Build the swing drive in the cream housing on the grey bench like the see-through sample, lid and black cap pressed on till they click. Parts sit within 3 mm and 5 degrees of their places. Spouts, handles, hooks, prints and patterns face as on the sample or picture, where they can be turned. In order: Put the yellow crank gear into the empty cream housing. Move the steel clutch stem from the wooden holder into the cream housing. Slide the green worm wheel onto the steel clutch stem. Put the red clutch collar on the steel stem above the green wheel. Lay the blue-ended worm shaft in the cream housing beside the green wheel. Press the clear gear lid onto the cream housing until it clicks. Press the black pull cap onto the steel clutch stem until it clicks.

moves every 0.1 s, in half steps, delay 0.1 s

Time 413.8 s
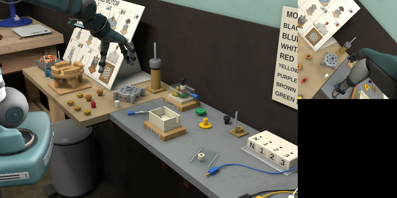C524 R471603546500600501573500568096t515488623i521606624m504606625e392524465

hold
Rm500498500
Ri498500500m500481499
Ri496500500m500456485
Ri495500500m501444462
Rm502458456
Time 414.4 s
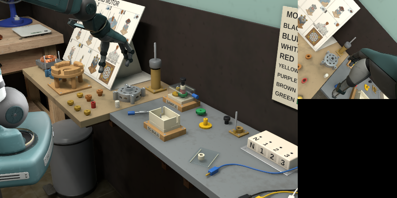C524 R471603546500600501573500568081t515488623i518606624m504562610e392524465

Ri498500500m502481468
hold
Rm501498493
Rt500501500i499499500m500500495
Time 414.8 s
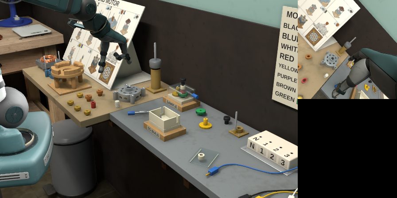C524 R471603546500600501573500568072t515488623i516605624m506543578e392524465

R513502489500506500500t500511501i499489501
R534504473502518502500t500514501
R553506458504526504500t500515501i500485501
R564508447504532504500t500513500i500487500
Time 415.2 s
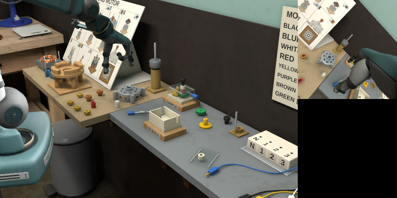C524 R477604542498600502580500560052t515501624i515593625m506544574e392524467

R571508440504534502500t500513500i500487500
R575508436506534501500t500513500i500489500
R577508433506536501500t500512500i500488500
R579508431506536501500t500510500i500488500
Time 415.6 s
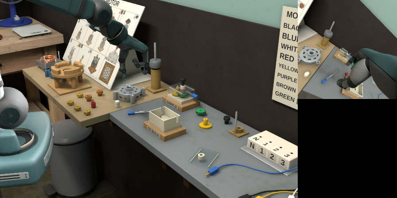C524 R491606530497600507592500539029t515516624i515577625m506544574e395523472

R580508429506534501500t500509500i500489500
R582508429506534500500t500508500i500495500
R580510429506532500500t500502500i500496500
R578510429506532500500i500499500
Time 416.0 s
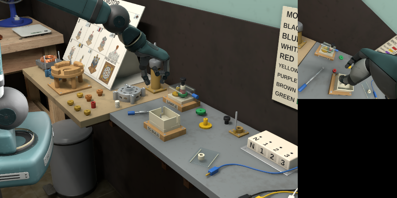C524 R507607517498599513599500515016t515525625i515568625m506544574e403523477

R569508436506526500500t500504499i501492499m500500499
R554506449504520500500t500501500i500499500m500500501
R533504467502512500500t500506499i500494499m500500499
Rt500501500i500503500m500500501
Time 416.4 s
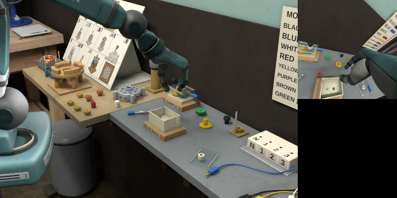C524 R518609508500599516600500500012t515527624i516564625m506543574e410523478

hold
hold
Rt500499500
Ri499501500
hold
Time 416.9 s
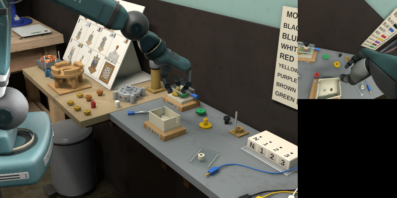C524 R519609507500599516600500500013t515527624i515566625m506544575e410523478

hold
Re506490501
hold
Re508484501
R500502500e510482501
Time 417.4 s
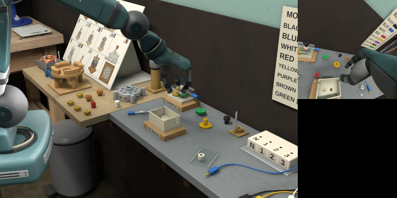C524 R519609507500599516600500500013t515527624i515566625m506544575e411521478

Re512478503
Re512480503
Re512478503
Re514474503
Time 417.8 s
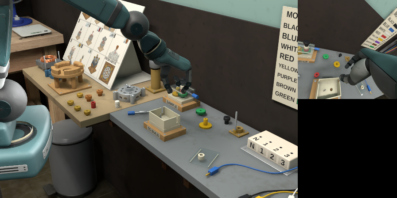C524 R519609507500599516600500500013t515527624i515566625m506544575e414516479

Re516472503
Re518470504
Re520470504
Re522468504
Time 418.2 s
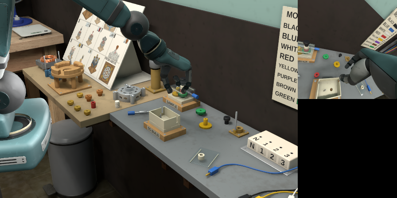C524 R519609507500599516600500500013t515527624i515566625m506544575e417510480

R500502498e524466504
Re525464506
Re529464506
Re529464506
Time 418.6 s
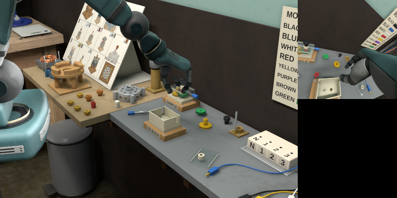C524 R519609507500599516600500500013t515527624i515566625m506544575e423503481

Re531466506
Re531466507
Re533466507
Re535466507
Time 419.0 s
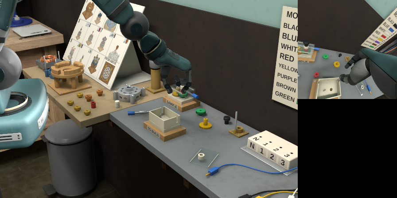C524 R519609507500599516600500500013t515527624i515566625m506544575e429495482

Re535468507
Re535470507
Re535472507
Re535472507
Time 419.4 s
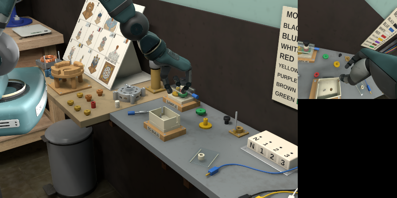C524 R519609507500599516600500500013t515527624i515566625m506544575e436489484

Re535474507
R500500500e535476507
Re535476507
Re535478507
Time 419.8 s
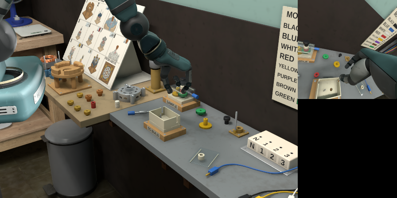C524 R519609507500599516600500500013t515527624i515566625m506544575e444484485

Re535478507
Re535480507
Re535480507
Re535482507
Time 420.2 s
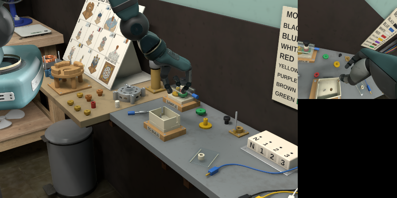C524 R519609507500599516600500500013t515527624i515566625m506544575e451479487

Re535484507
Re535484507
Re535484507
Re535486507
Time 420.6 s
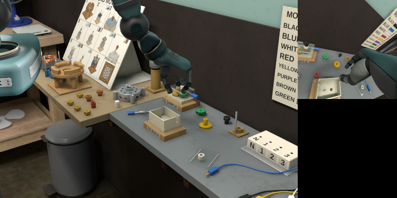C524 R519609507500599516600500500013t515527624i515566625m506544575e458476488

Re533488507
Re531488506
R500498500e529490506
Re527490506
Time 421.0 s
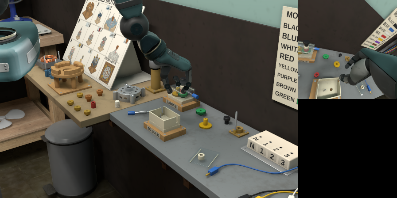C524 R519609507500599516600500500013t515527624i515566625m506544575e465473490

Re522492504
Re518494504
Re516496503
Re514496503
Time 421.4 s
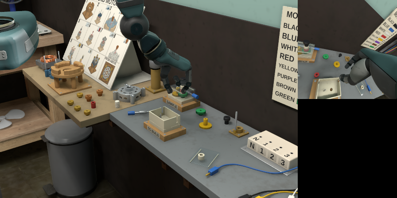C524 R519609507500599516600500500013t515527624i515566625m506544575e469472491

Re512496503
Re510496501
hold
Re506496501
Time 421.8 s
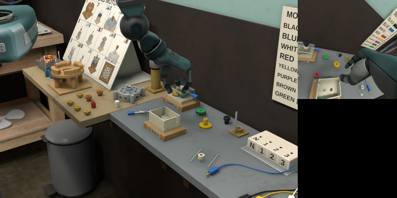C524 R519609507500599516600500500013t515527624i515566625m506544575e471472491

hold
R500498500
hold
hold
hold
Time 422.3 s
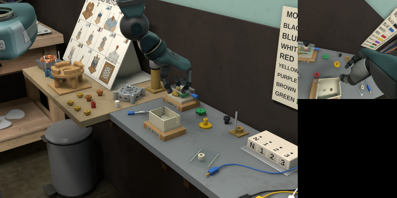C524 R519609507500599516600500500013t515527624i515566625m506544575e472471491

R510510495508512497500
R519520490518524495500
R525526490521528492500
R525528490523528492500
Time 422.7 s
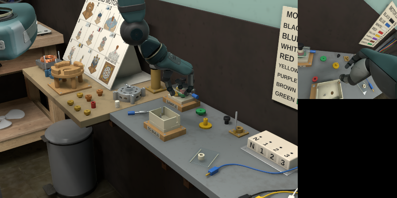C524 R522612506506597525599497487013t515527624i515567625m506544575e475476490

R523528488523528492500
R523528488523528492500
R525528488523526492500
R525528488523526492500
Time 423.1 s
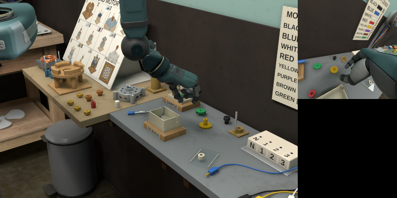C524 R528618505517590539594496467013t515527624i515567625m506544575e480485489

R525528488525526492500
R523528488525526492500
R523528490525524490500
R521526490523520492500
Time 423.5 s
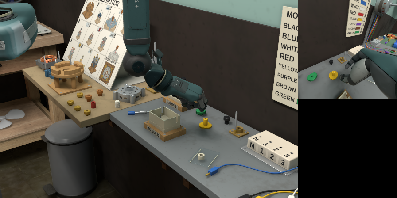C524 R534623503531581551587499450013t515527624i515567625m506544575e485496488

R513516493514512495500
R506506496506506498500
hold
hold
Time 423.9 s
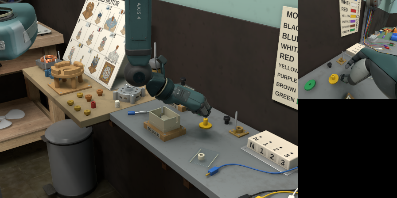C524 R536626503536576554583500445013t515527624i515567625m506544575e486500487

R509518515498496500500
R519536533498492500500
R523546540500492500500
R521542538500494500500
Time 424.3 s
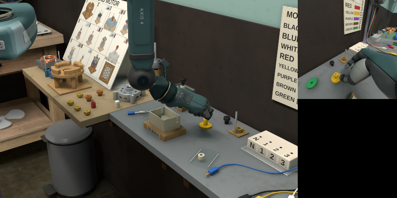C524 R539632508533577555586500448013t515527624i515567625m506544575e487506490

R517534531500494500500
R514524523
R509514513500498500500
hold
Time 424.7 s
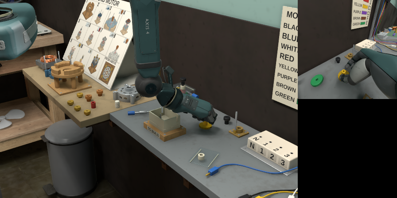C524 R542637513532577556587500451013t515527624i515567625m506544575e487512493

hold
hold
hold
Rt500504500i500496500
hold
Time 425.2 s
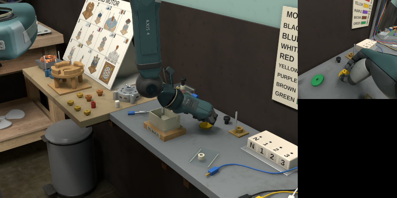C524 R542637513531577556587500451012t515528624i515566625m506544575e487512493

R498498500i500496500
Rt500503500i501496500
Rt500503500i501496500
Ri501496500
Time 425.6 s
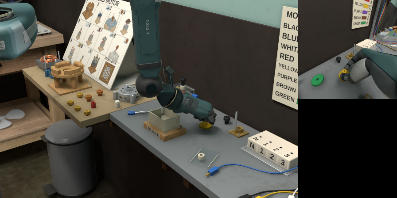C524 R542637513532577556587500451005t515532624i516561625m506544575e487512493

Rt500503500i500496500
Rt500503500i500496500
Rt500501500i500499500m500500499
Rt500504498i501496498m500500498
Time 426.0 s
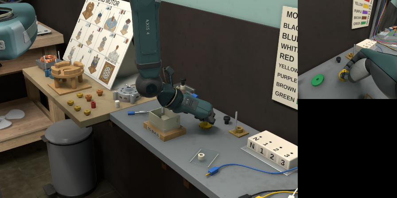C524 R542637513532577556587500451003t516533624i516558626m506544575e487512493

Rt500508497i501492497m500500497
Rt500509497i501491497m500500497
Rm500500497
Rt501509498m500500497
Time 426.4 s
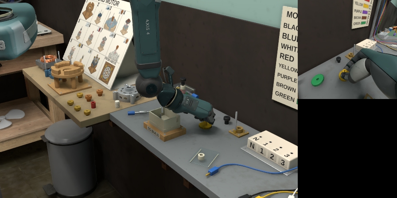C524 R541637513531577556587500451001t515534624i516557625m506544571e487512493

Rm500500497
Rm500500497
hold
R498496500m500500497
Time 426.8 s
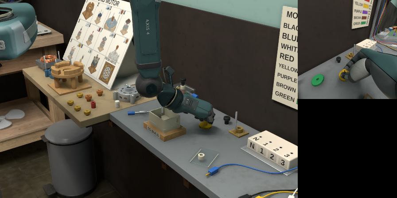C524 R542637513531577556587500451001t515535624i516557625m506544568e487512493

R492472499
R482446497
R461426495m500500497
R439422495500498500500
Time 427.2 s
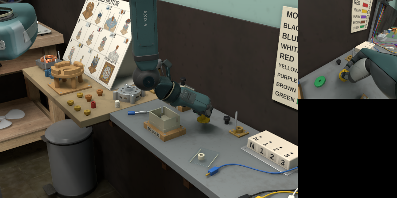C524 R537628512531577556587500451001t515535624i516558625m507544565e485502493

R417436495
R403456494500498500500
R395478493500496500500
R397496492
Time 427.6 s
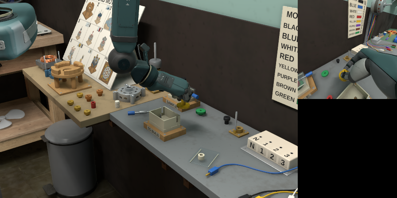C524 R518617510531577556588500452001t515535624i516558625m507544563e482491493

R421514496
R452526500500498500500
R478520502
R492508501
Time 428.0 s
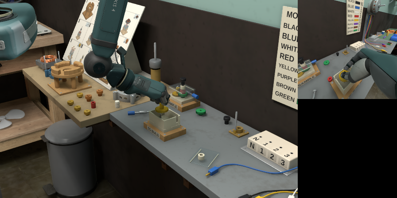C524 R507621510530577557589500454000t516540623i517552623m507544563e484497495

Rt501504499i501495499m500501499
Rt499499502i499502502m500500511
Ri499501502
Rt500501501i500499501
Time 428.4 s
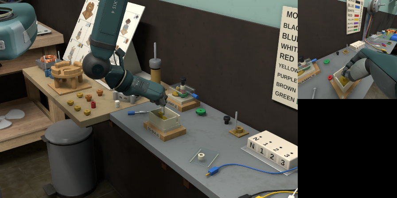C524 R507621510530577557589500454000t515539624i516554625m507543571e484497495

R506500500498500500500t500492500i499505500
R532494495490496503500t500491500i499510500
R557488489484494503500i499510500
R565486487482492503500
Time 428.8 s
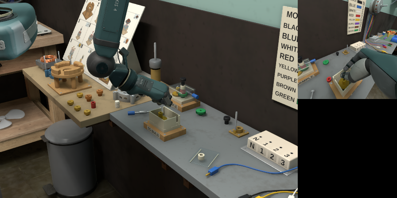C524 R513620509528580553590498456006t515532624i516561626m507544574e483493493

R553488488484492505500
R530492494490496503500
hold
R500500498
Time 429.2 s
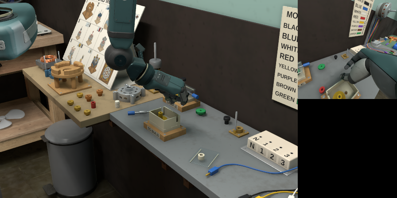C524 R519618507524584548591497459008t515530624i515563626m507544574e482489491

hold
hold
R504500500498500500500
R528496496492496503500
R555490489486492505500
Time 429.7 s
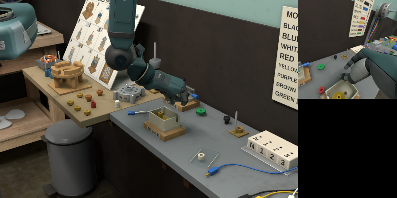C524 R521618506523586546592497460008t515530624i515563626m507544574e481488491

R581484485481488508500
R595482482477484508500
R601480480475482508500
R600482478475482510500
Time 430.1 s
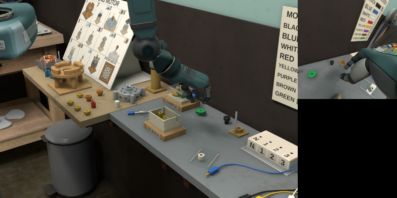C524 R540615503514593534596496471008t515530624i515563626m507544574e480484487

R599482478477482510500
R595484478479482510500
R577486484483484507500
R555490487486488505500
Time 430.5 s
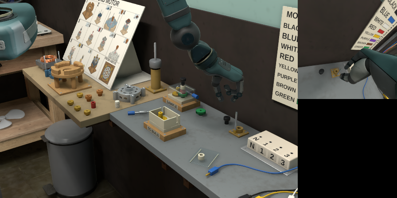C524 R558612499504598520599500484008t515530624i515563626m507544574e482487485

R527494492
R508498495498498500500
hold
R500500500
R500504500
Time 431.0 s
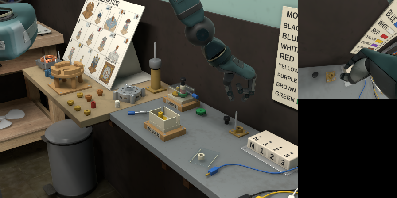C524 R562612498502598517599500486008t515530624i515563626m507544574e482488484

R500522504
R500542506500498500500
R499552508
R499550506
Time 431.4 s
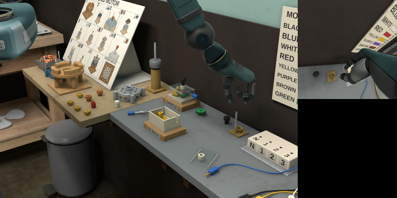C524 R562617498502599517599500487008t515530624i515563626m507544574e484494485

R498542504
R500532504
R500518504
hold
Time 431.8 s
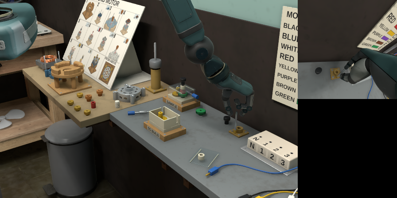C524 R562626499502598517599500487008t515530624i515563626m507544574e486499485

hold
hold
R502502500t500506500i500495500
R504506500
Ri501494500
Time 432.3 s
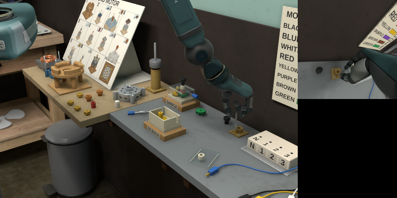C524 R562626500502598518599500487005t515533625i515561626m507544574e486500485

Rt500505500i501494500
Rt500504500i501494500
Rt500504500i501494500
Rt500502499i500496499
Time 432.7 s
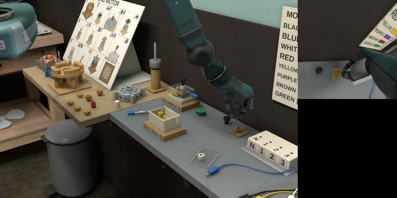C524 R562626500502598518599500487000t515537625i516555626m507544574e486500485

Ri500497498m500499498
Rm500499497
Ri500500499m500500497
Rt501505499
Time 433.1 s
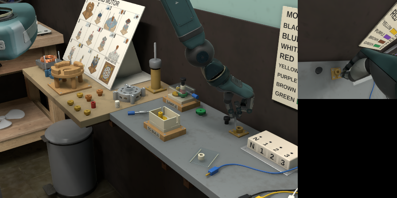C524 R562626500502598518599500487000t515535625i517551626m507543572e486500485

hold
hold
R498474500
R492446501500500502500
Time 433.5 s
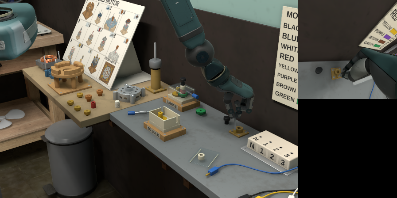C524 R562626500502598517599500487000t515535625i517551626m507544571e486499485

R470428502500500506500
R442428505501500512500
R420440509501502518500
R406454510502502522500
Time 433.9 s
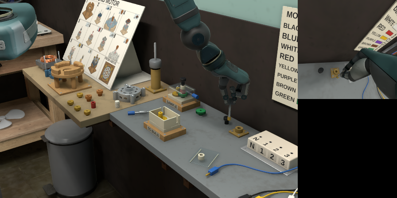C524 R554612500497598518599505487000t515535625i517551626m507544571e479483486

R399476510500502522500
R395494511500500524500
R395512511500502524500
R403522512500502522500
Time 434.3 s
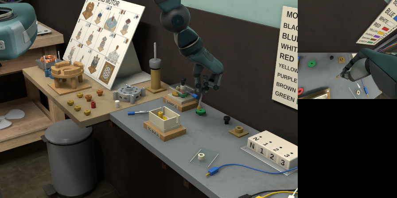C524 R532608502482597518597521486000t515535625i517551626m507544571e473473487

R429532510499500516500
R458534505499500510500
R482524501
R494510500
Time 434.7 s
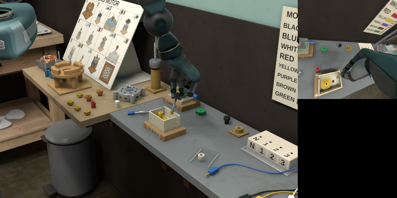C524 R519614503473594518594530485000t515535625i517551626m507544571e474474489

R500500500500500502500
hold
hold
hold
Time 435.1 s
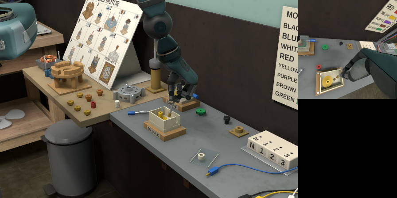C524 R519615503472594518594531485000t515535625i517551626m507544571e474475489

R500500500
R496506502
R488516505498498504500
R484522505499498506500
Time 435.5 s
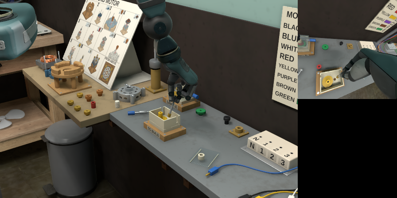C524 R518616504471594518594532486000t515535625i517551626m507544571e475475489

R490522505
R496518502
R500514500
R500512498
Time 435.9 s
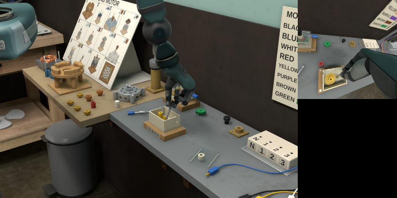C524 R516620504469593518593534486000t515535625i517551626m507544571e477478490

hold
R500504500
hold
hold
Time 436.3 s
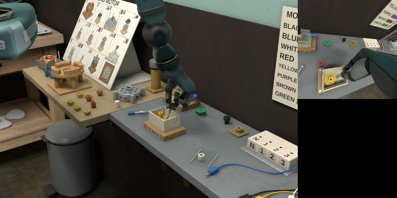C524 R516621504469593518593534486000t515535625i517551626m507544571e477479490

R502500500
R504502500
R504502500
R500500500500498496500
R494498500501496488500
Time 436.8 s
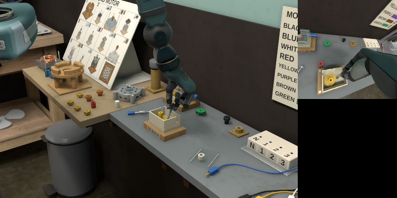C524 R517622504469593518593533486000t515535625i517551626m507544571e477480490

R488498501500492480500
R482498499502490476500
R478498500502490472500
R476498502501488468500
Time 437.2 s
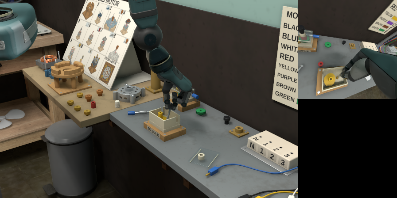C524 R515621504482597517598519492000t515535625i517551626m507544571e477479491

R480498502500490474500
hold
R498500500500498496500
R500500502
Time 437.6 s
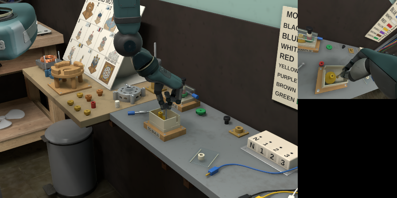C524 R512621504496599516600505497000t515535625i517551626m507544571e478481491

hold
hold
R498504500
R498506500500500498500
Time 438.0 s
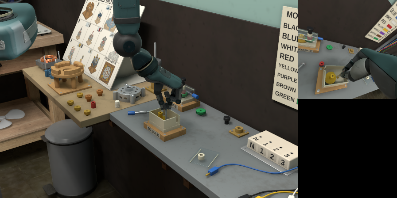C524 R512621505496599516600504498000t515535625i517551626m507544571e478481492

R498508500
R500508500500500498500
R500506500
R500504500
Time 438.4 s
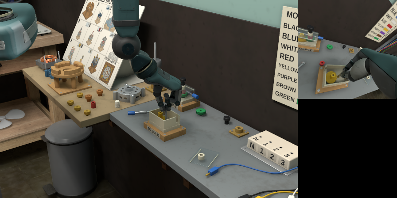C524 R512623505497599516600503498000t515535625i517551626m507544571e479483492

hold
hold
hold
Rt501502499
Rt501500500
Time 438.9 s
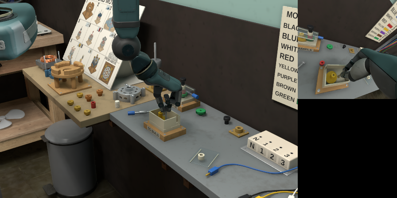C524 R512623505497599516600503498000t515535625i517551626m507544571e479483492

Rt500498500i500502501
Rt500496500i499505501
Rt500491499i498515500m500500501
Ri498518499m500500502
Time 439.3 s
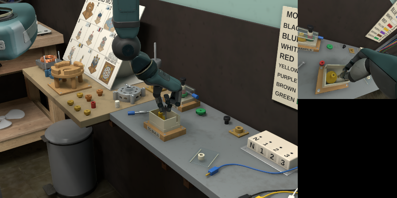C524 R512623505497599516600503498001t515532625i516552626m507544571e479483492

Rt500497499i499511499
Rt500503500i500503500m500500502
Ri500497500
hold
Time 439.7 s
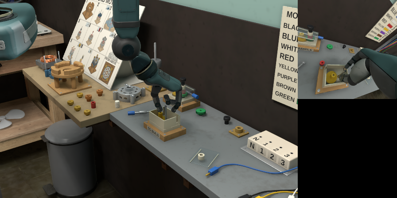C524 R512623505497599516600503498012t515528624i515566626m507544573e479483492

R500492498
R500476496t500501500
R500458494
R501446494500502500500
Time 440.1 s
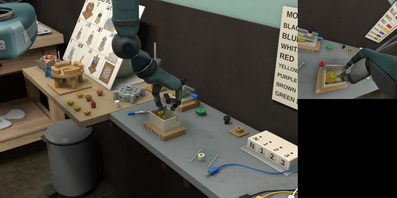C524 R512620504497599516600503498009t515530625i515563625m507544574e476478491

R501448494
R501456494500502500500
R500472496
R500486498
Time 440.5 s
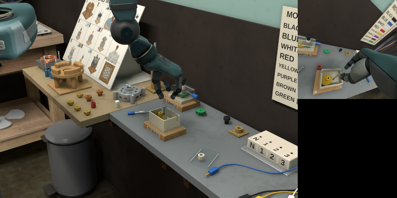C524 R512610503498599516600503496008t515530625i515563625m507544574e471470489

hold
hold
hold
hold
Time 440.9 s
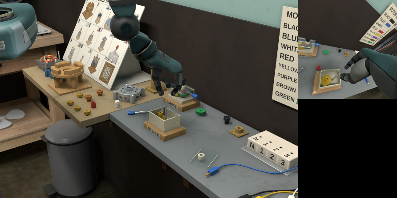C524 R512609503498599516600503496008t515530625i515563625m507544574e471470489

hold
hold
hold
R517512515508508497500t500495500i500505500
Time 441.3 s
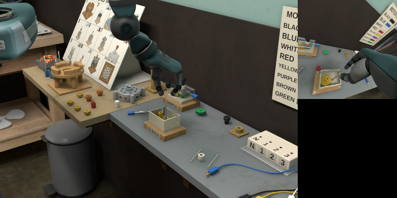C524 R512609503498599516600503496008t515530625i515563625m507544574e471470489

R535526529516514495500t500487500i500513500
R547534538521520492500
R552536542525522490500
R552538544527522490500
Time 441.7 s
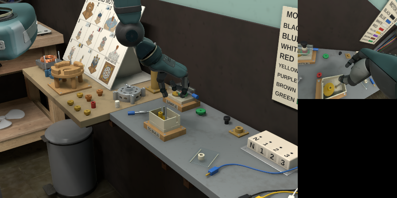C524 R520614509504596528599500486025t515519625i515575625m507544574e476479493

R552538544527520492500
R552538544527520492500
R550536542527520492500
R543530537526516494500
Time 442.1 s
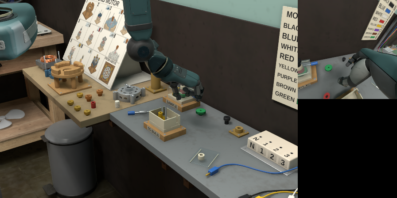C524 R531622519515588545596499471028t515517625i515576625m507544574e481492498

R534524527520512494500
R519514514512506497500
hold
hold
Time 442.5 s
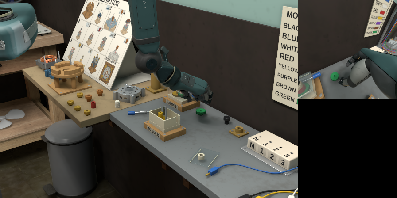C524 R537626525520582554593500464028t515517625i515576625m507544574e483498500

R500498498500500500500
R500502502
R505522514500498500500
R510542525500496500500
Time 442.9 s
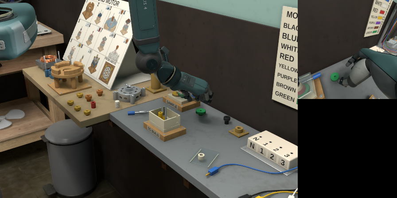C524 R537626525520582554593500464028t515517625i515576625m507544574e483500500

R511550531500494500500
R511548531500494500500
R508540525
R506530520500496500500
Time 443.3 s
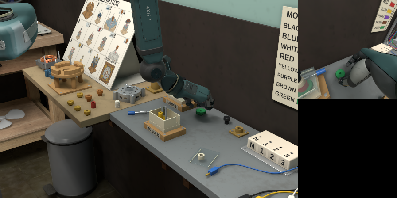C524 R539636532518582554595500468028t515517625i515576625m507544574e484510504

R503516510
hold
R500500500
hold
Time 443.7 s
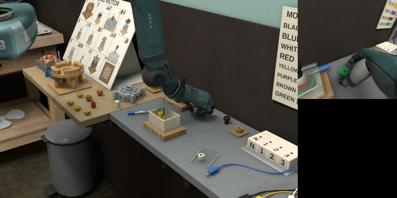C524 R540639533518582554595500469028t515517625i515576625m507544574e484512505

R500500500t500506500i500495500
hold
Rt500506500i500495500
Rt500505500i500495500
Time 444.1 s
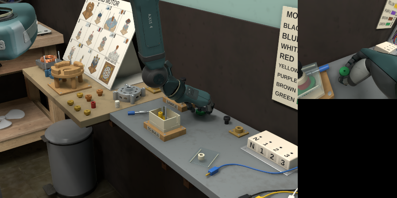C524 R540639534518582554595500469020t515523625i515572625m507544574e484512505

Rt500505500i500495500
Rt500505500i500495500
Rt500500499i500499500
Rt500504499i500496499
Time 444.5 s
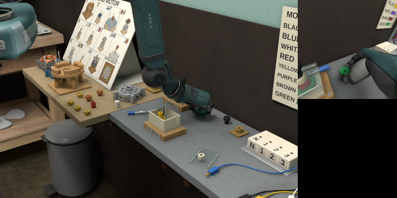C524 R540639534518582554595500469015t515526625i515569626m507544574e484512505

Rt500508498i501492498m500500497
Rt500511498i501490498
Rt501510498m500500497
Rt501510498i501490498m500500497
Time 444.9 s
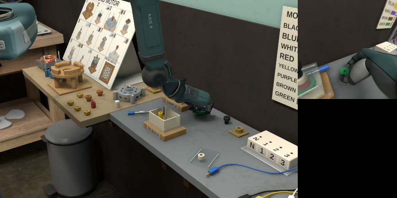C524 R540639534518582554595500469014t515527624i515567625m507544571e484512505

Rm500500497
Rm500500497
Rm500500497
R500496498
R493478493m500500497
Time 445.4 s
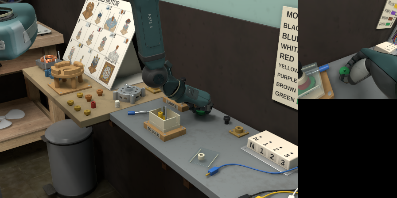C524 R540639533518582554595500469014t515527624i515567625m507544567e484512505

R483456483500502500500
R465446465500504500500m500500497
R448448448500506500500
R439450441500508500500
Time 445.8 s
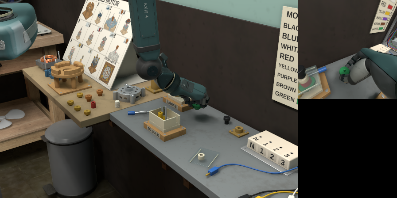C524 R533629527519582554594500466014t515527624i515567625m507544563e483501502

R437450439500510500500
R437452439500510500500
R435452439500510500500
R437452441500510500500
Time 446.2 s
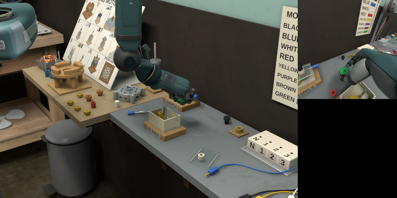C524 R520619514523582552591500460014t515527624i515567625m507544563e481490495

R441458445500510500500
R456480457500508500500
R474504474500506500500
R489512489
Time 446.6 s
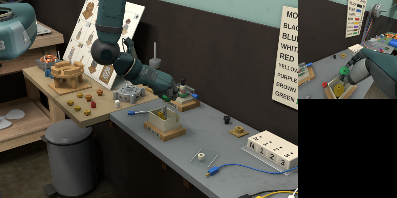C524 R511614504527582551589500454014t515527624i515567625m507544563e480486490

hold
hold
hold
R500506500
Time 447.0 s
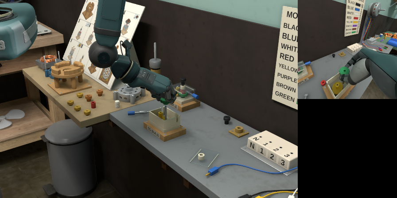C524 R510615504527582551589500454014t515527624i515567625m507544563e481486490

R500512500
R500512500
R500510500
hold
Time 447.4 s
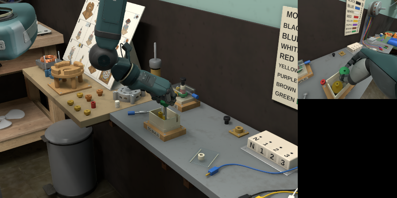C524 R510617504527582551589500454014t515527624i515567625m507544563e482489490

hold
hold
R500518500
R500536500
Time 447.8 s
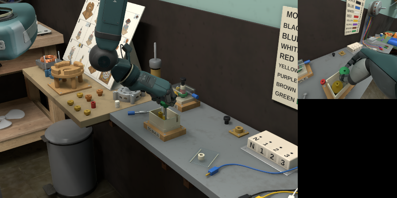C524 R510619504527582551589500454014t515527624i515567625m507544563e482490490

R500544500
R500538500
R500522500
R500508500
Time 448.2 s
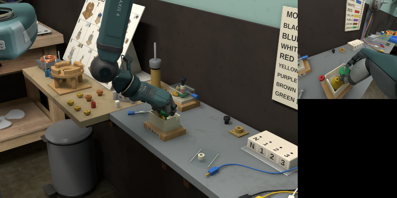C524 R510626504527582551589500454014t515527624i515567625m507544563e485498491

hold
hold
Rt501508498i501492498m500501500
Rt500503499i500497499
Rt500499500i500501500m500499500
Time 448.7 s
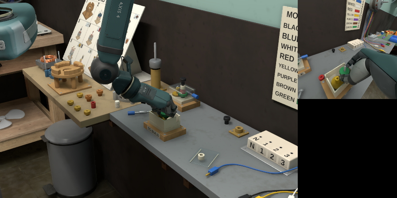C524 R510626504527582551589500454015t515527624i515567625m507545563e485498491

Rt500497500i500503500m500499500
Rt500496500i500505500
hold
Ri500505500
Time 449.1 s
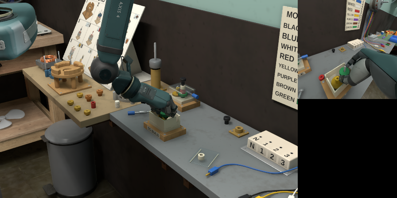C524 R510626504527582551589500454019t515523624i515569625m507544563e485498491

Rt500499500
Ri499505501
Ri499505501
R500498498
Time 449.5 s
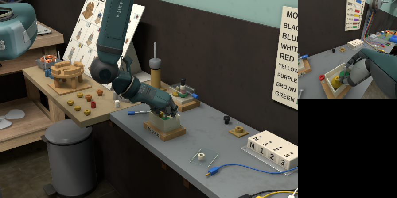C524 R510626504527582551589500454020t515522624i515570625m507544563e485498491

R498486494500502500500i499506501
R495472488
R490460481500504500500i500502500m500500502
R488452477500506500500i500498499m500500506
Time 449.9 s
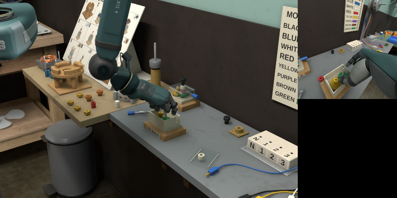C524 R509621502528582550588500452023t515522624i514576626m507544563e484493489

R488458479500506500500i501497499m500499507
R491468485500504500500m499500506
R495484490m499500505
R498494496i500499500m500501504
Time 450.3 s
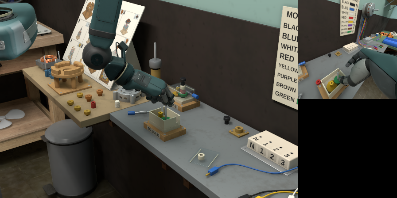C524 R507614499529582549586500450022t515522624i515573625m506543571e481486486

Rm500500502
Rm500500502
R502500504500500502500t501505500i500496500
R508500523501496512500
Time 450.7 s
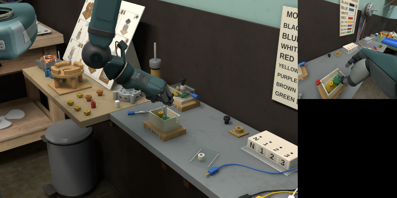C524 R507614499529582549587500450020t515522624i515572625m506543574e481486486

R516500547500492522500i500496500
R519498561498490530500t500504500i500496500
R522500566497488532500t500504500i500496500
R522512568497488532500t500504500i500496500
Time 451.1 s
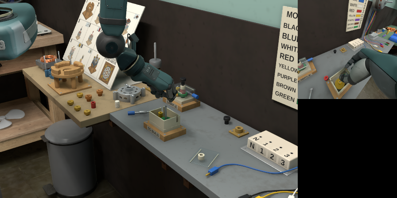C524 R510614510509586550588516456012t515528624i515567625m506543574e476478493

R522530568497490532500t500504500i500496500
R519554563494492531500t500504500i500496500
R514570553494492525500t500504500i500496500
R509564539496496518500t500504500i500496500
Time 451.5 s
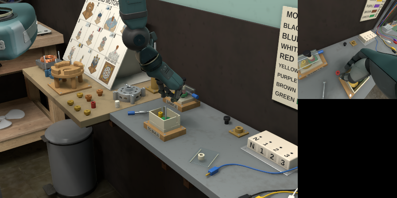C524 R514625523488587547586533460005t516533624i516563625m506543574e477484501

R506548526497498510500t499504500i500496500
R503524512498498504500t499504500i500495500
R502508502t499500500i500498500
R502500498500500500500t501504499i501495499m500500499
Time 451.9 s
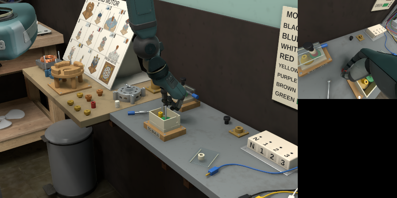C524 R514631526482587546584537461000t515537624i516558625m506543574e479490504

Rt501500500i500499500m500501500
R500502500t501504499i501496499m500500499
R500518500t501507498i501494498m500500497
R500536500t501510497i502491497
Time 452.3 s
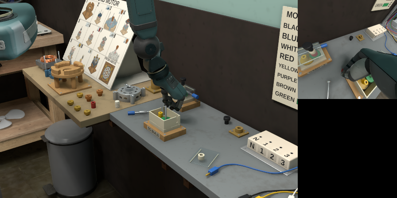C524 R514632526482587546584537461000t516540623i517554624m506543573e479491504

R500536500m500500497
R500524500t499496501i499504501m500500503
R500512500t499496501i499503501
R500508502
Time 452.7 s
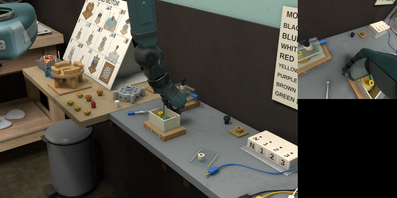C524 R514638526482587546584537461000t516539624i517554624m506543573e481496505

R501504512500498500500
R500504520500496500500i499504502
R500502520500496500500i499505502
R499498514i499506502
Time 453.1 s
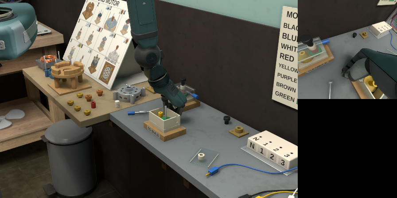C524 R515638529482587546585537463000t515538624i517552624m506543574e480497506

R499486508500498500500i498507502
R500474502i498507502
R500462500i500502500
R500460500i500498499
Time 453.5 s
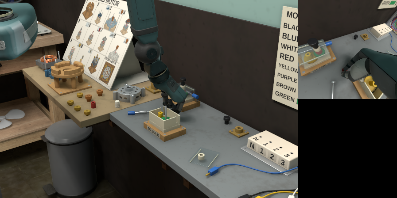C524 R515633530481587545585537464000t515538624i516559626m506544575e479492506

R500472500
hold
Ri500499500
hold
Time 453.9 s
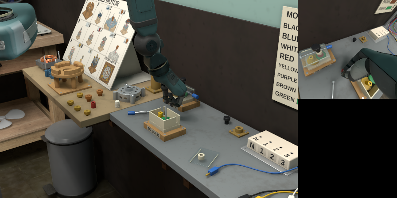C524 R515630530481587545585537464000t515538624i516556626m506544575e478489506

R498498500500498500500t500493500i499506500
R500496494499490490500t500486500i499513500
R501494490496482480500
R501492486496478474500
R501492488496478472500
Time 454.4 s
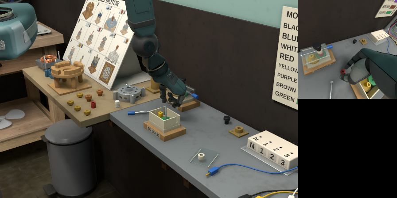C524 R515629529485589543591529471015t515526624i515568626m506544575e478489505

R501492488494478472500
R501492488492478475500i500501500
R501492488492480475500
R501494488492484477500
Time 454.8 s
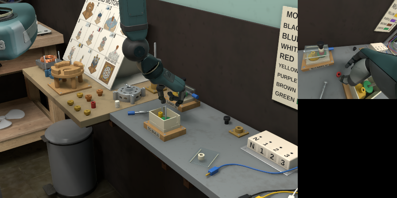C524 R516627526497593537599509486018t515524624i515569626m506544575e479490504

R499498492495490484500
hold
hold
hold
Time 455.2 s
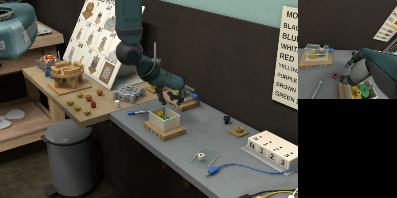C524 R516627524503594534600500492018t515524624i515570626m506544575e479491503

R501520508500498500500
R501542516
R502554520500496500500
R501550518
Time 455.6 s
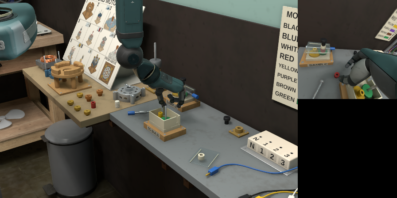C524 R516633527503594534600500493018t515524624i515570626m506544575e481498506

R499540514500498500500
R499530512500498500500
R500516506
R500506502
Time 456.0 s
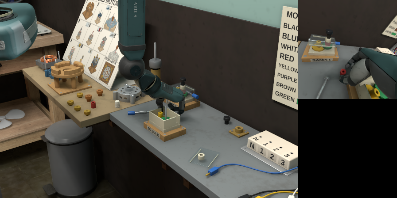C524 R516640530502594534600500495018t515524624i515569626m506544575e482504508

hold
hold
Rt500504500i500494500
hold
Rt500504500
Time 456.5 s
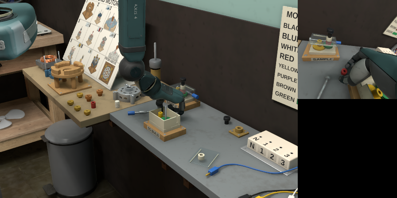C524 R516640530502594534600500495016t515525624i515568626m506544575e482504508

Rt500504500i500493499
Ri501493499
Rt499504500i500494500
Ri500496500
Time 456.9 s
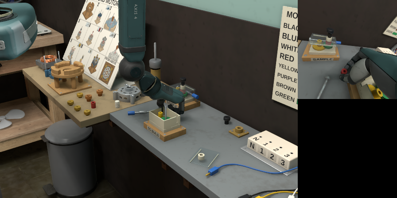C524 R516640530502594534600500495008t516529624i516561625m506544575e482504508

Rt500502499i500498499m500500499
Rt500506498i501494497m500500497
Rt501510497i502491496
Rm500500497
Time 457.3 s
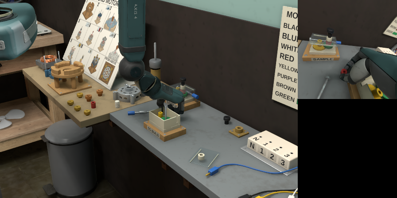C524 R516640530502594534600500495007t515529624i516559625m506544573e482504508

Ri501493498m500500497
Rm500500497
Rm500500497
Ri501492498m500500497
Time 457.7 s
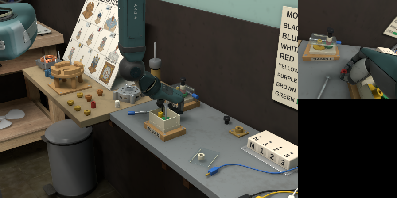C524 R516641530502594534600500495007t516530624i516559625m506544569e482504508

R502486498
R500458494m500500497
R499428486500502500500t501508499i501493498m500500497
R494408474500506500500t500505500i500496499m500500497
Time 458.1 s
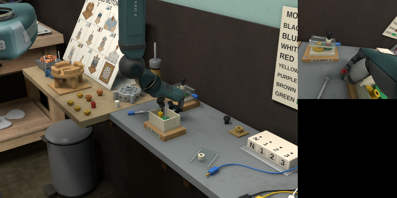C524 R516635529502594534600500495006t516530624i516559625m506544566e480496506

R493404460500508500500t500504499m500500499
R490410447500512500500t501505498i501495498
R486432429500516500500t501507498i501494498
R483462411500520500500t501508498i501493498m500501499
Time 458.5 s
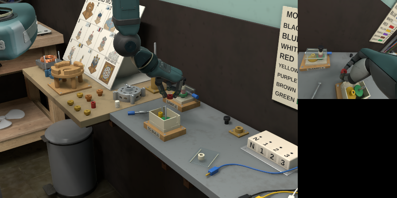C524 R514616520505594534599500488007t516530624i516560625m507544564e475479498

R483494417500518502500t501509498i501492498
R489518441500514502500t501509498i502491497
R495524466500508500500t500507498i501492497m500500499
Rt500504499i500495498
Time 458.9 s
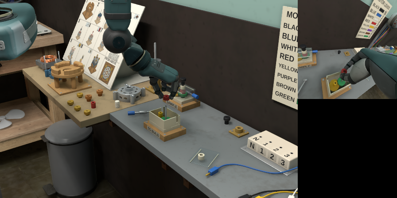C524 R511615505508594534597500476007t516531624i516559625m507545564e477479491

Rt500503499i500497499m500499501
Rm500499502
Rt501504499m500499503
R500504500
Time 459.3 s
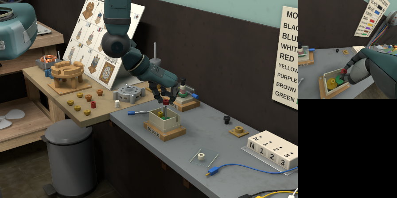C524 R511616504509594533597500475007t515530624i516560625m507544564e477480490

R500510498
R500512498
R500512500
R500508500
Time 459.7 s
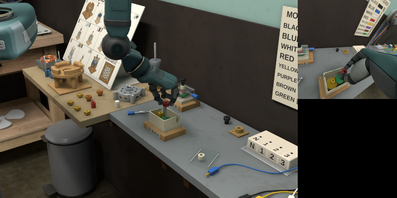C524 R511618504509594533597500475007t516530624i516560625m507544566e478482490

hold
hold
hold
R500512500
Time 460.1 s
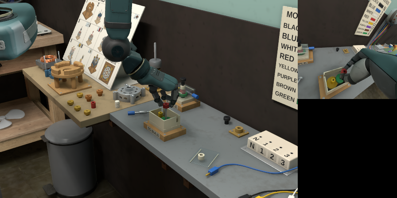C524 R511619504509594533597500475007t516530624i516560625m507544566e479482490

R500524500
R500530500
R500530500
R500530500
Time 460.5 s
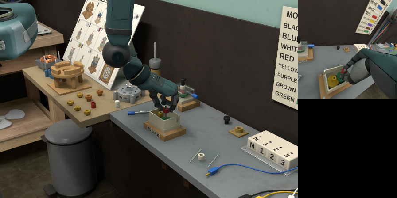C524 R511624504508594533597500476007t516530624i516560625m507544566e481488491

R500526500
R500516500
hold
hold
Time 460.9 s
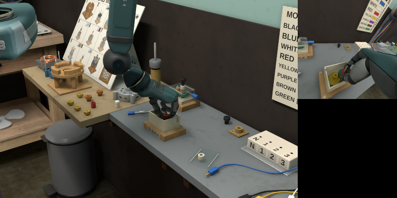C524 R511628504508594533597500476007t516530624i516560625m507544566e483492491

hold
Rt500502500i500498500
Rt500501500i500499500
Rt500498500i500502500
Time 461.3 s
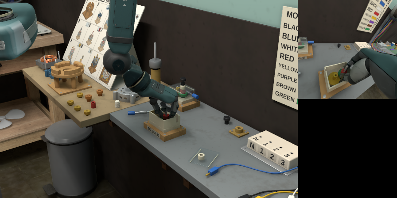C524 R511628504508594533597500476008t516530624i515561626m507544566e483492491

Rt500497500i500502500
hold
Rt500499500i500503500m500500501
Rt500501500m500499503
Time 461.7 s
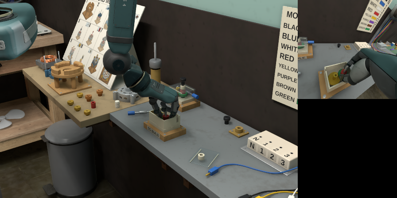C524 R511628504508594533597500476011t516527624i516563625m507544566e483492491

Rt500501500i500503500m500500505
Rm500500505
Ri499502500m500500502
R500492496i499502500m500500502
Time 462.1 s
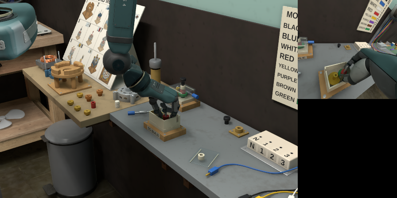C524 R511628504508594533597500476011t516528624i516564625m507543571e483492491

R498476494500502500500
R497460490i499502500
R497448484500504500500
R497448484m499500501
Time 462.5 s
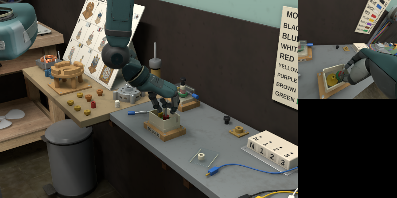C524 R511621502509594533597500474012t516528624i515566625m507543572e480484489

R497458488500502500500i500499500
R497474492500502500500m500500501
R498488496m500500501
hold
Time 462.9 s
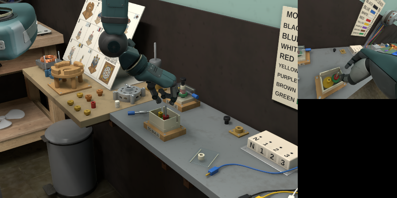C524 R510614500510594533596500472012t516528624i515566625m506543573e477478488

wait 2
Rt499498500i500504500m500501501
Rt499483502i500520500m499504511
Rt499460498i501542494m498527535
Rt500446487i503553485m497564538
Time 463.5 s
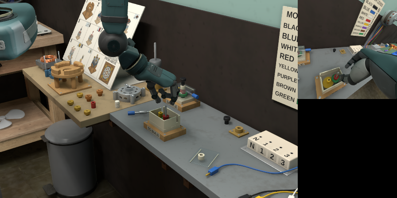C524 R510614500510594533596500472027t515519626i515577626m506545581e477478488

Rt500453482i503543483m499579522
Rt499472484i503524487m500559502
Rt500488491i504510493
Rt500495495i503504497m500511495
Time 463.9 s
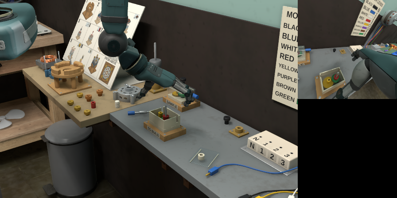C524 R510614500510594533596500472096t514467609i518627609m504623612e477478488

Rm500506497
R495504510500496500500t501507507i501489510m500490509
R485512531498488500500t501512510m500489510
R474520554496480500500i500487510m500488509
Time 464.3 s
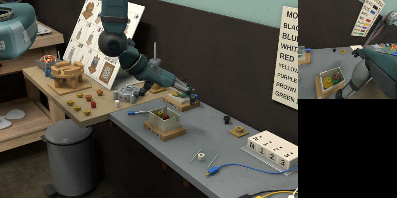C524 R509615502509594533597500474096t515467611i521625612m504624614e477479490

R468524573496474498500t500508505i500493504m500495503
R463528581496470498500t500499499i500496502m500499500
R461530586496468496500t500495496i500499500m500499500
R459530584496470496500t500498498
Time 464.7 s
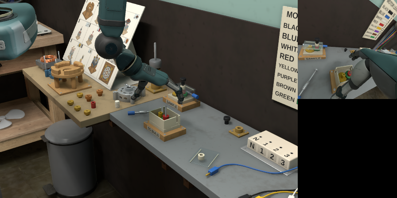C524 R502620516504595531600498493096t516475616i521615619m504617619e477485502

R459528582496470498500t500502501
R466524573498474498500t500503502
R473518556498480498500t500503502
R483512536500488498500t500502501
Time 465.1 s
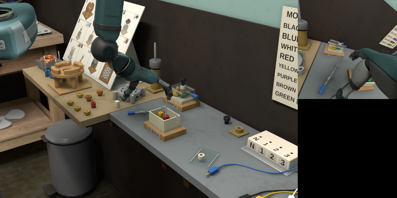C524 R495626532500596528599496514096t516475616i521615618m504616619e474490514

R491504517500494500500t500503501i500497501m500498501
R497500506t499500500i500501500m500500501
Rt500501501i500501500m500501500
hold
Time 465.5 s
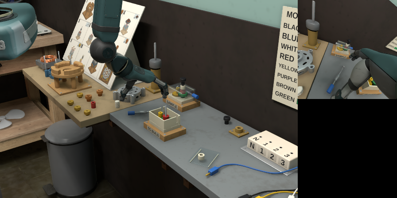C524 R493627535499596528598496518096t515478617i521615619m504615620e473491516

R500512502
R500532506
R499546510500498500500
R499550512
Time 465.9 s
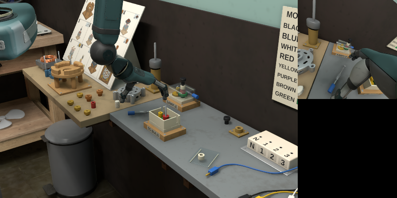C524 R493631536499596528598496518096t516478618i521616618m504616619e475497518

R499546512500498500500
R499538508500498500500
R500524504
hold
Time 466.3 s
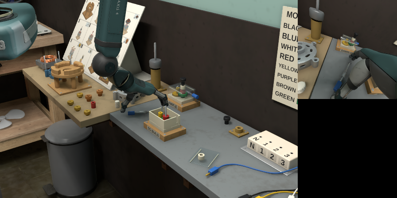C524 R493640538498596528598496520096t516478618i521616618m504617619e476505520

R500502500
hold
hold
Rt500509505i500488507m500488506
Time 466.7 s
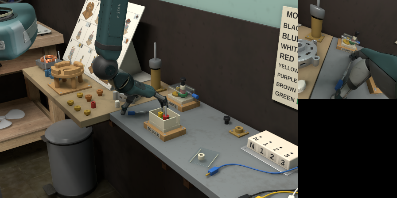C524 R493641538498596528598496520096t516478618i521616618m504617619e476505520

Rt500511506
Rt500507503i500492504
Rt500506502i500495502
R500502500500500500500m500498500
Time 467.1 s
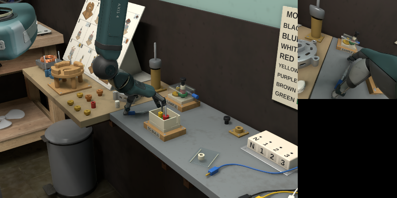C524 R493641538499596528598496520096t516486622i521603625m504609624e476505520

Rt499508503i500497501m500497500
Rt500511503i500495501m500495500
hold
Rt499512503i500496501m500491502
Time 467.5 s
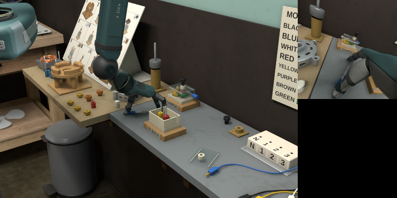C524 R493641538498596528598496520096t516488623i521598626m504611623e476505520

Rt499509503m500492503
Rt498506502i500501500m500492502
Rt498504502i500502500m500493502
Rt498503501i500503499
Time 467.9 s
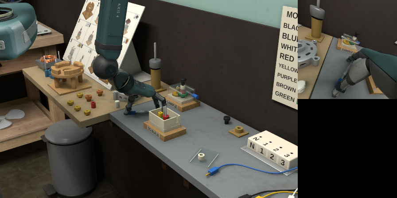C524 R493641538498596528598496520096t516489623i521599626m504611624e476505520

R498496500496496498500
R498490500490488499500t499508502i500499500m500491502
R498484502482478497500t499510503
R496484504477470494500i500501500
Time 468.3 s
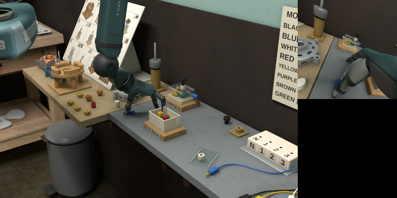C524 R493639538497598521596497528096t515489623i521594627m504609625e475501520

R494490504475466490500t499509502m501492501
R496494502475464488500t501495499i500510498m500500499
R496496502477464486500m500502499
R496498502483470487500
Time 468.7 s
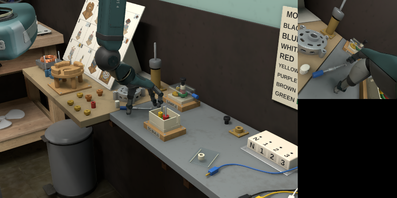C524 R492637538503600503585496552095t515492624i521601626m504603625e473498521

Rt500497499
hold
R500500500500500500500
hold
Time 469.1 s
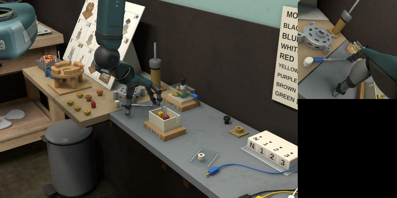C524 R492637538506600500581495558096t515490623i521602625m504604625e473498522

hold
hold
hold
hold
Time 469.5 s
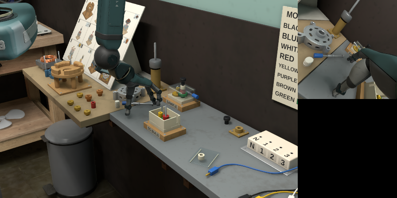C524 R492637538506600500581495558096t515490623i521602625m504604625e473498522

hold
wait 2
Rm500499500
Ri499502499m500485499
Rt500499500i497503499m500454484
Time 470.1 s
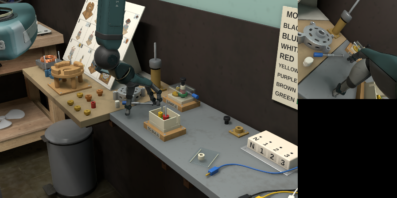C524 R492637538506600500581495558096t515490623i521602625m504604625e473498522

Rt500498500i495503499m501446465
Ri496504498m502458454
Rm502482465
hold
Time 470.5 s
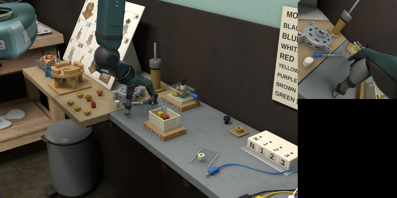C524 R492637538506600500581495558072t515488623i516605624m505546585e473498522

Rm501499494
Rm500500498
hold
R500498502498496498500t500514501i500484501
R497496510495484490500t500517499i500481497
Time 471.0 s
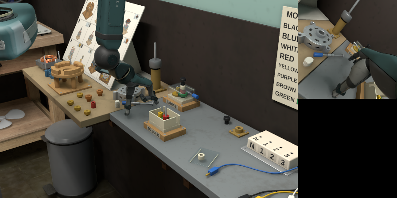C524 R492637538506600500581495558071t515488623i516605624m506544574e473498522

R496492518491476485500t500515497i500484494
R494492521490472481500t500511492i500486483
R496492522490472481500t500512484i500489486
R494494521488472481500t501511486i501490491
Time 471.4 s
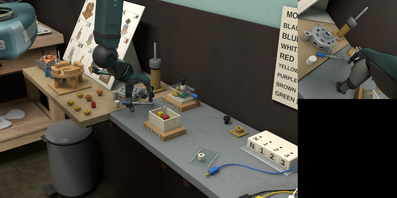C524 R491636541517598496569491571039t516508619i516580613m506544574e471498525

R494492523488472481500t500511490i501490498
R494492521488472481500t501510497i502488500
R494492523490472479500t501512499i501493500
R494494521490474479500i501495500
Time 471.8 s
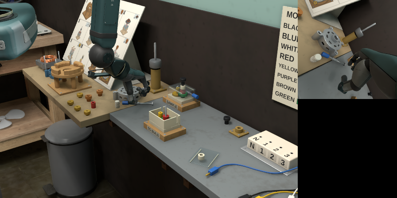C524 R491634546532594492552489585018t517522607i517567608m506544574e468499528

R494494521490474479500t501506500i500497500
R494492521488474479500t500501500i500499500
R494492521488474479500t499496499i500497499m500500499
R494494521488474479500t500497500i500499500m501500500
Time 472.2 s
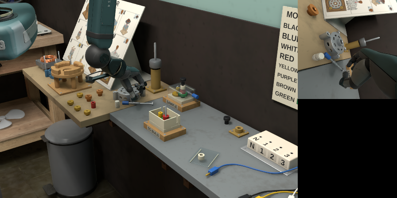C524 R491632550548588493533490594010t517529607i518564608m506544574e466500532

R494494521490476477500t500499499i500498499m501500500
R494494521490476477500t501503499i501497499m500500499
R495494516492482481500t500502500i500499500m499500500
R499496508495490490500t500502500i500498500
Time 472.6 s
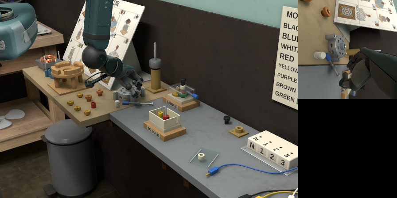C524 R490631554562578496514493599009t517528606i518562607m507544573e464502535

Rt500502501i499502501
hold
Ri500502500
R504508500
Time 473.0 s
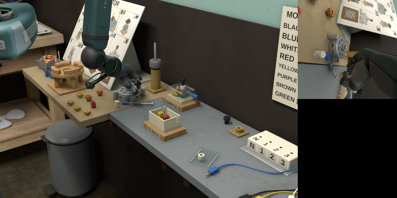C524 R490630555564577497512494599008t517531607i518563608m506543574e463501535

R520528498500504500500
R532544495500506500500
R536550495500508500500
R534544495500506500500
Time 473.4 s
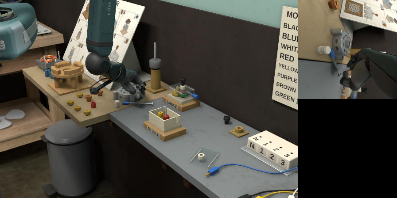C524 R495638554564577495515494599008t517531607i518563608m506543574e466509534

R526536496500506500500
R518524497
R510512497
hold
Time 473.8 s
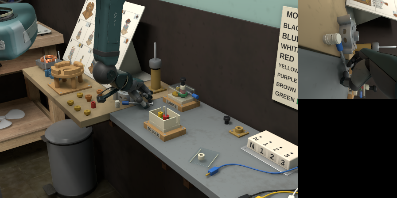C524 R500644554564577493518494598007t517531606i518563608m506543574e468514532

hold
Rt500503500i500497500
Rt500505500i500495500
hold
Ri500495500
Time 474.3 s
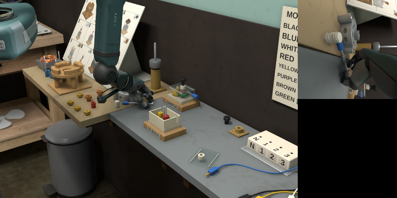C524 R500644554564577493518494598002t517535606i518560608m506543574e468514532

Ri500495500
Rt500501500i501495500
Rt500496500i501495500
Rt500498500i500499500
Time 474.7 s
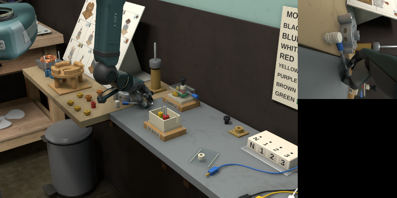C524 R500644554564577493518494598000t517536606i519555608m506543574e468514532

Rt500501499i500498499m500500499
Rm500500497
Ri500498499
Rt500502499m500500497
Rm500500497
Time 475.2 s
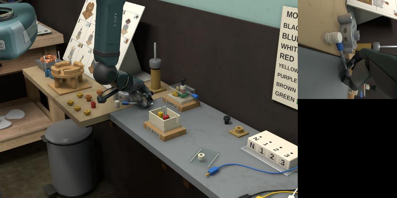C524 R500644554564577493518494598000t517536606i519553608m506543571e468514532

hold
hold
R501498492500502500500i500498499
R506496481500504500500
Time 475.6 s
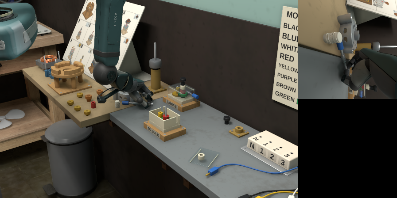C524 R500644554564577493518494598000t517536606i519553608m506544569e469514532

R516496473500508500500
R524498470500510500500
R528500470500510500500
R528500470500510500500
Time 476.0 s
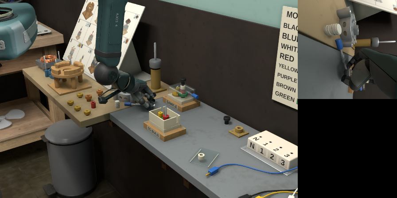C524 R503643548563577489523494597000t517536606i519553608m506543569e472514528

R524502472500508500500
R518504474500508498500
R511502485
hold
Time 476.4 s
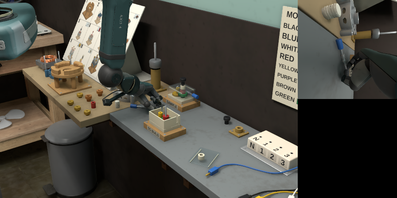C524 R507644543563576486529494596000t517536606i519553608m506543569e474515525

hold
hold
Rt500501500i500499500
Rt500499500i500499500
Rt500498500i500502500
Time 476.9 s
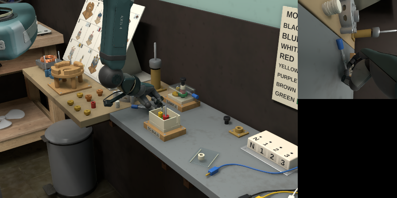C524 R508644542563576486529494596000t517536606i519553608m506543569e474514525

Rt500495501i499505500
Rt500492500i499513499m500500502
Rt500493501i499511500
Rt500497500i499507500m500500502
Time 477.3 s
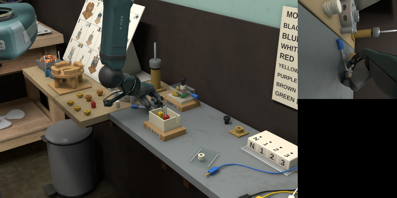C524 R508644542563576486529494596008t517530606i518561607m506543569e474515525

Rm500500504
hold
hold
R496500500502502504500
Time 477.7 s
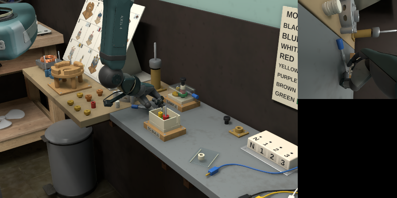C524 R508644542563576486529494596011t517528606i517566608m506543573e474515525

R486496503505506510500
R478494506507510517500
R475496508510514523500
R473498508512516525500
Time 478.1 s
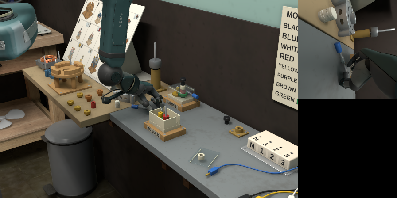C524 R504643543555582486534493594011t517528606i517566608m506543574e473511526

R475500508512518527500
R474504506510518525500
R474506506508514521500
R478506506505510516500
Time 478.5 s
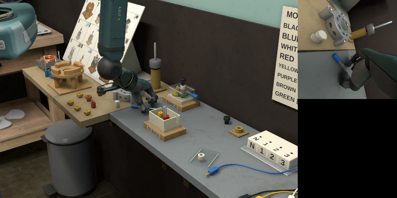C524 R498644545538592488547493588011t517528606i517566608m506543574e472508527

hold
hold
hold
R500502500t501505500i501495500
R502502498
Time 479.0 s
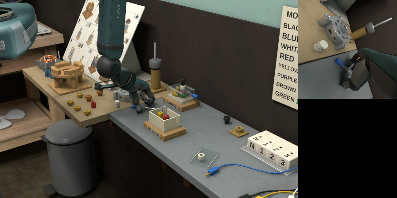C524 R496645545533594488550494586011t517529606i517566608m506543574e471508528

Ri501495500
Ri500495500
Ri500495500
Rt500501500i500495500
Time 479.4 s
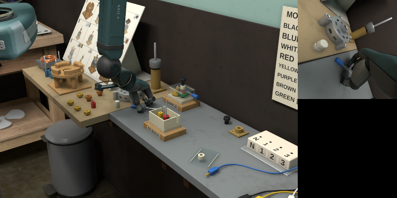C524 R496645545533594488550494586003t518533606i518559608m506543574e471508527

Rt500502500i501495500
Rt500499500i500499500
Rt500501499i500498499
Rt501503498i501497498m500500497
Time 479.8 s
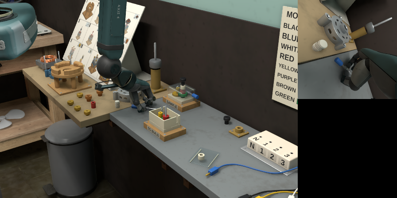C524 R496644545533594488550494586002t517533606i519556608m506543574e471508527

Rt501505497i501496497
Rt501504498m500500497
Rt500504499i500495498m500500497
R500496500t499501500i500497499m500500497
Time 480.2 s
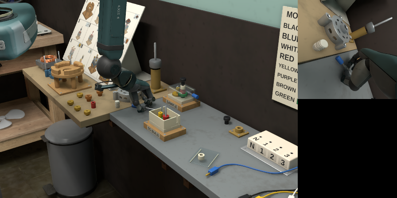C524 R496645545533594488550494586000t518535605i519556607m506543571e471508527

R500470500t500502500m500500497
R500444500502504504500m500500497
R502440498505516516500t500503499i501496498m500500497
R501452494508530529500m500500497
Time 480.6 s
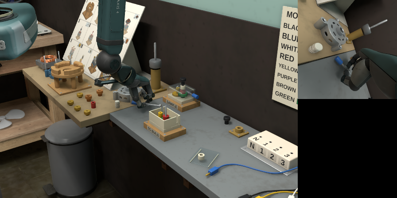C524 R496637545531594488552494585000t518535606i519556608m506543567e470498526

R503470492511542537500
R503484492511550541500m500501498
R503492492512554543500
R501496490509556541500
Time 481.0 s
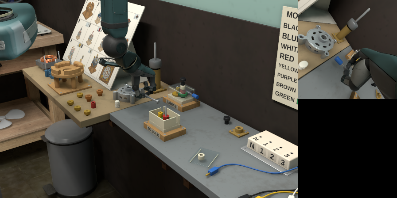C524 R495632544500600491576505565000t518535606i519556608m506544564e469490522

R501498490507558540500
R501500488507558538500
R501500490505560536500
R499502488501560536500
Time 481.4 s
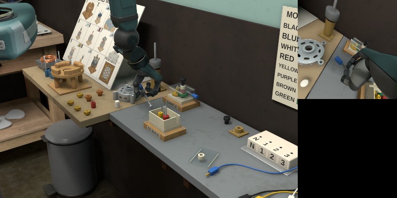C524 R494632542471596503592527530000t518535606i519556608m506544563e470488519

R499500488499562534500
R497502486497562532500
R497502486494562531500
R497502488492562529500
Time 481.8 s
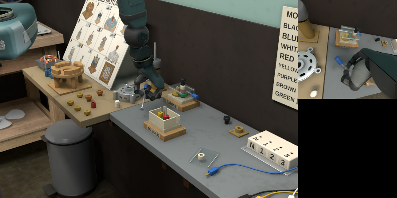C524 R493632541453586520586549488000t518535606i519556608m506544563e471488517

R495502488490564527500
R493502489486564527500
R493502491484562525500
R493504491480562524500
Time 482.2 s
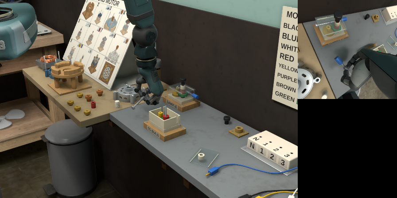C524 R491632539450579536560561449000t518535606i519556608m506544563e472490517

R491506491478562522500t500505498i500495498
R491506491474562520500t500506498i501494497
R491508493471560518500t500507497i501493496
R492510495467560517500i502492496m500501499
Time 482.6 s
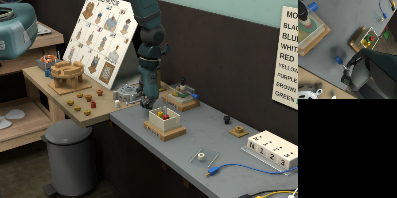C524 R490633537456579544521556420000t518536606i519555608m506544563e474494518

R490510495465558515500t501508496i502492495
R490512495461556513500
R490516497457554512500i501491495
R492518497454552508500t501508497
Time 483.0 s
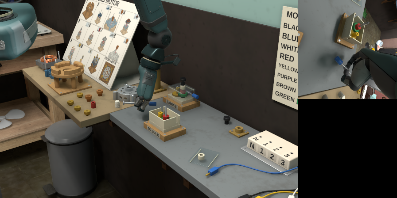C524 R488636536465586538479533408000t518536605i520555608m506545562e474503521

R492524497456546506500
R494530497462538503500
R496532498476522502500
R500528498
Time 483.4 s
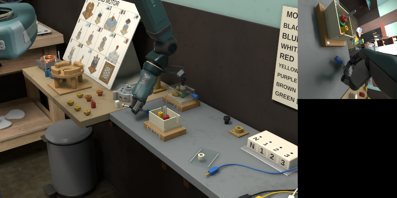C524 R487642534472593521450505413000t518536606i519555608m506545562e475515524

R500516498t501506497i501492495
Rt500504499i500495497
R500502500t500503499
hold
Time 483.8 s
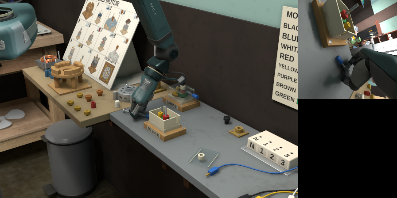C524 R487644534472594520449503414000t518535606i519555608m506545562e475517524

Rt501503499i501497498
Rt500501500i500499500
Rt500499500i500501500
Rt500497500i500503500
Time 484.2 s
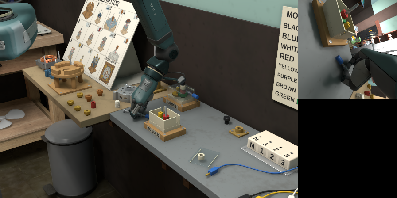C524 R487644534472594520449503414001t518535607i519555608m506545562e475517524

Rt500495500i500505500
Rt499491501i499512500m500499505
Rt499494501i498513500m500498507
Rt499498500i498512500m500499508
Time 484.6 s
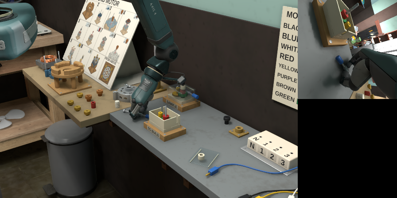C524 R487645534472594520449503414011t518527607i518563607m506545565e475518524

Rt500501499i498507500m500499507
Rm500500505
hold
Ri500499500
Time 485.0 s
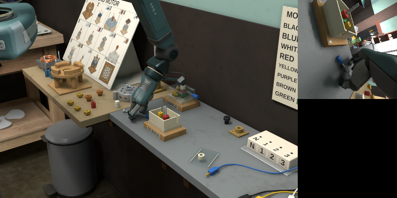C524 R487645534472594520449504414016t517527606i517572607m506543574e475518524

R500498500
R500492500i500497500
R500482500i500496500
R500468500
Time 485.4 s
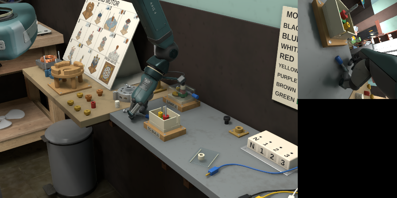C524 R487643534472594521450504414014t517527606i517569607m506544574e475516524

R500460500
R500458500
R500462500
R500476500
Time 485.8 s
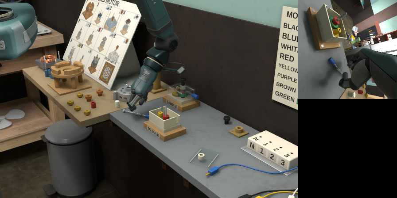C524 R487635534472594521450504414013t518527606i517567607m506544574e474508524

hold
hold
hold
R502500496518484499500i500499500
R503498494538466497500t500498500i500500501
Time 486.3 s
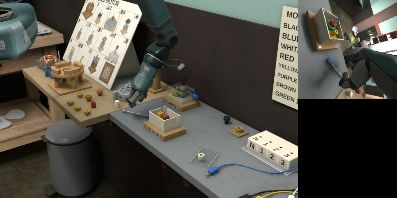C524 R487634534471593521450505413013t518527606i517567607m506544574e474506523

R505498494546454494500t500501500i500498500
R505498494546450492500t500499500i500500501
R504498496541448491500t500501500
R504498496539446489500t500499500i500501500
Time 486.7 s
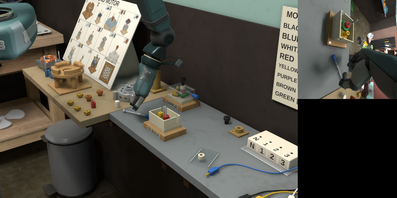C524 R488633534465585540482535408013t517527606i517567608m506544574e474497519

R504500496537444485500
R506498498535444483500
R506498500531442481500
R506498500526440480500
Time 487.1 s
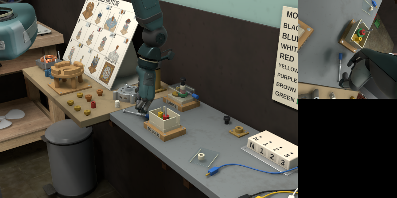C524 R489632533456578544522557421014t517526606i517567608m506544574e474491515

R504498500522440478500
R504496500520440478500
R502496500516438477500
R502496502514438475500
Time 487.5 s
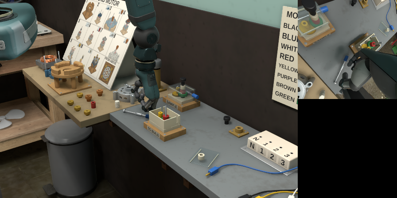C524 R490632533450579536561561449014t517526606i517567608m506544574e473488514

R502498502512438473500
R502498502508438471500
R500496502506438471500
R500494502504440470500
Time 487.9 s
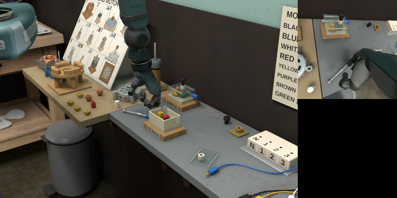C524 R490632533454587520586549488014t517526606i517567608m506544574e472486514

R500496502499440468500
R498496502497440466500
R496496502495442466500
R496498502493444464500
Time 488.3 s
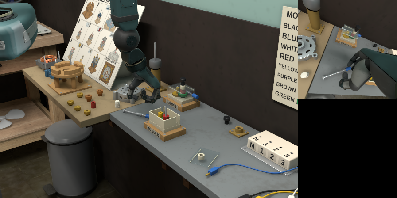C524 R491631532471596502592527527014t517526606i517567608m506544574e472486515

R496498500491444463500
R496498500489444461500
R494498500487446461500
R494500500485448461500
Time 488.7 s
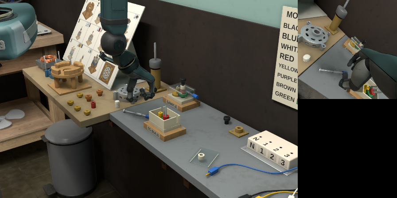C524 R491631532500599489578507562014t517526606i517567608m506544574e471488517

R496500500484450457500
R494502500482452457500t500501500
R494502499483458461500
R496502498485468467500
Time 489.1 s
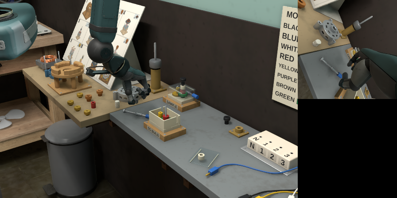C524 R491630532534592483552496585014t517527606i517567608m506544574e472495521

R498500500492482481500
R500500500497494492500
hold
R500500500500500500500
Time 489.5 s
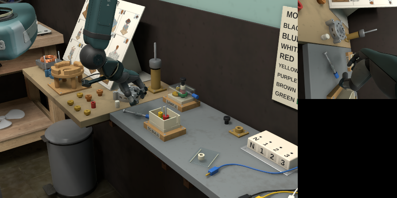C524 R492630531547586483541495591013t517527606i517567608m506544574e472497522

R502504500
R512522495500504500500
R523542488500506500500
R529552486500508500500
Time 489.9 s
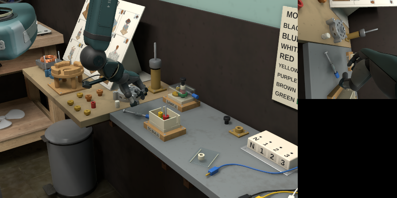C524 R493633531547586483543495590013t517527606i517567608m506544574e474502521

R529550486500508500500
R523540488500506500500
R517530491500504500500
R510518495
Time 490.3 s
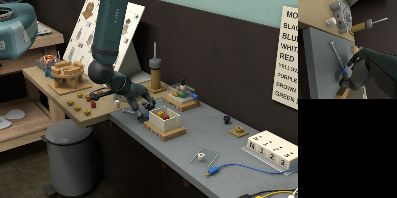C524 R499643528546586480547495588013t517527606i517567608m506544574e478510519

hold
hold
Rt500504500i500495500
hold
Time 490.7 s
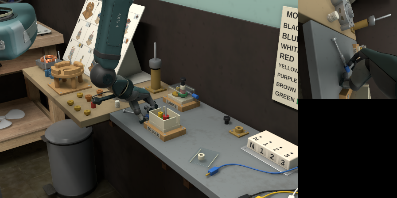C524 R499644528546586480547495588012t517528606i517566608m506544574e478511519

Ri501495500
Rt501502500i501495500
Ri501495500
Rt500502500i500495500
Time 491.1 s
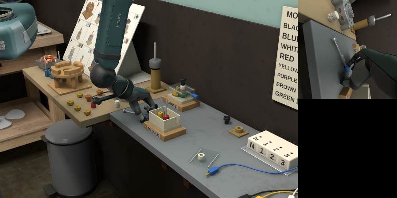C524 R500644528546586480547495588005t518532606i518560608m506544574e478511519

Rt500503500i500495500
Ri500497500
Rt500500499i500498499
Rt501502498i501497497m500500498
Rt501504497i501495496m500500497
Rt500503499i500497498m500500497
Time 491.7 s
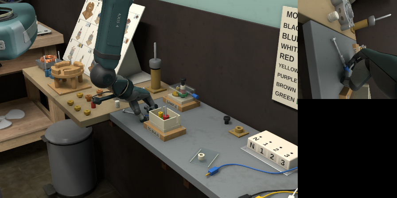C524 R499644528546586480547495588002t518533606i519558607m506544572e478511519

Rt499500500i500498499m500500497
Rm500500497
Rm500500497
R500500500500502502500t500501499i500497499m500500497
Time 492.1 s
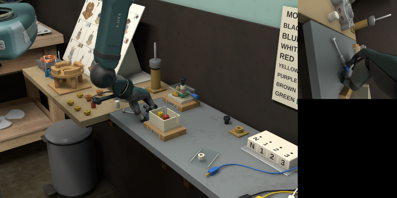C524 R500644528546586480547495588003t517533606i518558607m507544568e478511519

R500498496505508508500
R497496492509516513500
R495496490514524519500
R495498488518532523500
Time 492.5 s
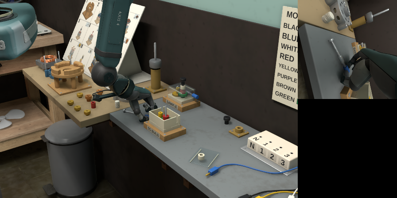C524 R499644527536591481557495582003t517533606i518558608m507544567e478509517

R493500487520534524500t500501500m500500501
R491500487520534522500
R493502489517530517500
R495504492515524513500t500502499
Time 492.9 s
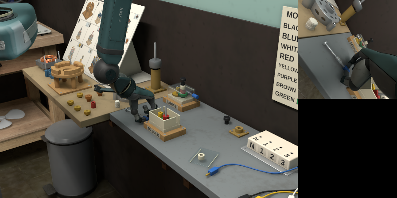C524 R496644524518598488575494566002t518533606i518557608m507544567e479506515

R496504496509514507500
R498502498
Ri501496499
R500502500500500500500t501502499m500501499
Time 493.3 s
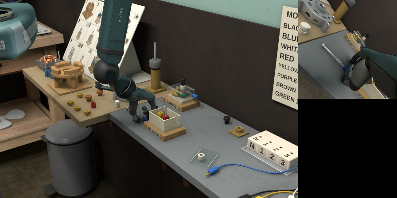C524 R496645524514599491580495560002t517534606i518558608m507544567e479506514

Rt501503499i501495498m500501498
Rm500500497
Rt501505498i501493497m500500498
Rt501509496i502490495
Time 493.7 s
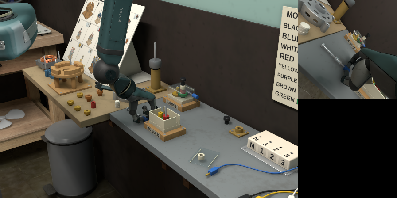C524 R496645524513599491580495560002t518534606i519557608m507544565e479506514

R500498498t501511494i502488493m500501499
R500476498t501512494i502487493
R504450498t501511495i501489494m500500498
R509430493496500502500t501507498i499492496
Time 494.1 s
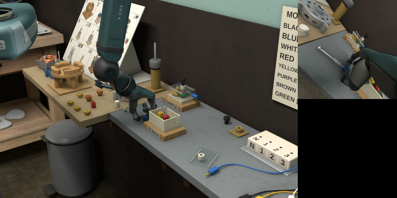C524 R496640524514599491580494560001t517535606i521556608m507545564e478501513

R517420485494502504500t502505498i499494496m500500499
R526412476493504507500t502506498i498493496
R535410467491504509500t501505497i500494496
R547420456487504511500t501506497i501493496
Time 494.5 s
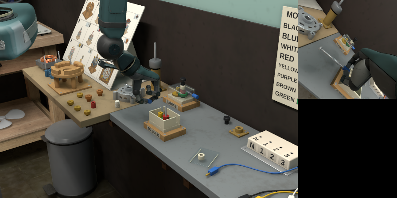C524 R501622519509599486581501559002t518534606i518556608m507545563e473481506

R560436447485506513500t501508496i502492495
R571462438483506517500t501509496i502491495
R575488432484504519500t501510495i502490494
R571522434486504519500t501511494i502488493
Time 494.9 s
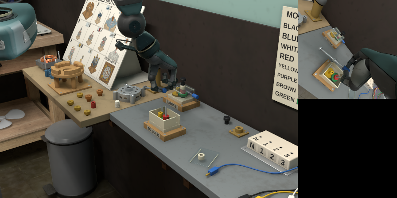C524 R514613507497597475582517555001t518534606i519556608m507545563e471472495

R558548443489502517500t501513493i502487492
R535558465
R515552485498500504500
R503532494
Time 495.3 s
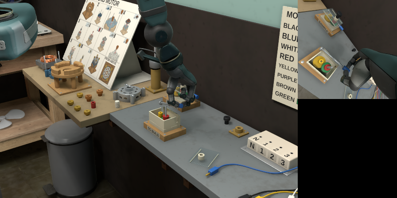C524 R522624499489595470581526553001t518534606i518556608m507545563e478482491

Rt501509496i502491495
R500500498500500498500t500505498i501494497
hold
Ri501494496
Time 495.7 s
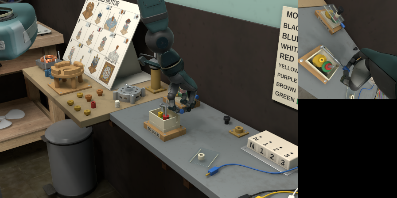C524 R522625499489595470581526553002t518534606i518556608m507545563e479483491

R500502500
R498508502500502506500t500505498i501495497
R498514502501504510500t500504498
R500514502501504508500
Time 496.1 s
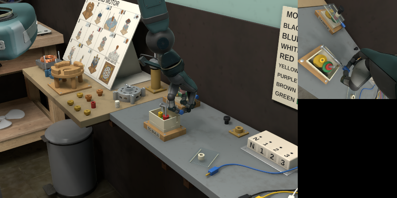C524 R521627499485594470581529552002t518534607i518556608m507545563e480485491

R502510502500502504500t500503498i501496497m500500501
R502508502i501496498
R502510502m500500502
R500514500t500503499
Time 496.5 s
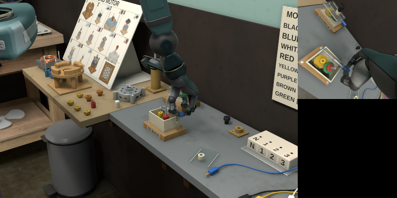C524 R522629499483594470581530551002t518534606i519557608m507545564e481487492

R498518500
R498520498
R500520500m500499501
R500520500
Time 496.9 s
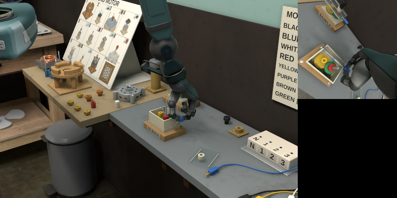C524 R522633499483594470581530551002t518534607i519557608m507545565e482490492

R502518498
R502510498
R500504498
hold
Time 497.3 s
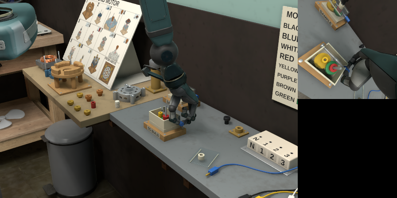C524 R522635499483594470581530551002t518534607i519557608m507544565e483493492

hold
Rt500501499i500498499
Rt499500500i500499500
Rt500498500i500502500
Rt500495501i500504500
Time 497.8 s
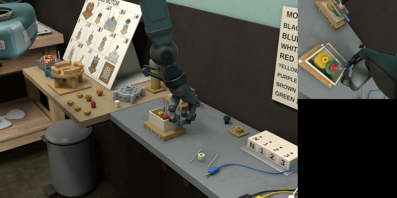C524 R522635499483594470581530551003t517533607i519557609m507544565e483493492

Rt500493500i499509499m500500502
Rt500494500m500499505
R500500500t500499499i499504499m500500506
Rm500500506
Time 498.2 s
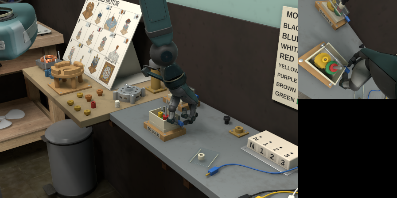C524 R522635499483594470581530551013t517526607i518566608m507543570e483493492

Rt500502500
hold
R500492500t500501500m500500501
R500478500
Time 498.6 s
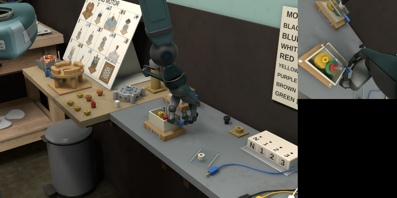C524 R522635499483594470581530551011t517528607i517565608m507543573e483492492

R500468500
R500462500
R502454504
R507442511500498500500
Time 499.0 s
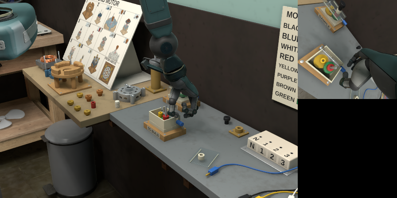C524 R522627499484594470581530551011t517529606i517565608m507543574e480485491

R509436515
R507440515500496500500
R505456512
hold
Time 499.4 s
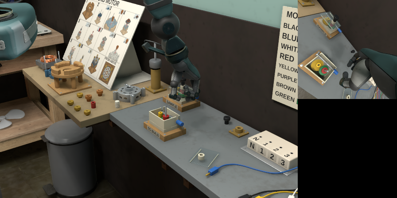C524 R523615502485594470580530553011t517529606i517565608m507543574e475476492

hold
R502500500
hold
Rt500499501i499501502
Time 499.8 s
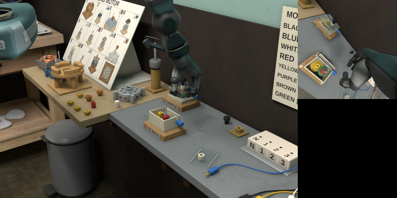C524 R524615502484594470579530553011t517529606i517565608m507543574e475476492

Rt501494508i498509511
Rt500479517i497524517
Rt500467516i499532514
Rt500467509i500526506
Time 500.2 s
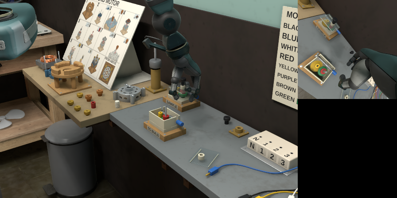C524 R524615502484594470580530553041t518510622i514589625m507543574e475476492

Rt499479501i501513500
Rt498490498i501507498
Ri500504499
hold
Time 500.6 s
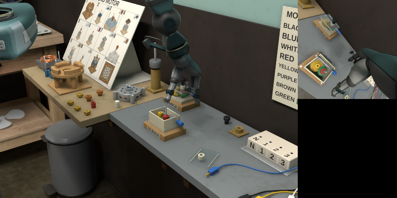C524 R524615502484594470580530553070t516489623i515603625m507543574e475476492

Rt499499500
R499502490504510498500t499515501i500489501
R500508470511532491500t499517502i500484502
R498512450519550486500t500515501i500485501
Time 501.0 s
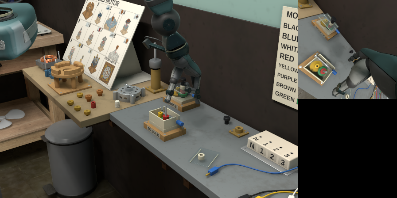C524 R524615500484595475585526546055t515499625i515595625m507543574e475476490

R497514440525560482500t500511500i500488500
R497514440526562480500t500511500i500489500
R495514440526560480500t500512500i500489500
R495516438528558480500t500511500i500488500
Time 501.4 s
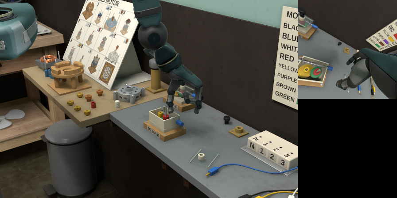C524 R523618489491600499599509508034t515513625i515580626m507543574e477478482

R495518438528558480500t500509500i500488500
R493518438530558479500t500508500i500494500
R493518438532556477500t500499500
R493518438532554475500t500504499i500493499
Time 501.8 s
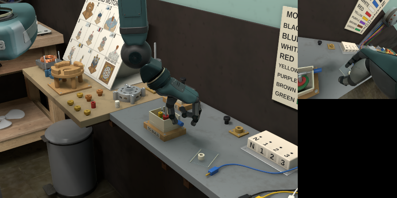C524 R523622478511597521594497467020t515522625i515571626m507543574e481485473

R493518436534554473500t500501499i500498499
R491520437534552471500t500507499i500494499m500500499
R491520439536550471500t500501500i500501500m500500501
R491520441536548471500t500504499i500496499m500500499
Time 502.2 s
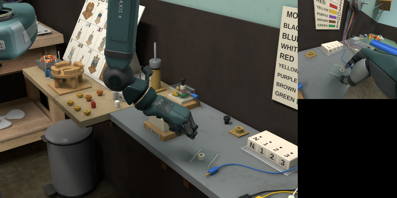C524 R522625466540585535574493433014t515525624i515566625m507543573e484496464

R492520447534542473500t500499501i500503501m500500501
R495516458524530478500
R498508478511516489500t500499501
hold
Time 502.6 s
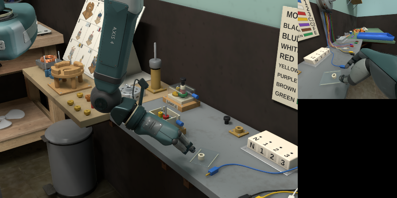C524 R522628458560571538556497417016t515525625i515569626m507543574e486507457

hold
hold
R517516511500496500500
R532534523500492500500
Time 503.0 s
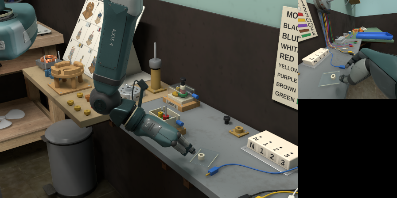C524 R523629458559571538557497418016t515525625i515569626m507543574e486508458

R541542529500492500500
R538538527500492500500
R530532524500494500500
R521524516500494500500
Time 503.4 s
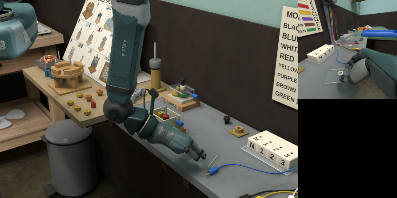C524 R531637464557571542561497421016t515525625i515569626m507543574e488515462

R513512509
R504504504
hold
hold
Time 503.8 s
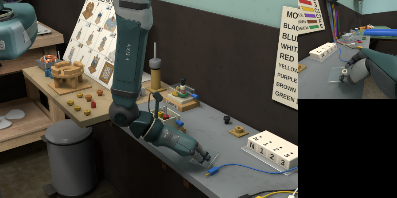C524 R532639466557571542562497422016t515525625i515569626m507543574e488517463

Rt500507500i500494500
hold
Rt500506500i500494500
Rt500506500i500493500
Rt500505500i501493500
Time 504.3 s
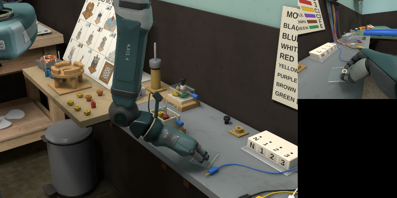C524 R532639466557571542562497422007t515532625i515563626m507543574e488517463

Rt500503500
Rt500504498i501495498m500500499
Rt501509497i501491497m500500497
hold
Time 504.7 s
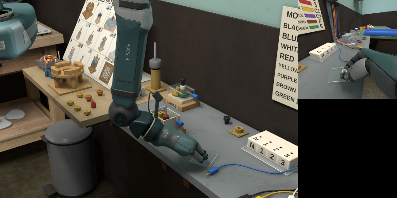C524 R532639466557571542562497422004t515532625i516560626m507543574e488517463

Rt501510497i501491497m500500497
Rm500500497
Rm500500497
hold
R500500500498500500500m500500497
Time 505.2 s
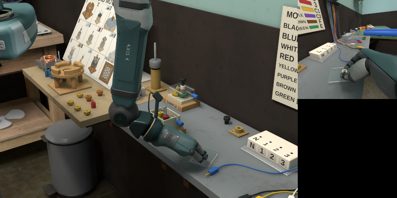C524 R532639466557571542562497422003t515533624i516560626m507544569e488517463

R502496500493494507500
R504494500485488515500
R506494500480482522500m500500497
R508494499476478524500
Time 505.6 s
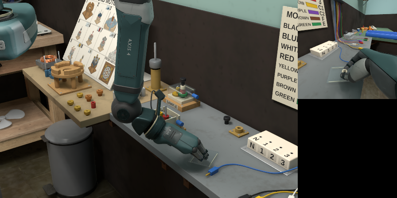C524 R533638465547579539568496427003t515533624i516560626m507544566e488512463

R508494501472474524500
R508496501472470522500m500501498
R510496501472470520500
R510496501473468518500
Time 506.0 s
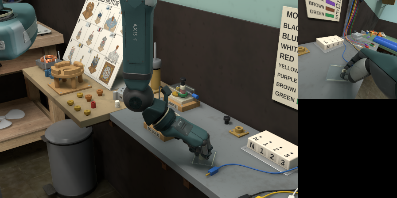C524 R534638465526592529582495444004t515533624i516560626m507545563e487505464

R508498503473466516500
R508498503473466514500
R506498503473466512500
R506498503473464510500
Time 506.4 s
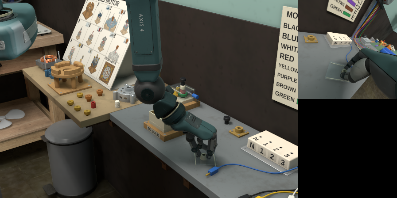C524 R535638465510598514594495466004t516533624i516560626m507545563e486501466

R506498505472464506500
R506500505474464504500
R504502504476470504500
R504504504482476503500
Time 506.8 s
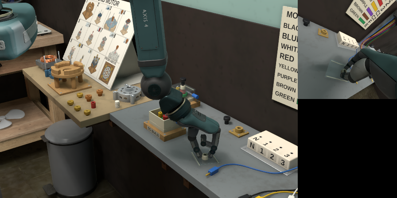C524 R536638465505600497599495491004t516533624i516560626m507545563e486500467

R502502502490486501500
R500500502496494500500
R500500500
hold
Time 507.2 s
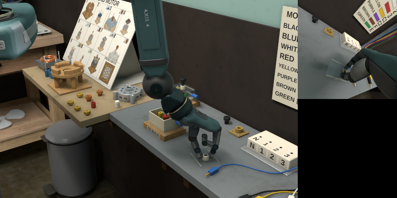C524 R536638465505600493600495498004t516533624i516560626m507545563e486500468

Rt500507498i501493498
Rt500502499i500498499
Rt500499500i500501500
Rt500497500i500503500
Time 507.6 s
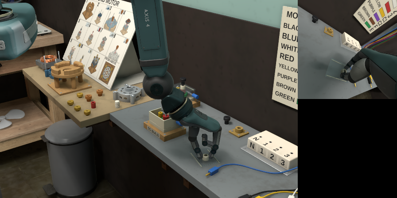C524 R536638465505600493600495498006t515532624i515561626m507545563e486501468

Rt500495500i499505500
Rt500494500i499506500m500498503
Rt500497500i500504500m500499507
Rm500499505
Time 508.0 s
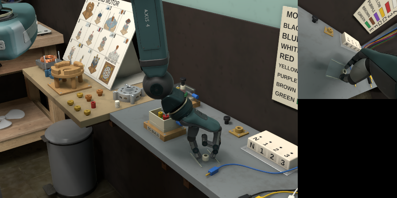C524 R536638465505600493600495498013t515527624i515566626m507543566e486501468

Rm499500503
Ri500499500m499500502
hold
Rm500500502
Rm500500502
Rm500500502
Rm500500502
Rt500505500i500493500m500501503
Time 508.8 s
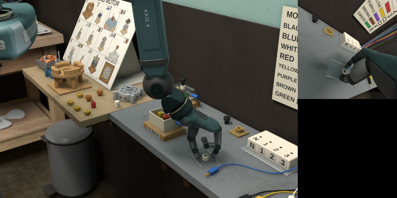C524 R536638465505600493600495498013t515527624i515566626m506543572e486501468

R498500500
R498500498t500505500i501493500
Rt500505500i501492500
Rt500501500i501496499
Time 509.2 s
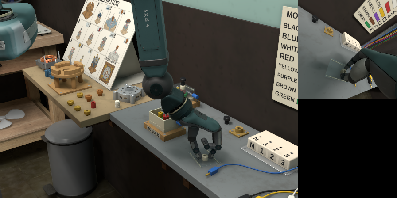C524 R536638465505600493600495498006t515531625i516560627m506544574e486501468

Rt500505498i501493497m500500499
Rt500509497i501491496m500500497
R500500500502502500500t501509497i501492497
R500498498504506500500t501510498i501492498m500500497
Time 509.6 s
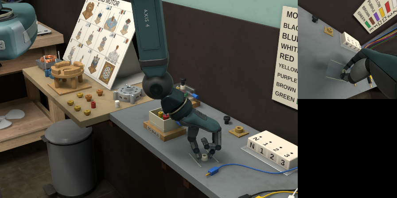C524 R536638465505600493600495498005t515532624i516558626m506544572e486501468

R498496498508512499500t501509498m500500497
R498498498512514499500m500500497
R498502498510514499500
R498504498506510500500i501491497m500500497
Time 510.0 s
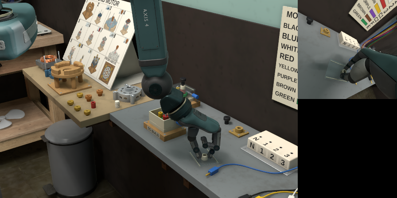C524 R536638465505600499599495488004t515532624i516558626m506544569e486500467

hold
hold
R500500500500500500500t502511497i502489496m500500497
R500494500t502516495i503484494
R498474504t502517495m500500497
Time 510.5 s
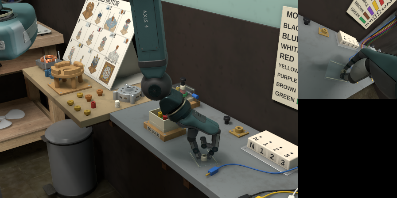C524 R535638465505600500599495487004t515532625i516558626m506544565e486500467

R495448510500498500500
R486428523500494500500i502484494
R475418538500492500500
R470418549500490500500
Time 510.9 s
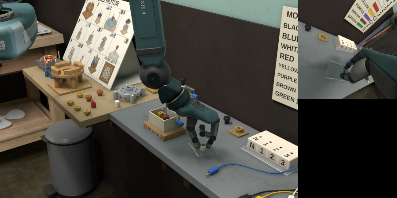C524 R533627468505600500599495489004t515532625i516558626m506544563e482487470

R466422555500488500500
R461438567500486500500
R454458578500482500500
R451478586500480502500
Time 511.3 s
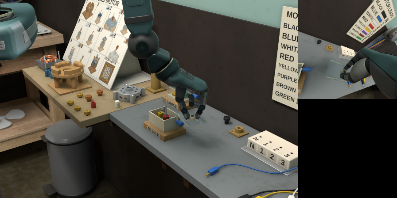C524 R526612480506600501600494498004t515532625i516558626m506544563e475474478

R449492590500478502500
R447500591502478500500
R451504584502478500500
R463514563500484500500
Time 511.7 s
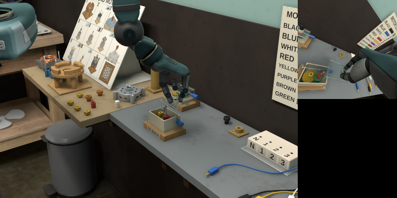C524 R515610498505600502599494514004t515532625i516558626m506544563e473472489

R479524538500490500500
R492520519
hold
hold
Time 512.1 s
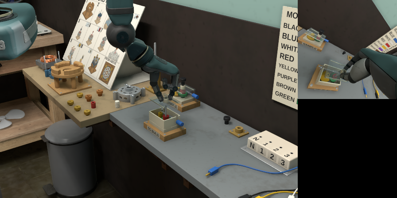C524 R511614505505600502598494521004t515532625i516558626m506544563e474475493

hold
R498508500502502496500
R496514498503502492500
R496518498503502492500
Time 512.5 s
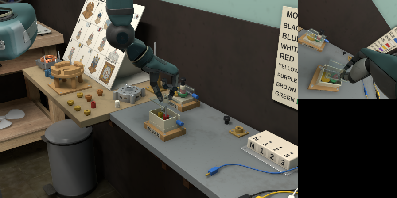C524 R511615505507600503598492520004t515532625i516558626m506544563e475477493

R500514498
R500510498
hold
R500500500
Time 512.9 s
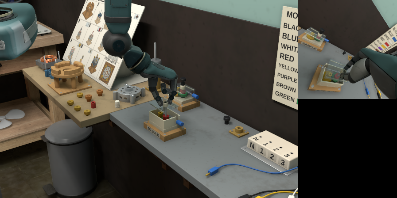C524 R511617505510599504598489519004t515532625i516558626m506544563e477480493

hold
R500502500
R500514500
R502526502
R504528502
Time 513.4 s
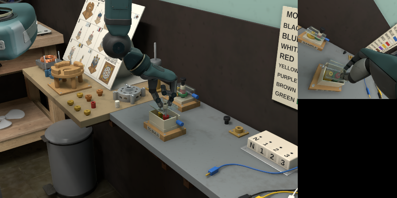C524 R511620505510599504598490519004t515532625i516558626m506544563e478483494

R502524500
R498514498
R494506497
R496500496498500502500
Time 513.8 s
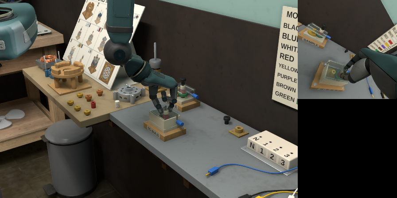C524 R511623505510599504598489519004t515533624i516558626m506544563e480486494

R496502496499500506500
R500504498497498510500
R502506500495498512500
R504504502497498510500
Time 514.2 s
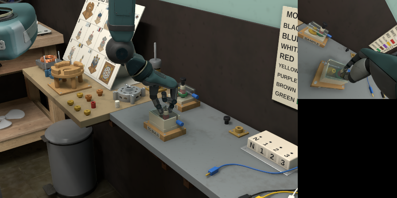C524 R511624505504600502598496520003t516534624i516559626m506544563e479485494

R504504504498498506500
R504502504498498504500
R502502502
hold
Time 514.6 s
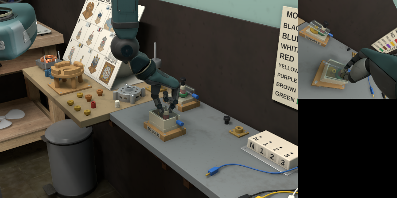C524 R511624505501600501598499521004t515533625i516558626m506544563e479484494

hold
R500508500
R500514500
R500516500
R498520500
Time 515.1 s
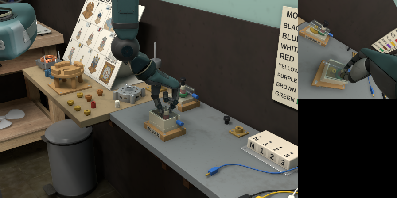C524 R511624505501600501598499521004t515533625i516558626m506544563e479484494

R498526500
R498528498
R498528500
hold
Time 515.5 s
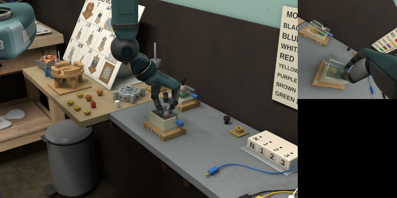C524 R511625505501600501598498521004t515533624i516558626m506544563e479485494

hold
R498520500
R500512500
R500502500
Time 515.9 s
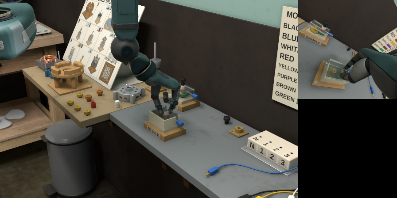C524 R511625505501600501598499521004t515533624i516558626m506544563e479484494

R500496500
R500496500
R500496500
hold
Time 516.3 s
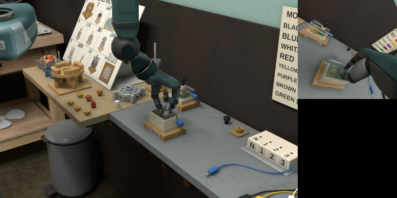C524 R511624505501600501598499521004t515532625i516558626m506544563e479484494

hold
Rt501512496i502487495
Rt500504499i501496499
Rt500499500i500501500
Rt500497500i499503500
Rt500496500i499505500
R500500500t500493499i499509499m500500502
Rt500496500i500507500m500499507
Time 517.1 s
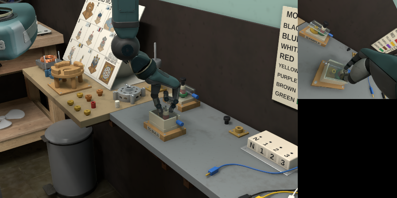C524 R511624505501600501598499521010t515528625i515562626m506544563e479483494

Rt500499500i500504500m500500506
Rm500500503
Rm500500502
R500498500t500501500m500500502
R500484500
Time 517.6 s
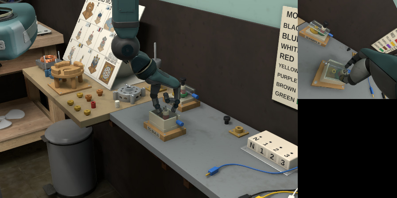C524 R511624505501600501598499521015t515526625i515568626m507544570e478483494

R500466500m500500502
R500452498m500500502
R498444498m500500502
R500450500m500500502
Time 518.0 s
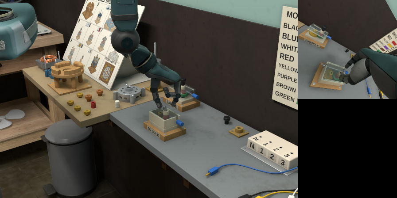C524 R511616505501600501598499521014t515526625i515568626m507543572e474475493

R500462500m500500502
R500482500
R500494500
hold
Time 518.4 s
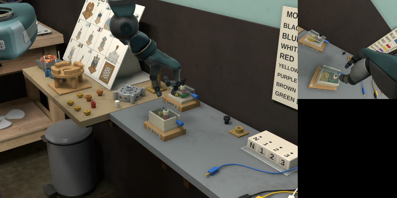C524 R511610505501600501598499521014t515526625i515568626m507543574e471470492

hold
R531510506504506500500t500496500i500503500
R563520513506510501500
R592528518508512501500
R604530521510514501500
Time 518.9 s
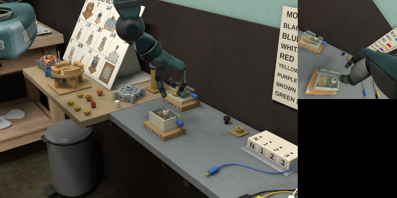C524 R520612507500600504599499517019t515523625i515570626m507543574e474475492

R608530523512516501500
R608530523512516501500
R606532521510514499500
R602532522510514499500
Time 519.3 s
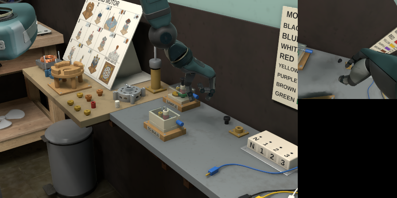C524 R542619512499599512600500506020t515523625i515570626m507544574e481488493

R586526517508512499500
R563518513506508500500
R535508507
R512502501502502498500
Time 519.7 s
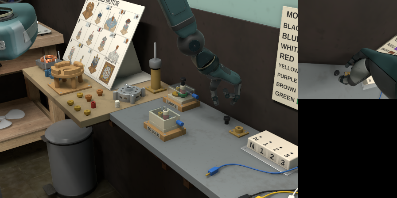C524 R558624516500599517600501499020t515523625i515570626m507544574e484498494

hold
hold
R500522504
R500544506
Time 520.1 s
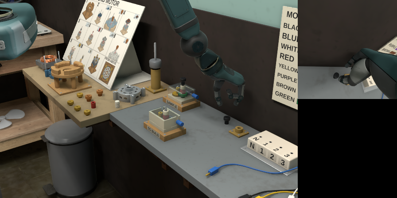C524 R559624516501598517600500498020t515523625i515570626m507544574e485499494

R501554508500498500500
R501550508
R499542506
R498532502
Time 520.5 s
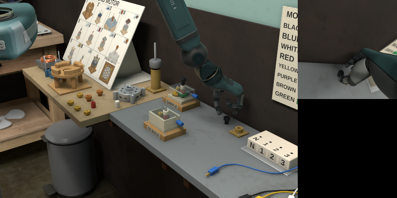C524 R559635518500598517600500499020t515523625i515570626m507544574e486509495

R500518500
hold
R500500500
hold
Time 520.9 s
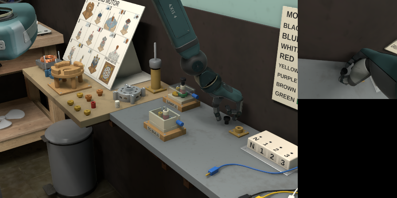C524 R559638518500598517600500499020t515523625i515570626m507544574e487511495

Rt500507500i500494500
hold
Ri500493500
Rt500505500i500493500
Rt500505500i500493500
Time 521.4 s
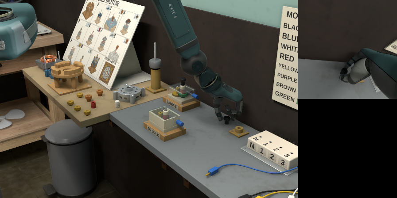C524 R559638518500598517600500499010t515529625i515564626m507544574e487511495

Rt500501499i500497499
Rt500504498i501494498m500500499
Rt501509497i502491497m500500497
Rt501512497i502489497
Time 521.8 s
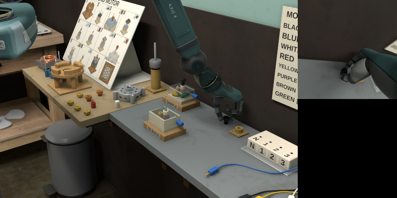C524 R559638518500598517600500499008t515529624i515561626m507544574e487511495

Rm500500497
Rm500500497
Rm500500497
Rm500500497
R498496500t502514496i502487495m500500497
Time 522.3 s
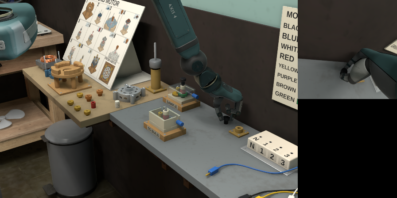C524 R559638518500598517600500499007t515530624i516561626m507544569e487511495

R486476497t502522492i503478491m500500497
R469454491t503528489i505473488m500500497
R440444483m500500497
R416448477t503528489i505473488
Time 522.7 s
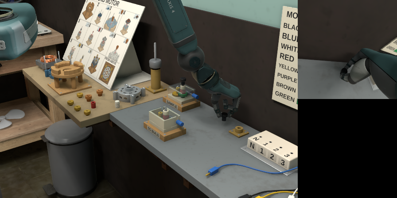C524 R555632517501598517600499499006t515531624i515560625m507544565e485500495

R404452474m500501498
R402452474500502502500
R402452474
R400452474
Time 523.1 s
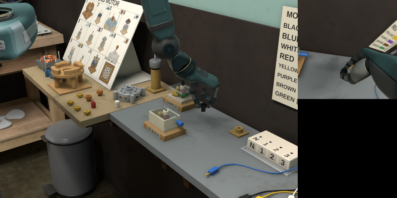C524 R535621511501598518600499498006t515531624i517560626m507545563e479484493

R402454474
R406458476
R428480482500502502500
R455502488
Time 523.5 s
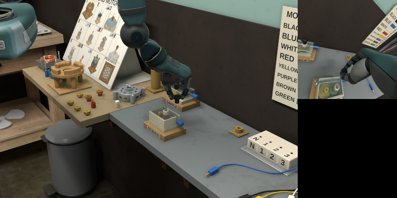C524 R515612506501599517600499498006t515531624i517560626m507545563e473474491

R480510496
hold
R498500500t505528489
hold
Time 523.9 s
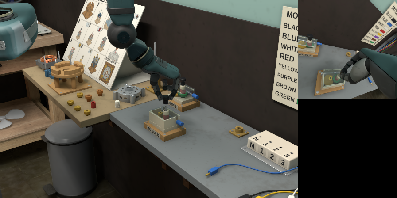C524 R511613505500598517600500497006t515531624i517560626m507545563e474474491

R500502500
R502508500
R502514498
R500514498
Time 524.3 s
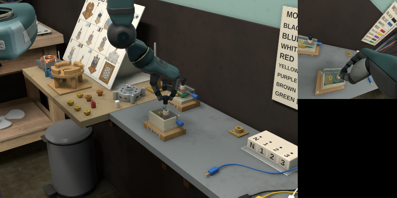C524 R511614505500598517600500497006t515532624i517560626m507545563e475476491

R500512500
R500508500
hold
hold
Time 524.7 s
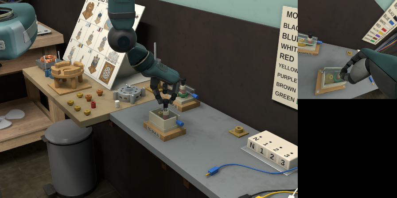C524 R511617505500598517600500497006t515532624i517560626m507545563e476477491

hold
R500506500
R500510500
R500508500
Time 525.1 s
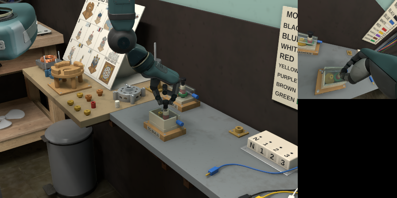C524 R511618505500598517600500497006t515532624i517560626m507545563e476478491

hold
hold
R500502500t506531487i505470485
Rt506534485i505467483
R500506500t506534484
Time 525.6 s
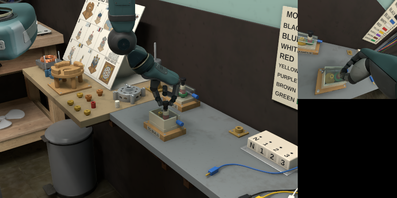C524 R511618505500598517600500497006t516532624i516560625m507545563e477479491

R498512498i507467483
R498516498
R498518500
R498522500
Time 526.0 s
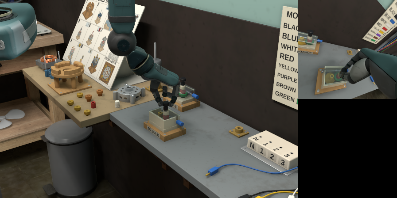C524 R511619504501598517600499497006t518532624i515560625m507545563e477480492

R496526498t501533484i507466482
R496530498
R496534498
R500516500t503528487
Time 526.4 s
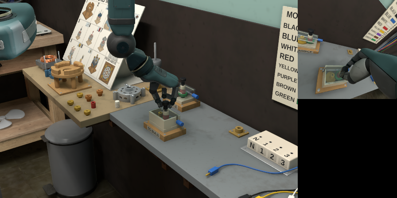C524 R511622504501598517600500497000t515537622i516556624m507545563e479483492

hold
Rt508525488i506474485
hold
hold
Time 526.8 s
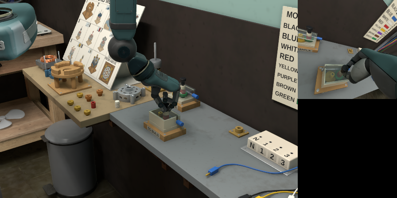C524 R511623504501598518600499497000t511540621i517554623m507545563e479483492

R496498504
R498490504
Rt510520490
Rt509520491i505473486
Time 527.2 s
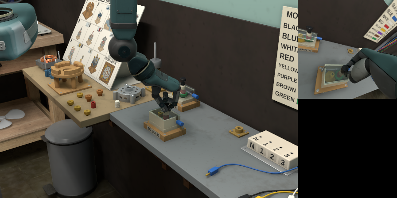C524 R512622504501598518600500497000t509550617i517550622m507545563e478482491

Rt509514494
Ri505475486
Rt510515492i506473484
Ri505473484
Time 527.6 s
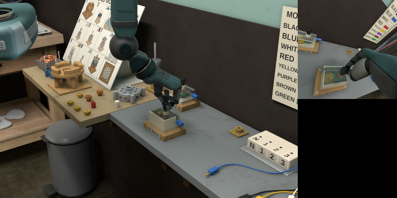C524 R512621504501598518600500497000t509552617i518549623m507545563e478482492

Rt510515492
Rt510516492
hold
R490500497t509510496i504479488m500499501
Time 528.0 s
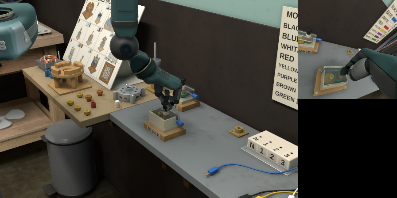C524 R512621504501598517600500497000t509553617i518549623m507545563e478482491

R491500491500502502500t507495503i500495497m500498504
R493500485500504502500t505483506i498509502m500497508
R497500484500504500500t505482506i498512502m499499509
R501500486500504500500t506484505
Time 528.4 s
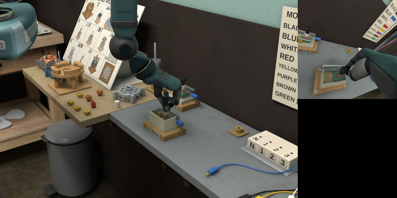C524 R512621502500599517600500495000t508546620i517551623m507542569e479482490

R503498488500504500500t505491502i499507501m499501504
R503486490
R502474494m500500501
R500468498
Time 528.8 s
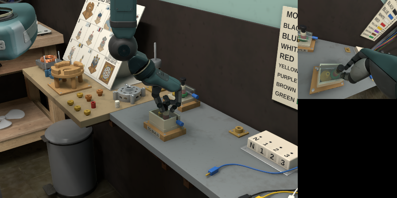C524 R512620500501598517600500493004t515533624i516561625m506543574e477479488

R498468498
R500476500
hold
R500498500
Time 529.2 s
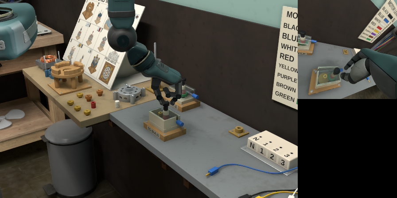C524 R512614500501599517600500493005t515533624i516561625m506543574e475475488

hold
Rt500495500i499505500
Rt500490500i499510500
hold
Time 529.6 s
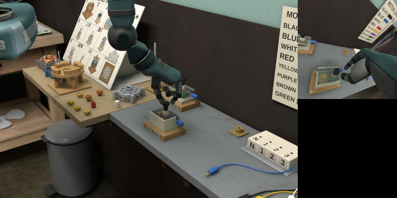C524 R512614500501599517600500493011t515529624i515565625m506543574e475475488

hold
Ri500502500
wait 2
R499500506498494500500t500500501
R497502516494488500500
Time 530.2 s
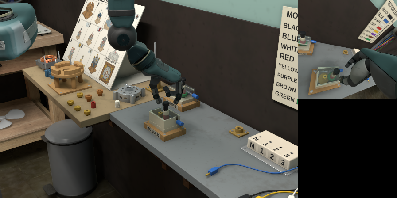C524 R512614500501599517600500493019t515523624i515570625m506543574e475475488

R496502522492484501500
R494502523492484499500
R496506518494486499500
R497514512496492500500
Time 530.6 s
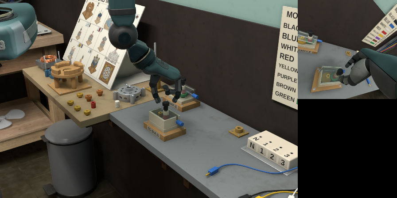C524 R511614504500599512600500504019t515523625i515570625m506543574e474475491

R499520506498496500500
R500520504
R500514502
hold
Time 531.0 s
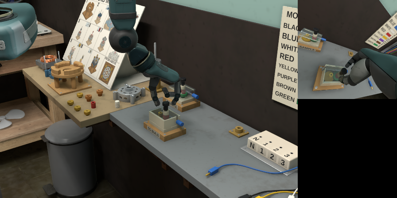C524 R511618505499599510600500507019t515523625i515570625m506543574e476479492

hold
hold
Rt500506500i500496500
hold
Rt500506500i500496500
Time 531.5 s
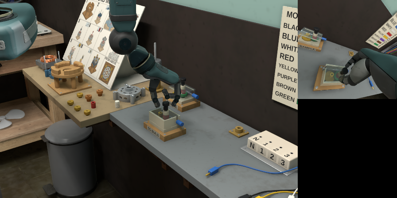C524 R511619505500599510600500507016t515525625i515569625m506543574e476479492

Rt500505500i500495500
Rt500505500
Rt500505500i500495500
Rt500502499i500498499
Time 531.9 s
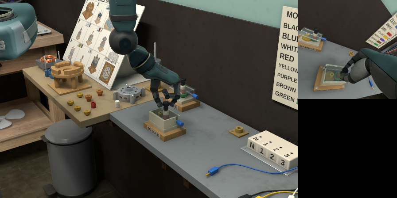C524 R511619505500599511600500507008t515531625i515565626m506543574e476479492

Rt501509497i501491497m500500498
Rt502516494i503484495m500500497
Rt502520493i503482494m500500497
Ri503482494m500500497
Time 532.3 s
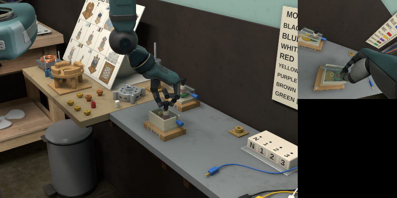C524 R511619505500599511600500507006t515533624i516563625m506543572e476479492

Rm500500497
Rm500500497
Rm500500497
hold
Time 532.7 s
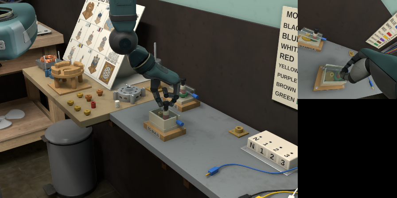C524 R511619505500599511600500507005t515533624i516563625m506544568e476479492

R500498500m500500497
R500492500
R500490500m500500497
hold
hold
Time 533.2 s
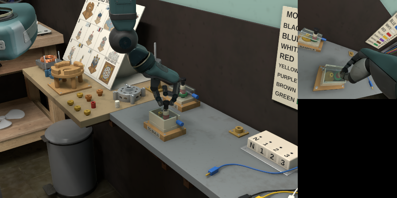C524 R511618505499599510600500507005t515533624i516563625m506544565e476478492

R500500500t501511497i501489497
R500504500t500502500i500498500m500500501
Rt500498500i500502500
Rt500496500i500504500
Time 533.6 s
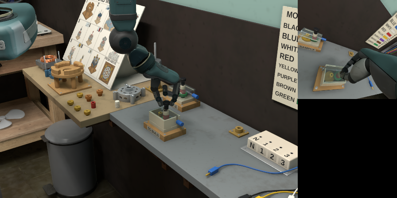C524 R511618505500599511600500507007t515532625i515564626m506544564e476479492

R500498500t500491500i500508500m500500502
R498492498t500478500i500520500m500500505
R490474495t500475500i500522500m500500506
R479456492m500500506
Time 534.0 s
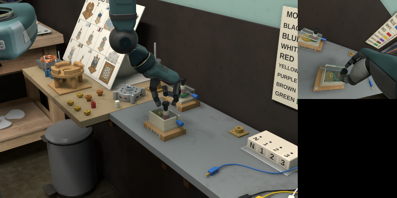C524 R511617505500599510600500507028t515518625i515578626m506543568e475476492

R471438488500502500500m500500505
R467430487
R471438488
R477452492
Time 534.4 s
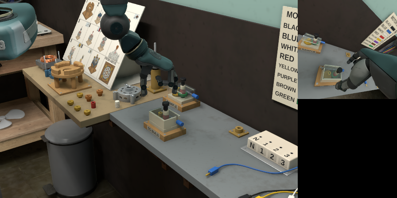C524 R505604502500599510600499506048t515504624i515590625m506543574e466464489

R488474495
hold
hold
hold
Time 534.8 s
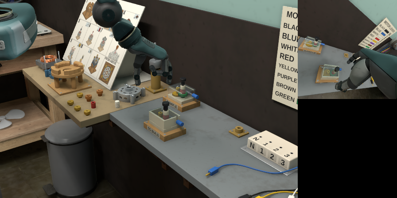C524 R502600501500599510600500506048t515503624i515590625m506543574e463460488

hold
hold
hold
hold
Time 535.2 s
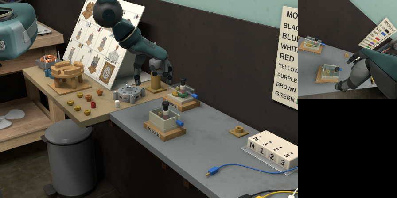C524 R502600501500599510600500506048t515503624i515590625m506543574e463460488

hold
hold
hold
hold
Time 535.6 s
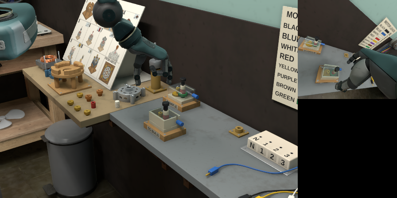C524 R502600501500599510600500506048t515503624i515590625m506543574e463460488

done
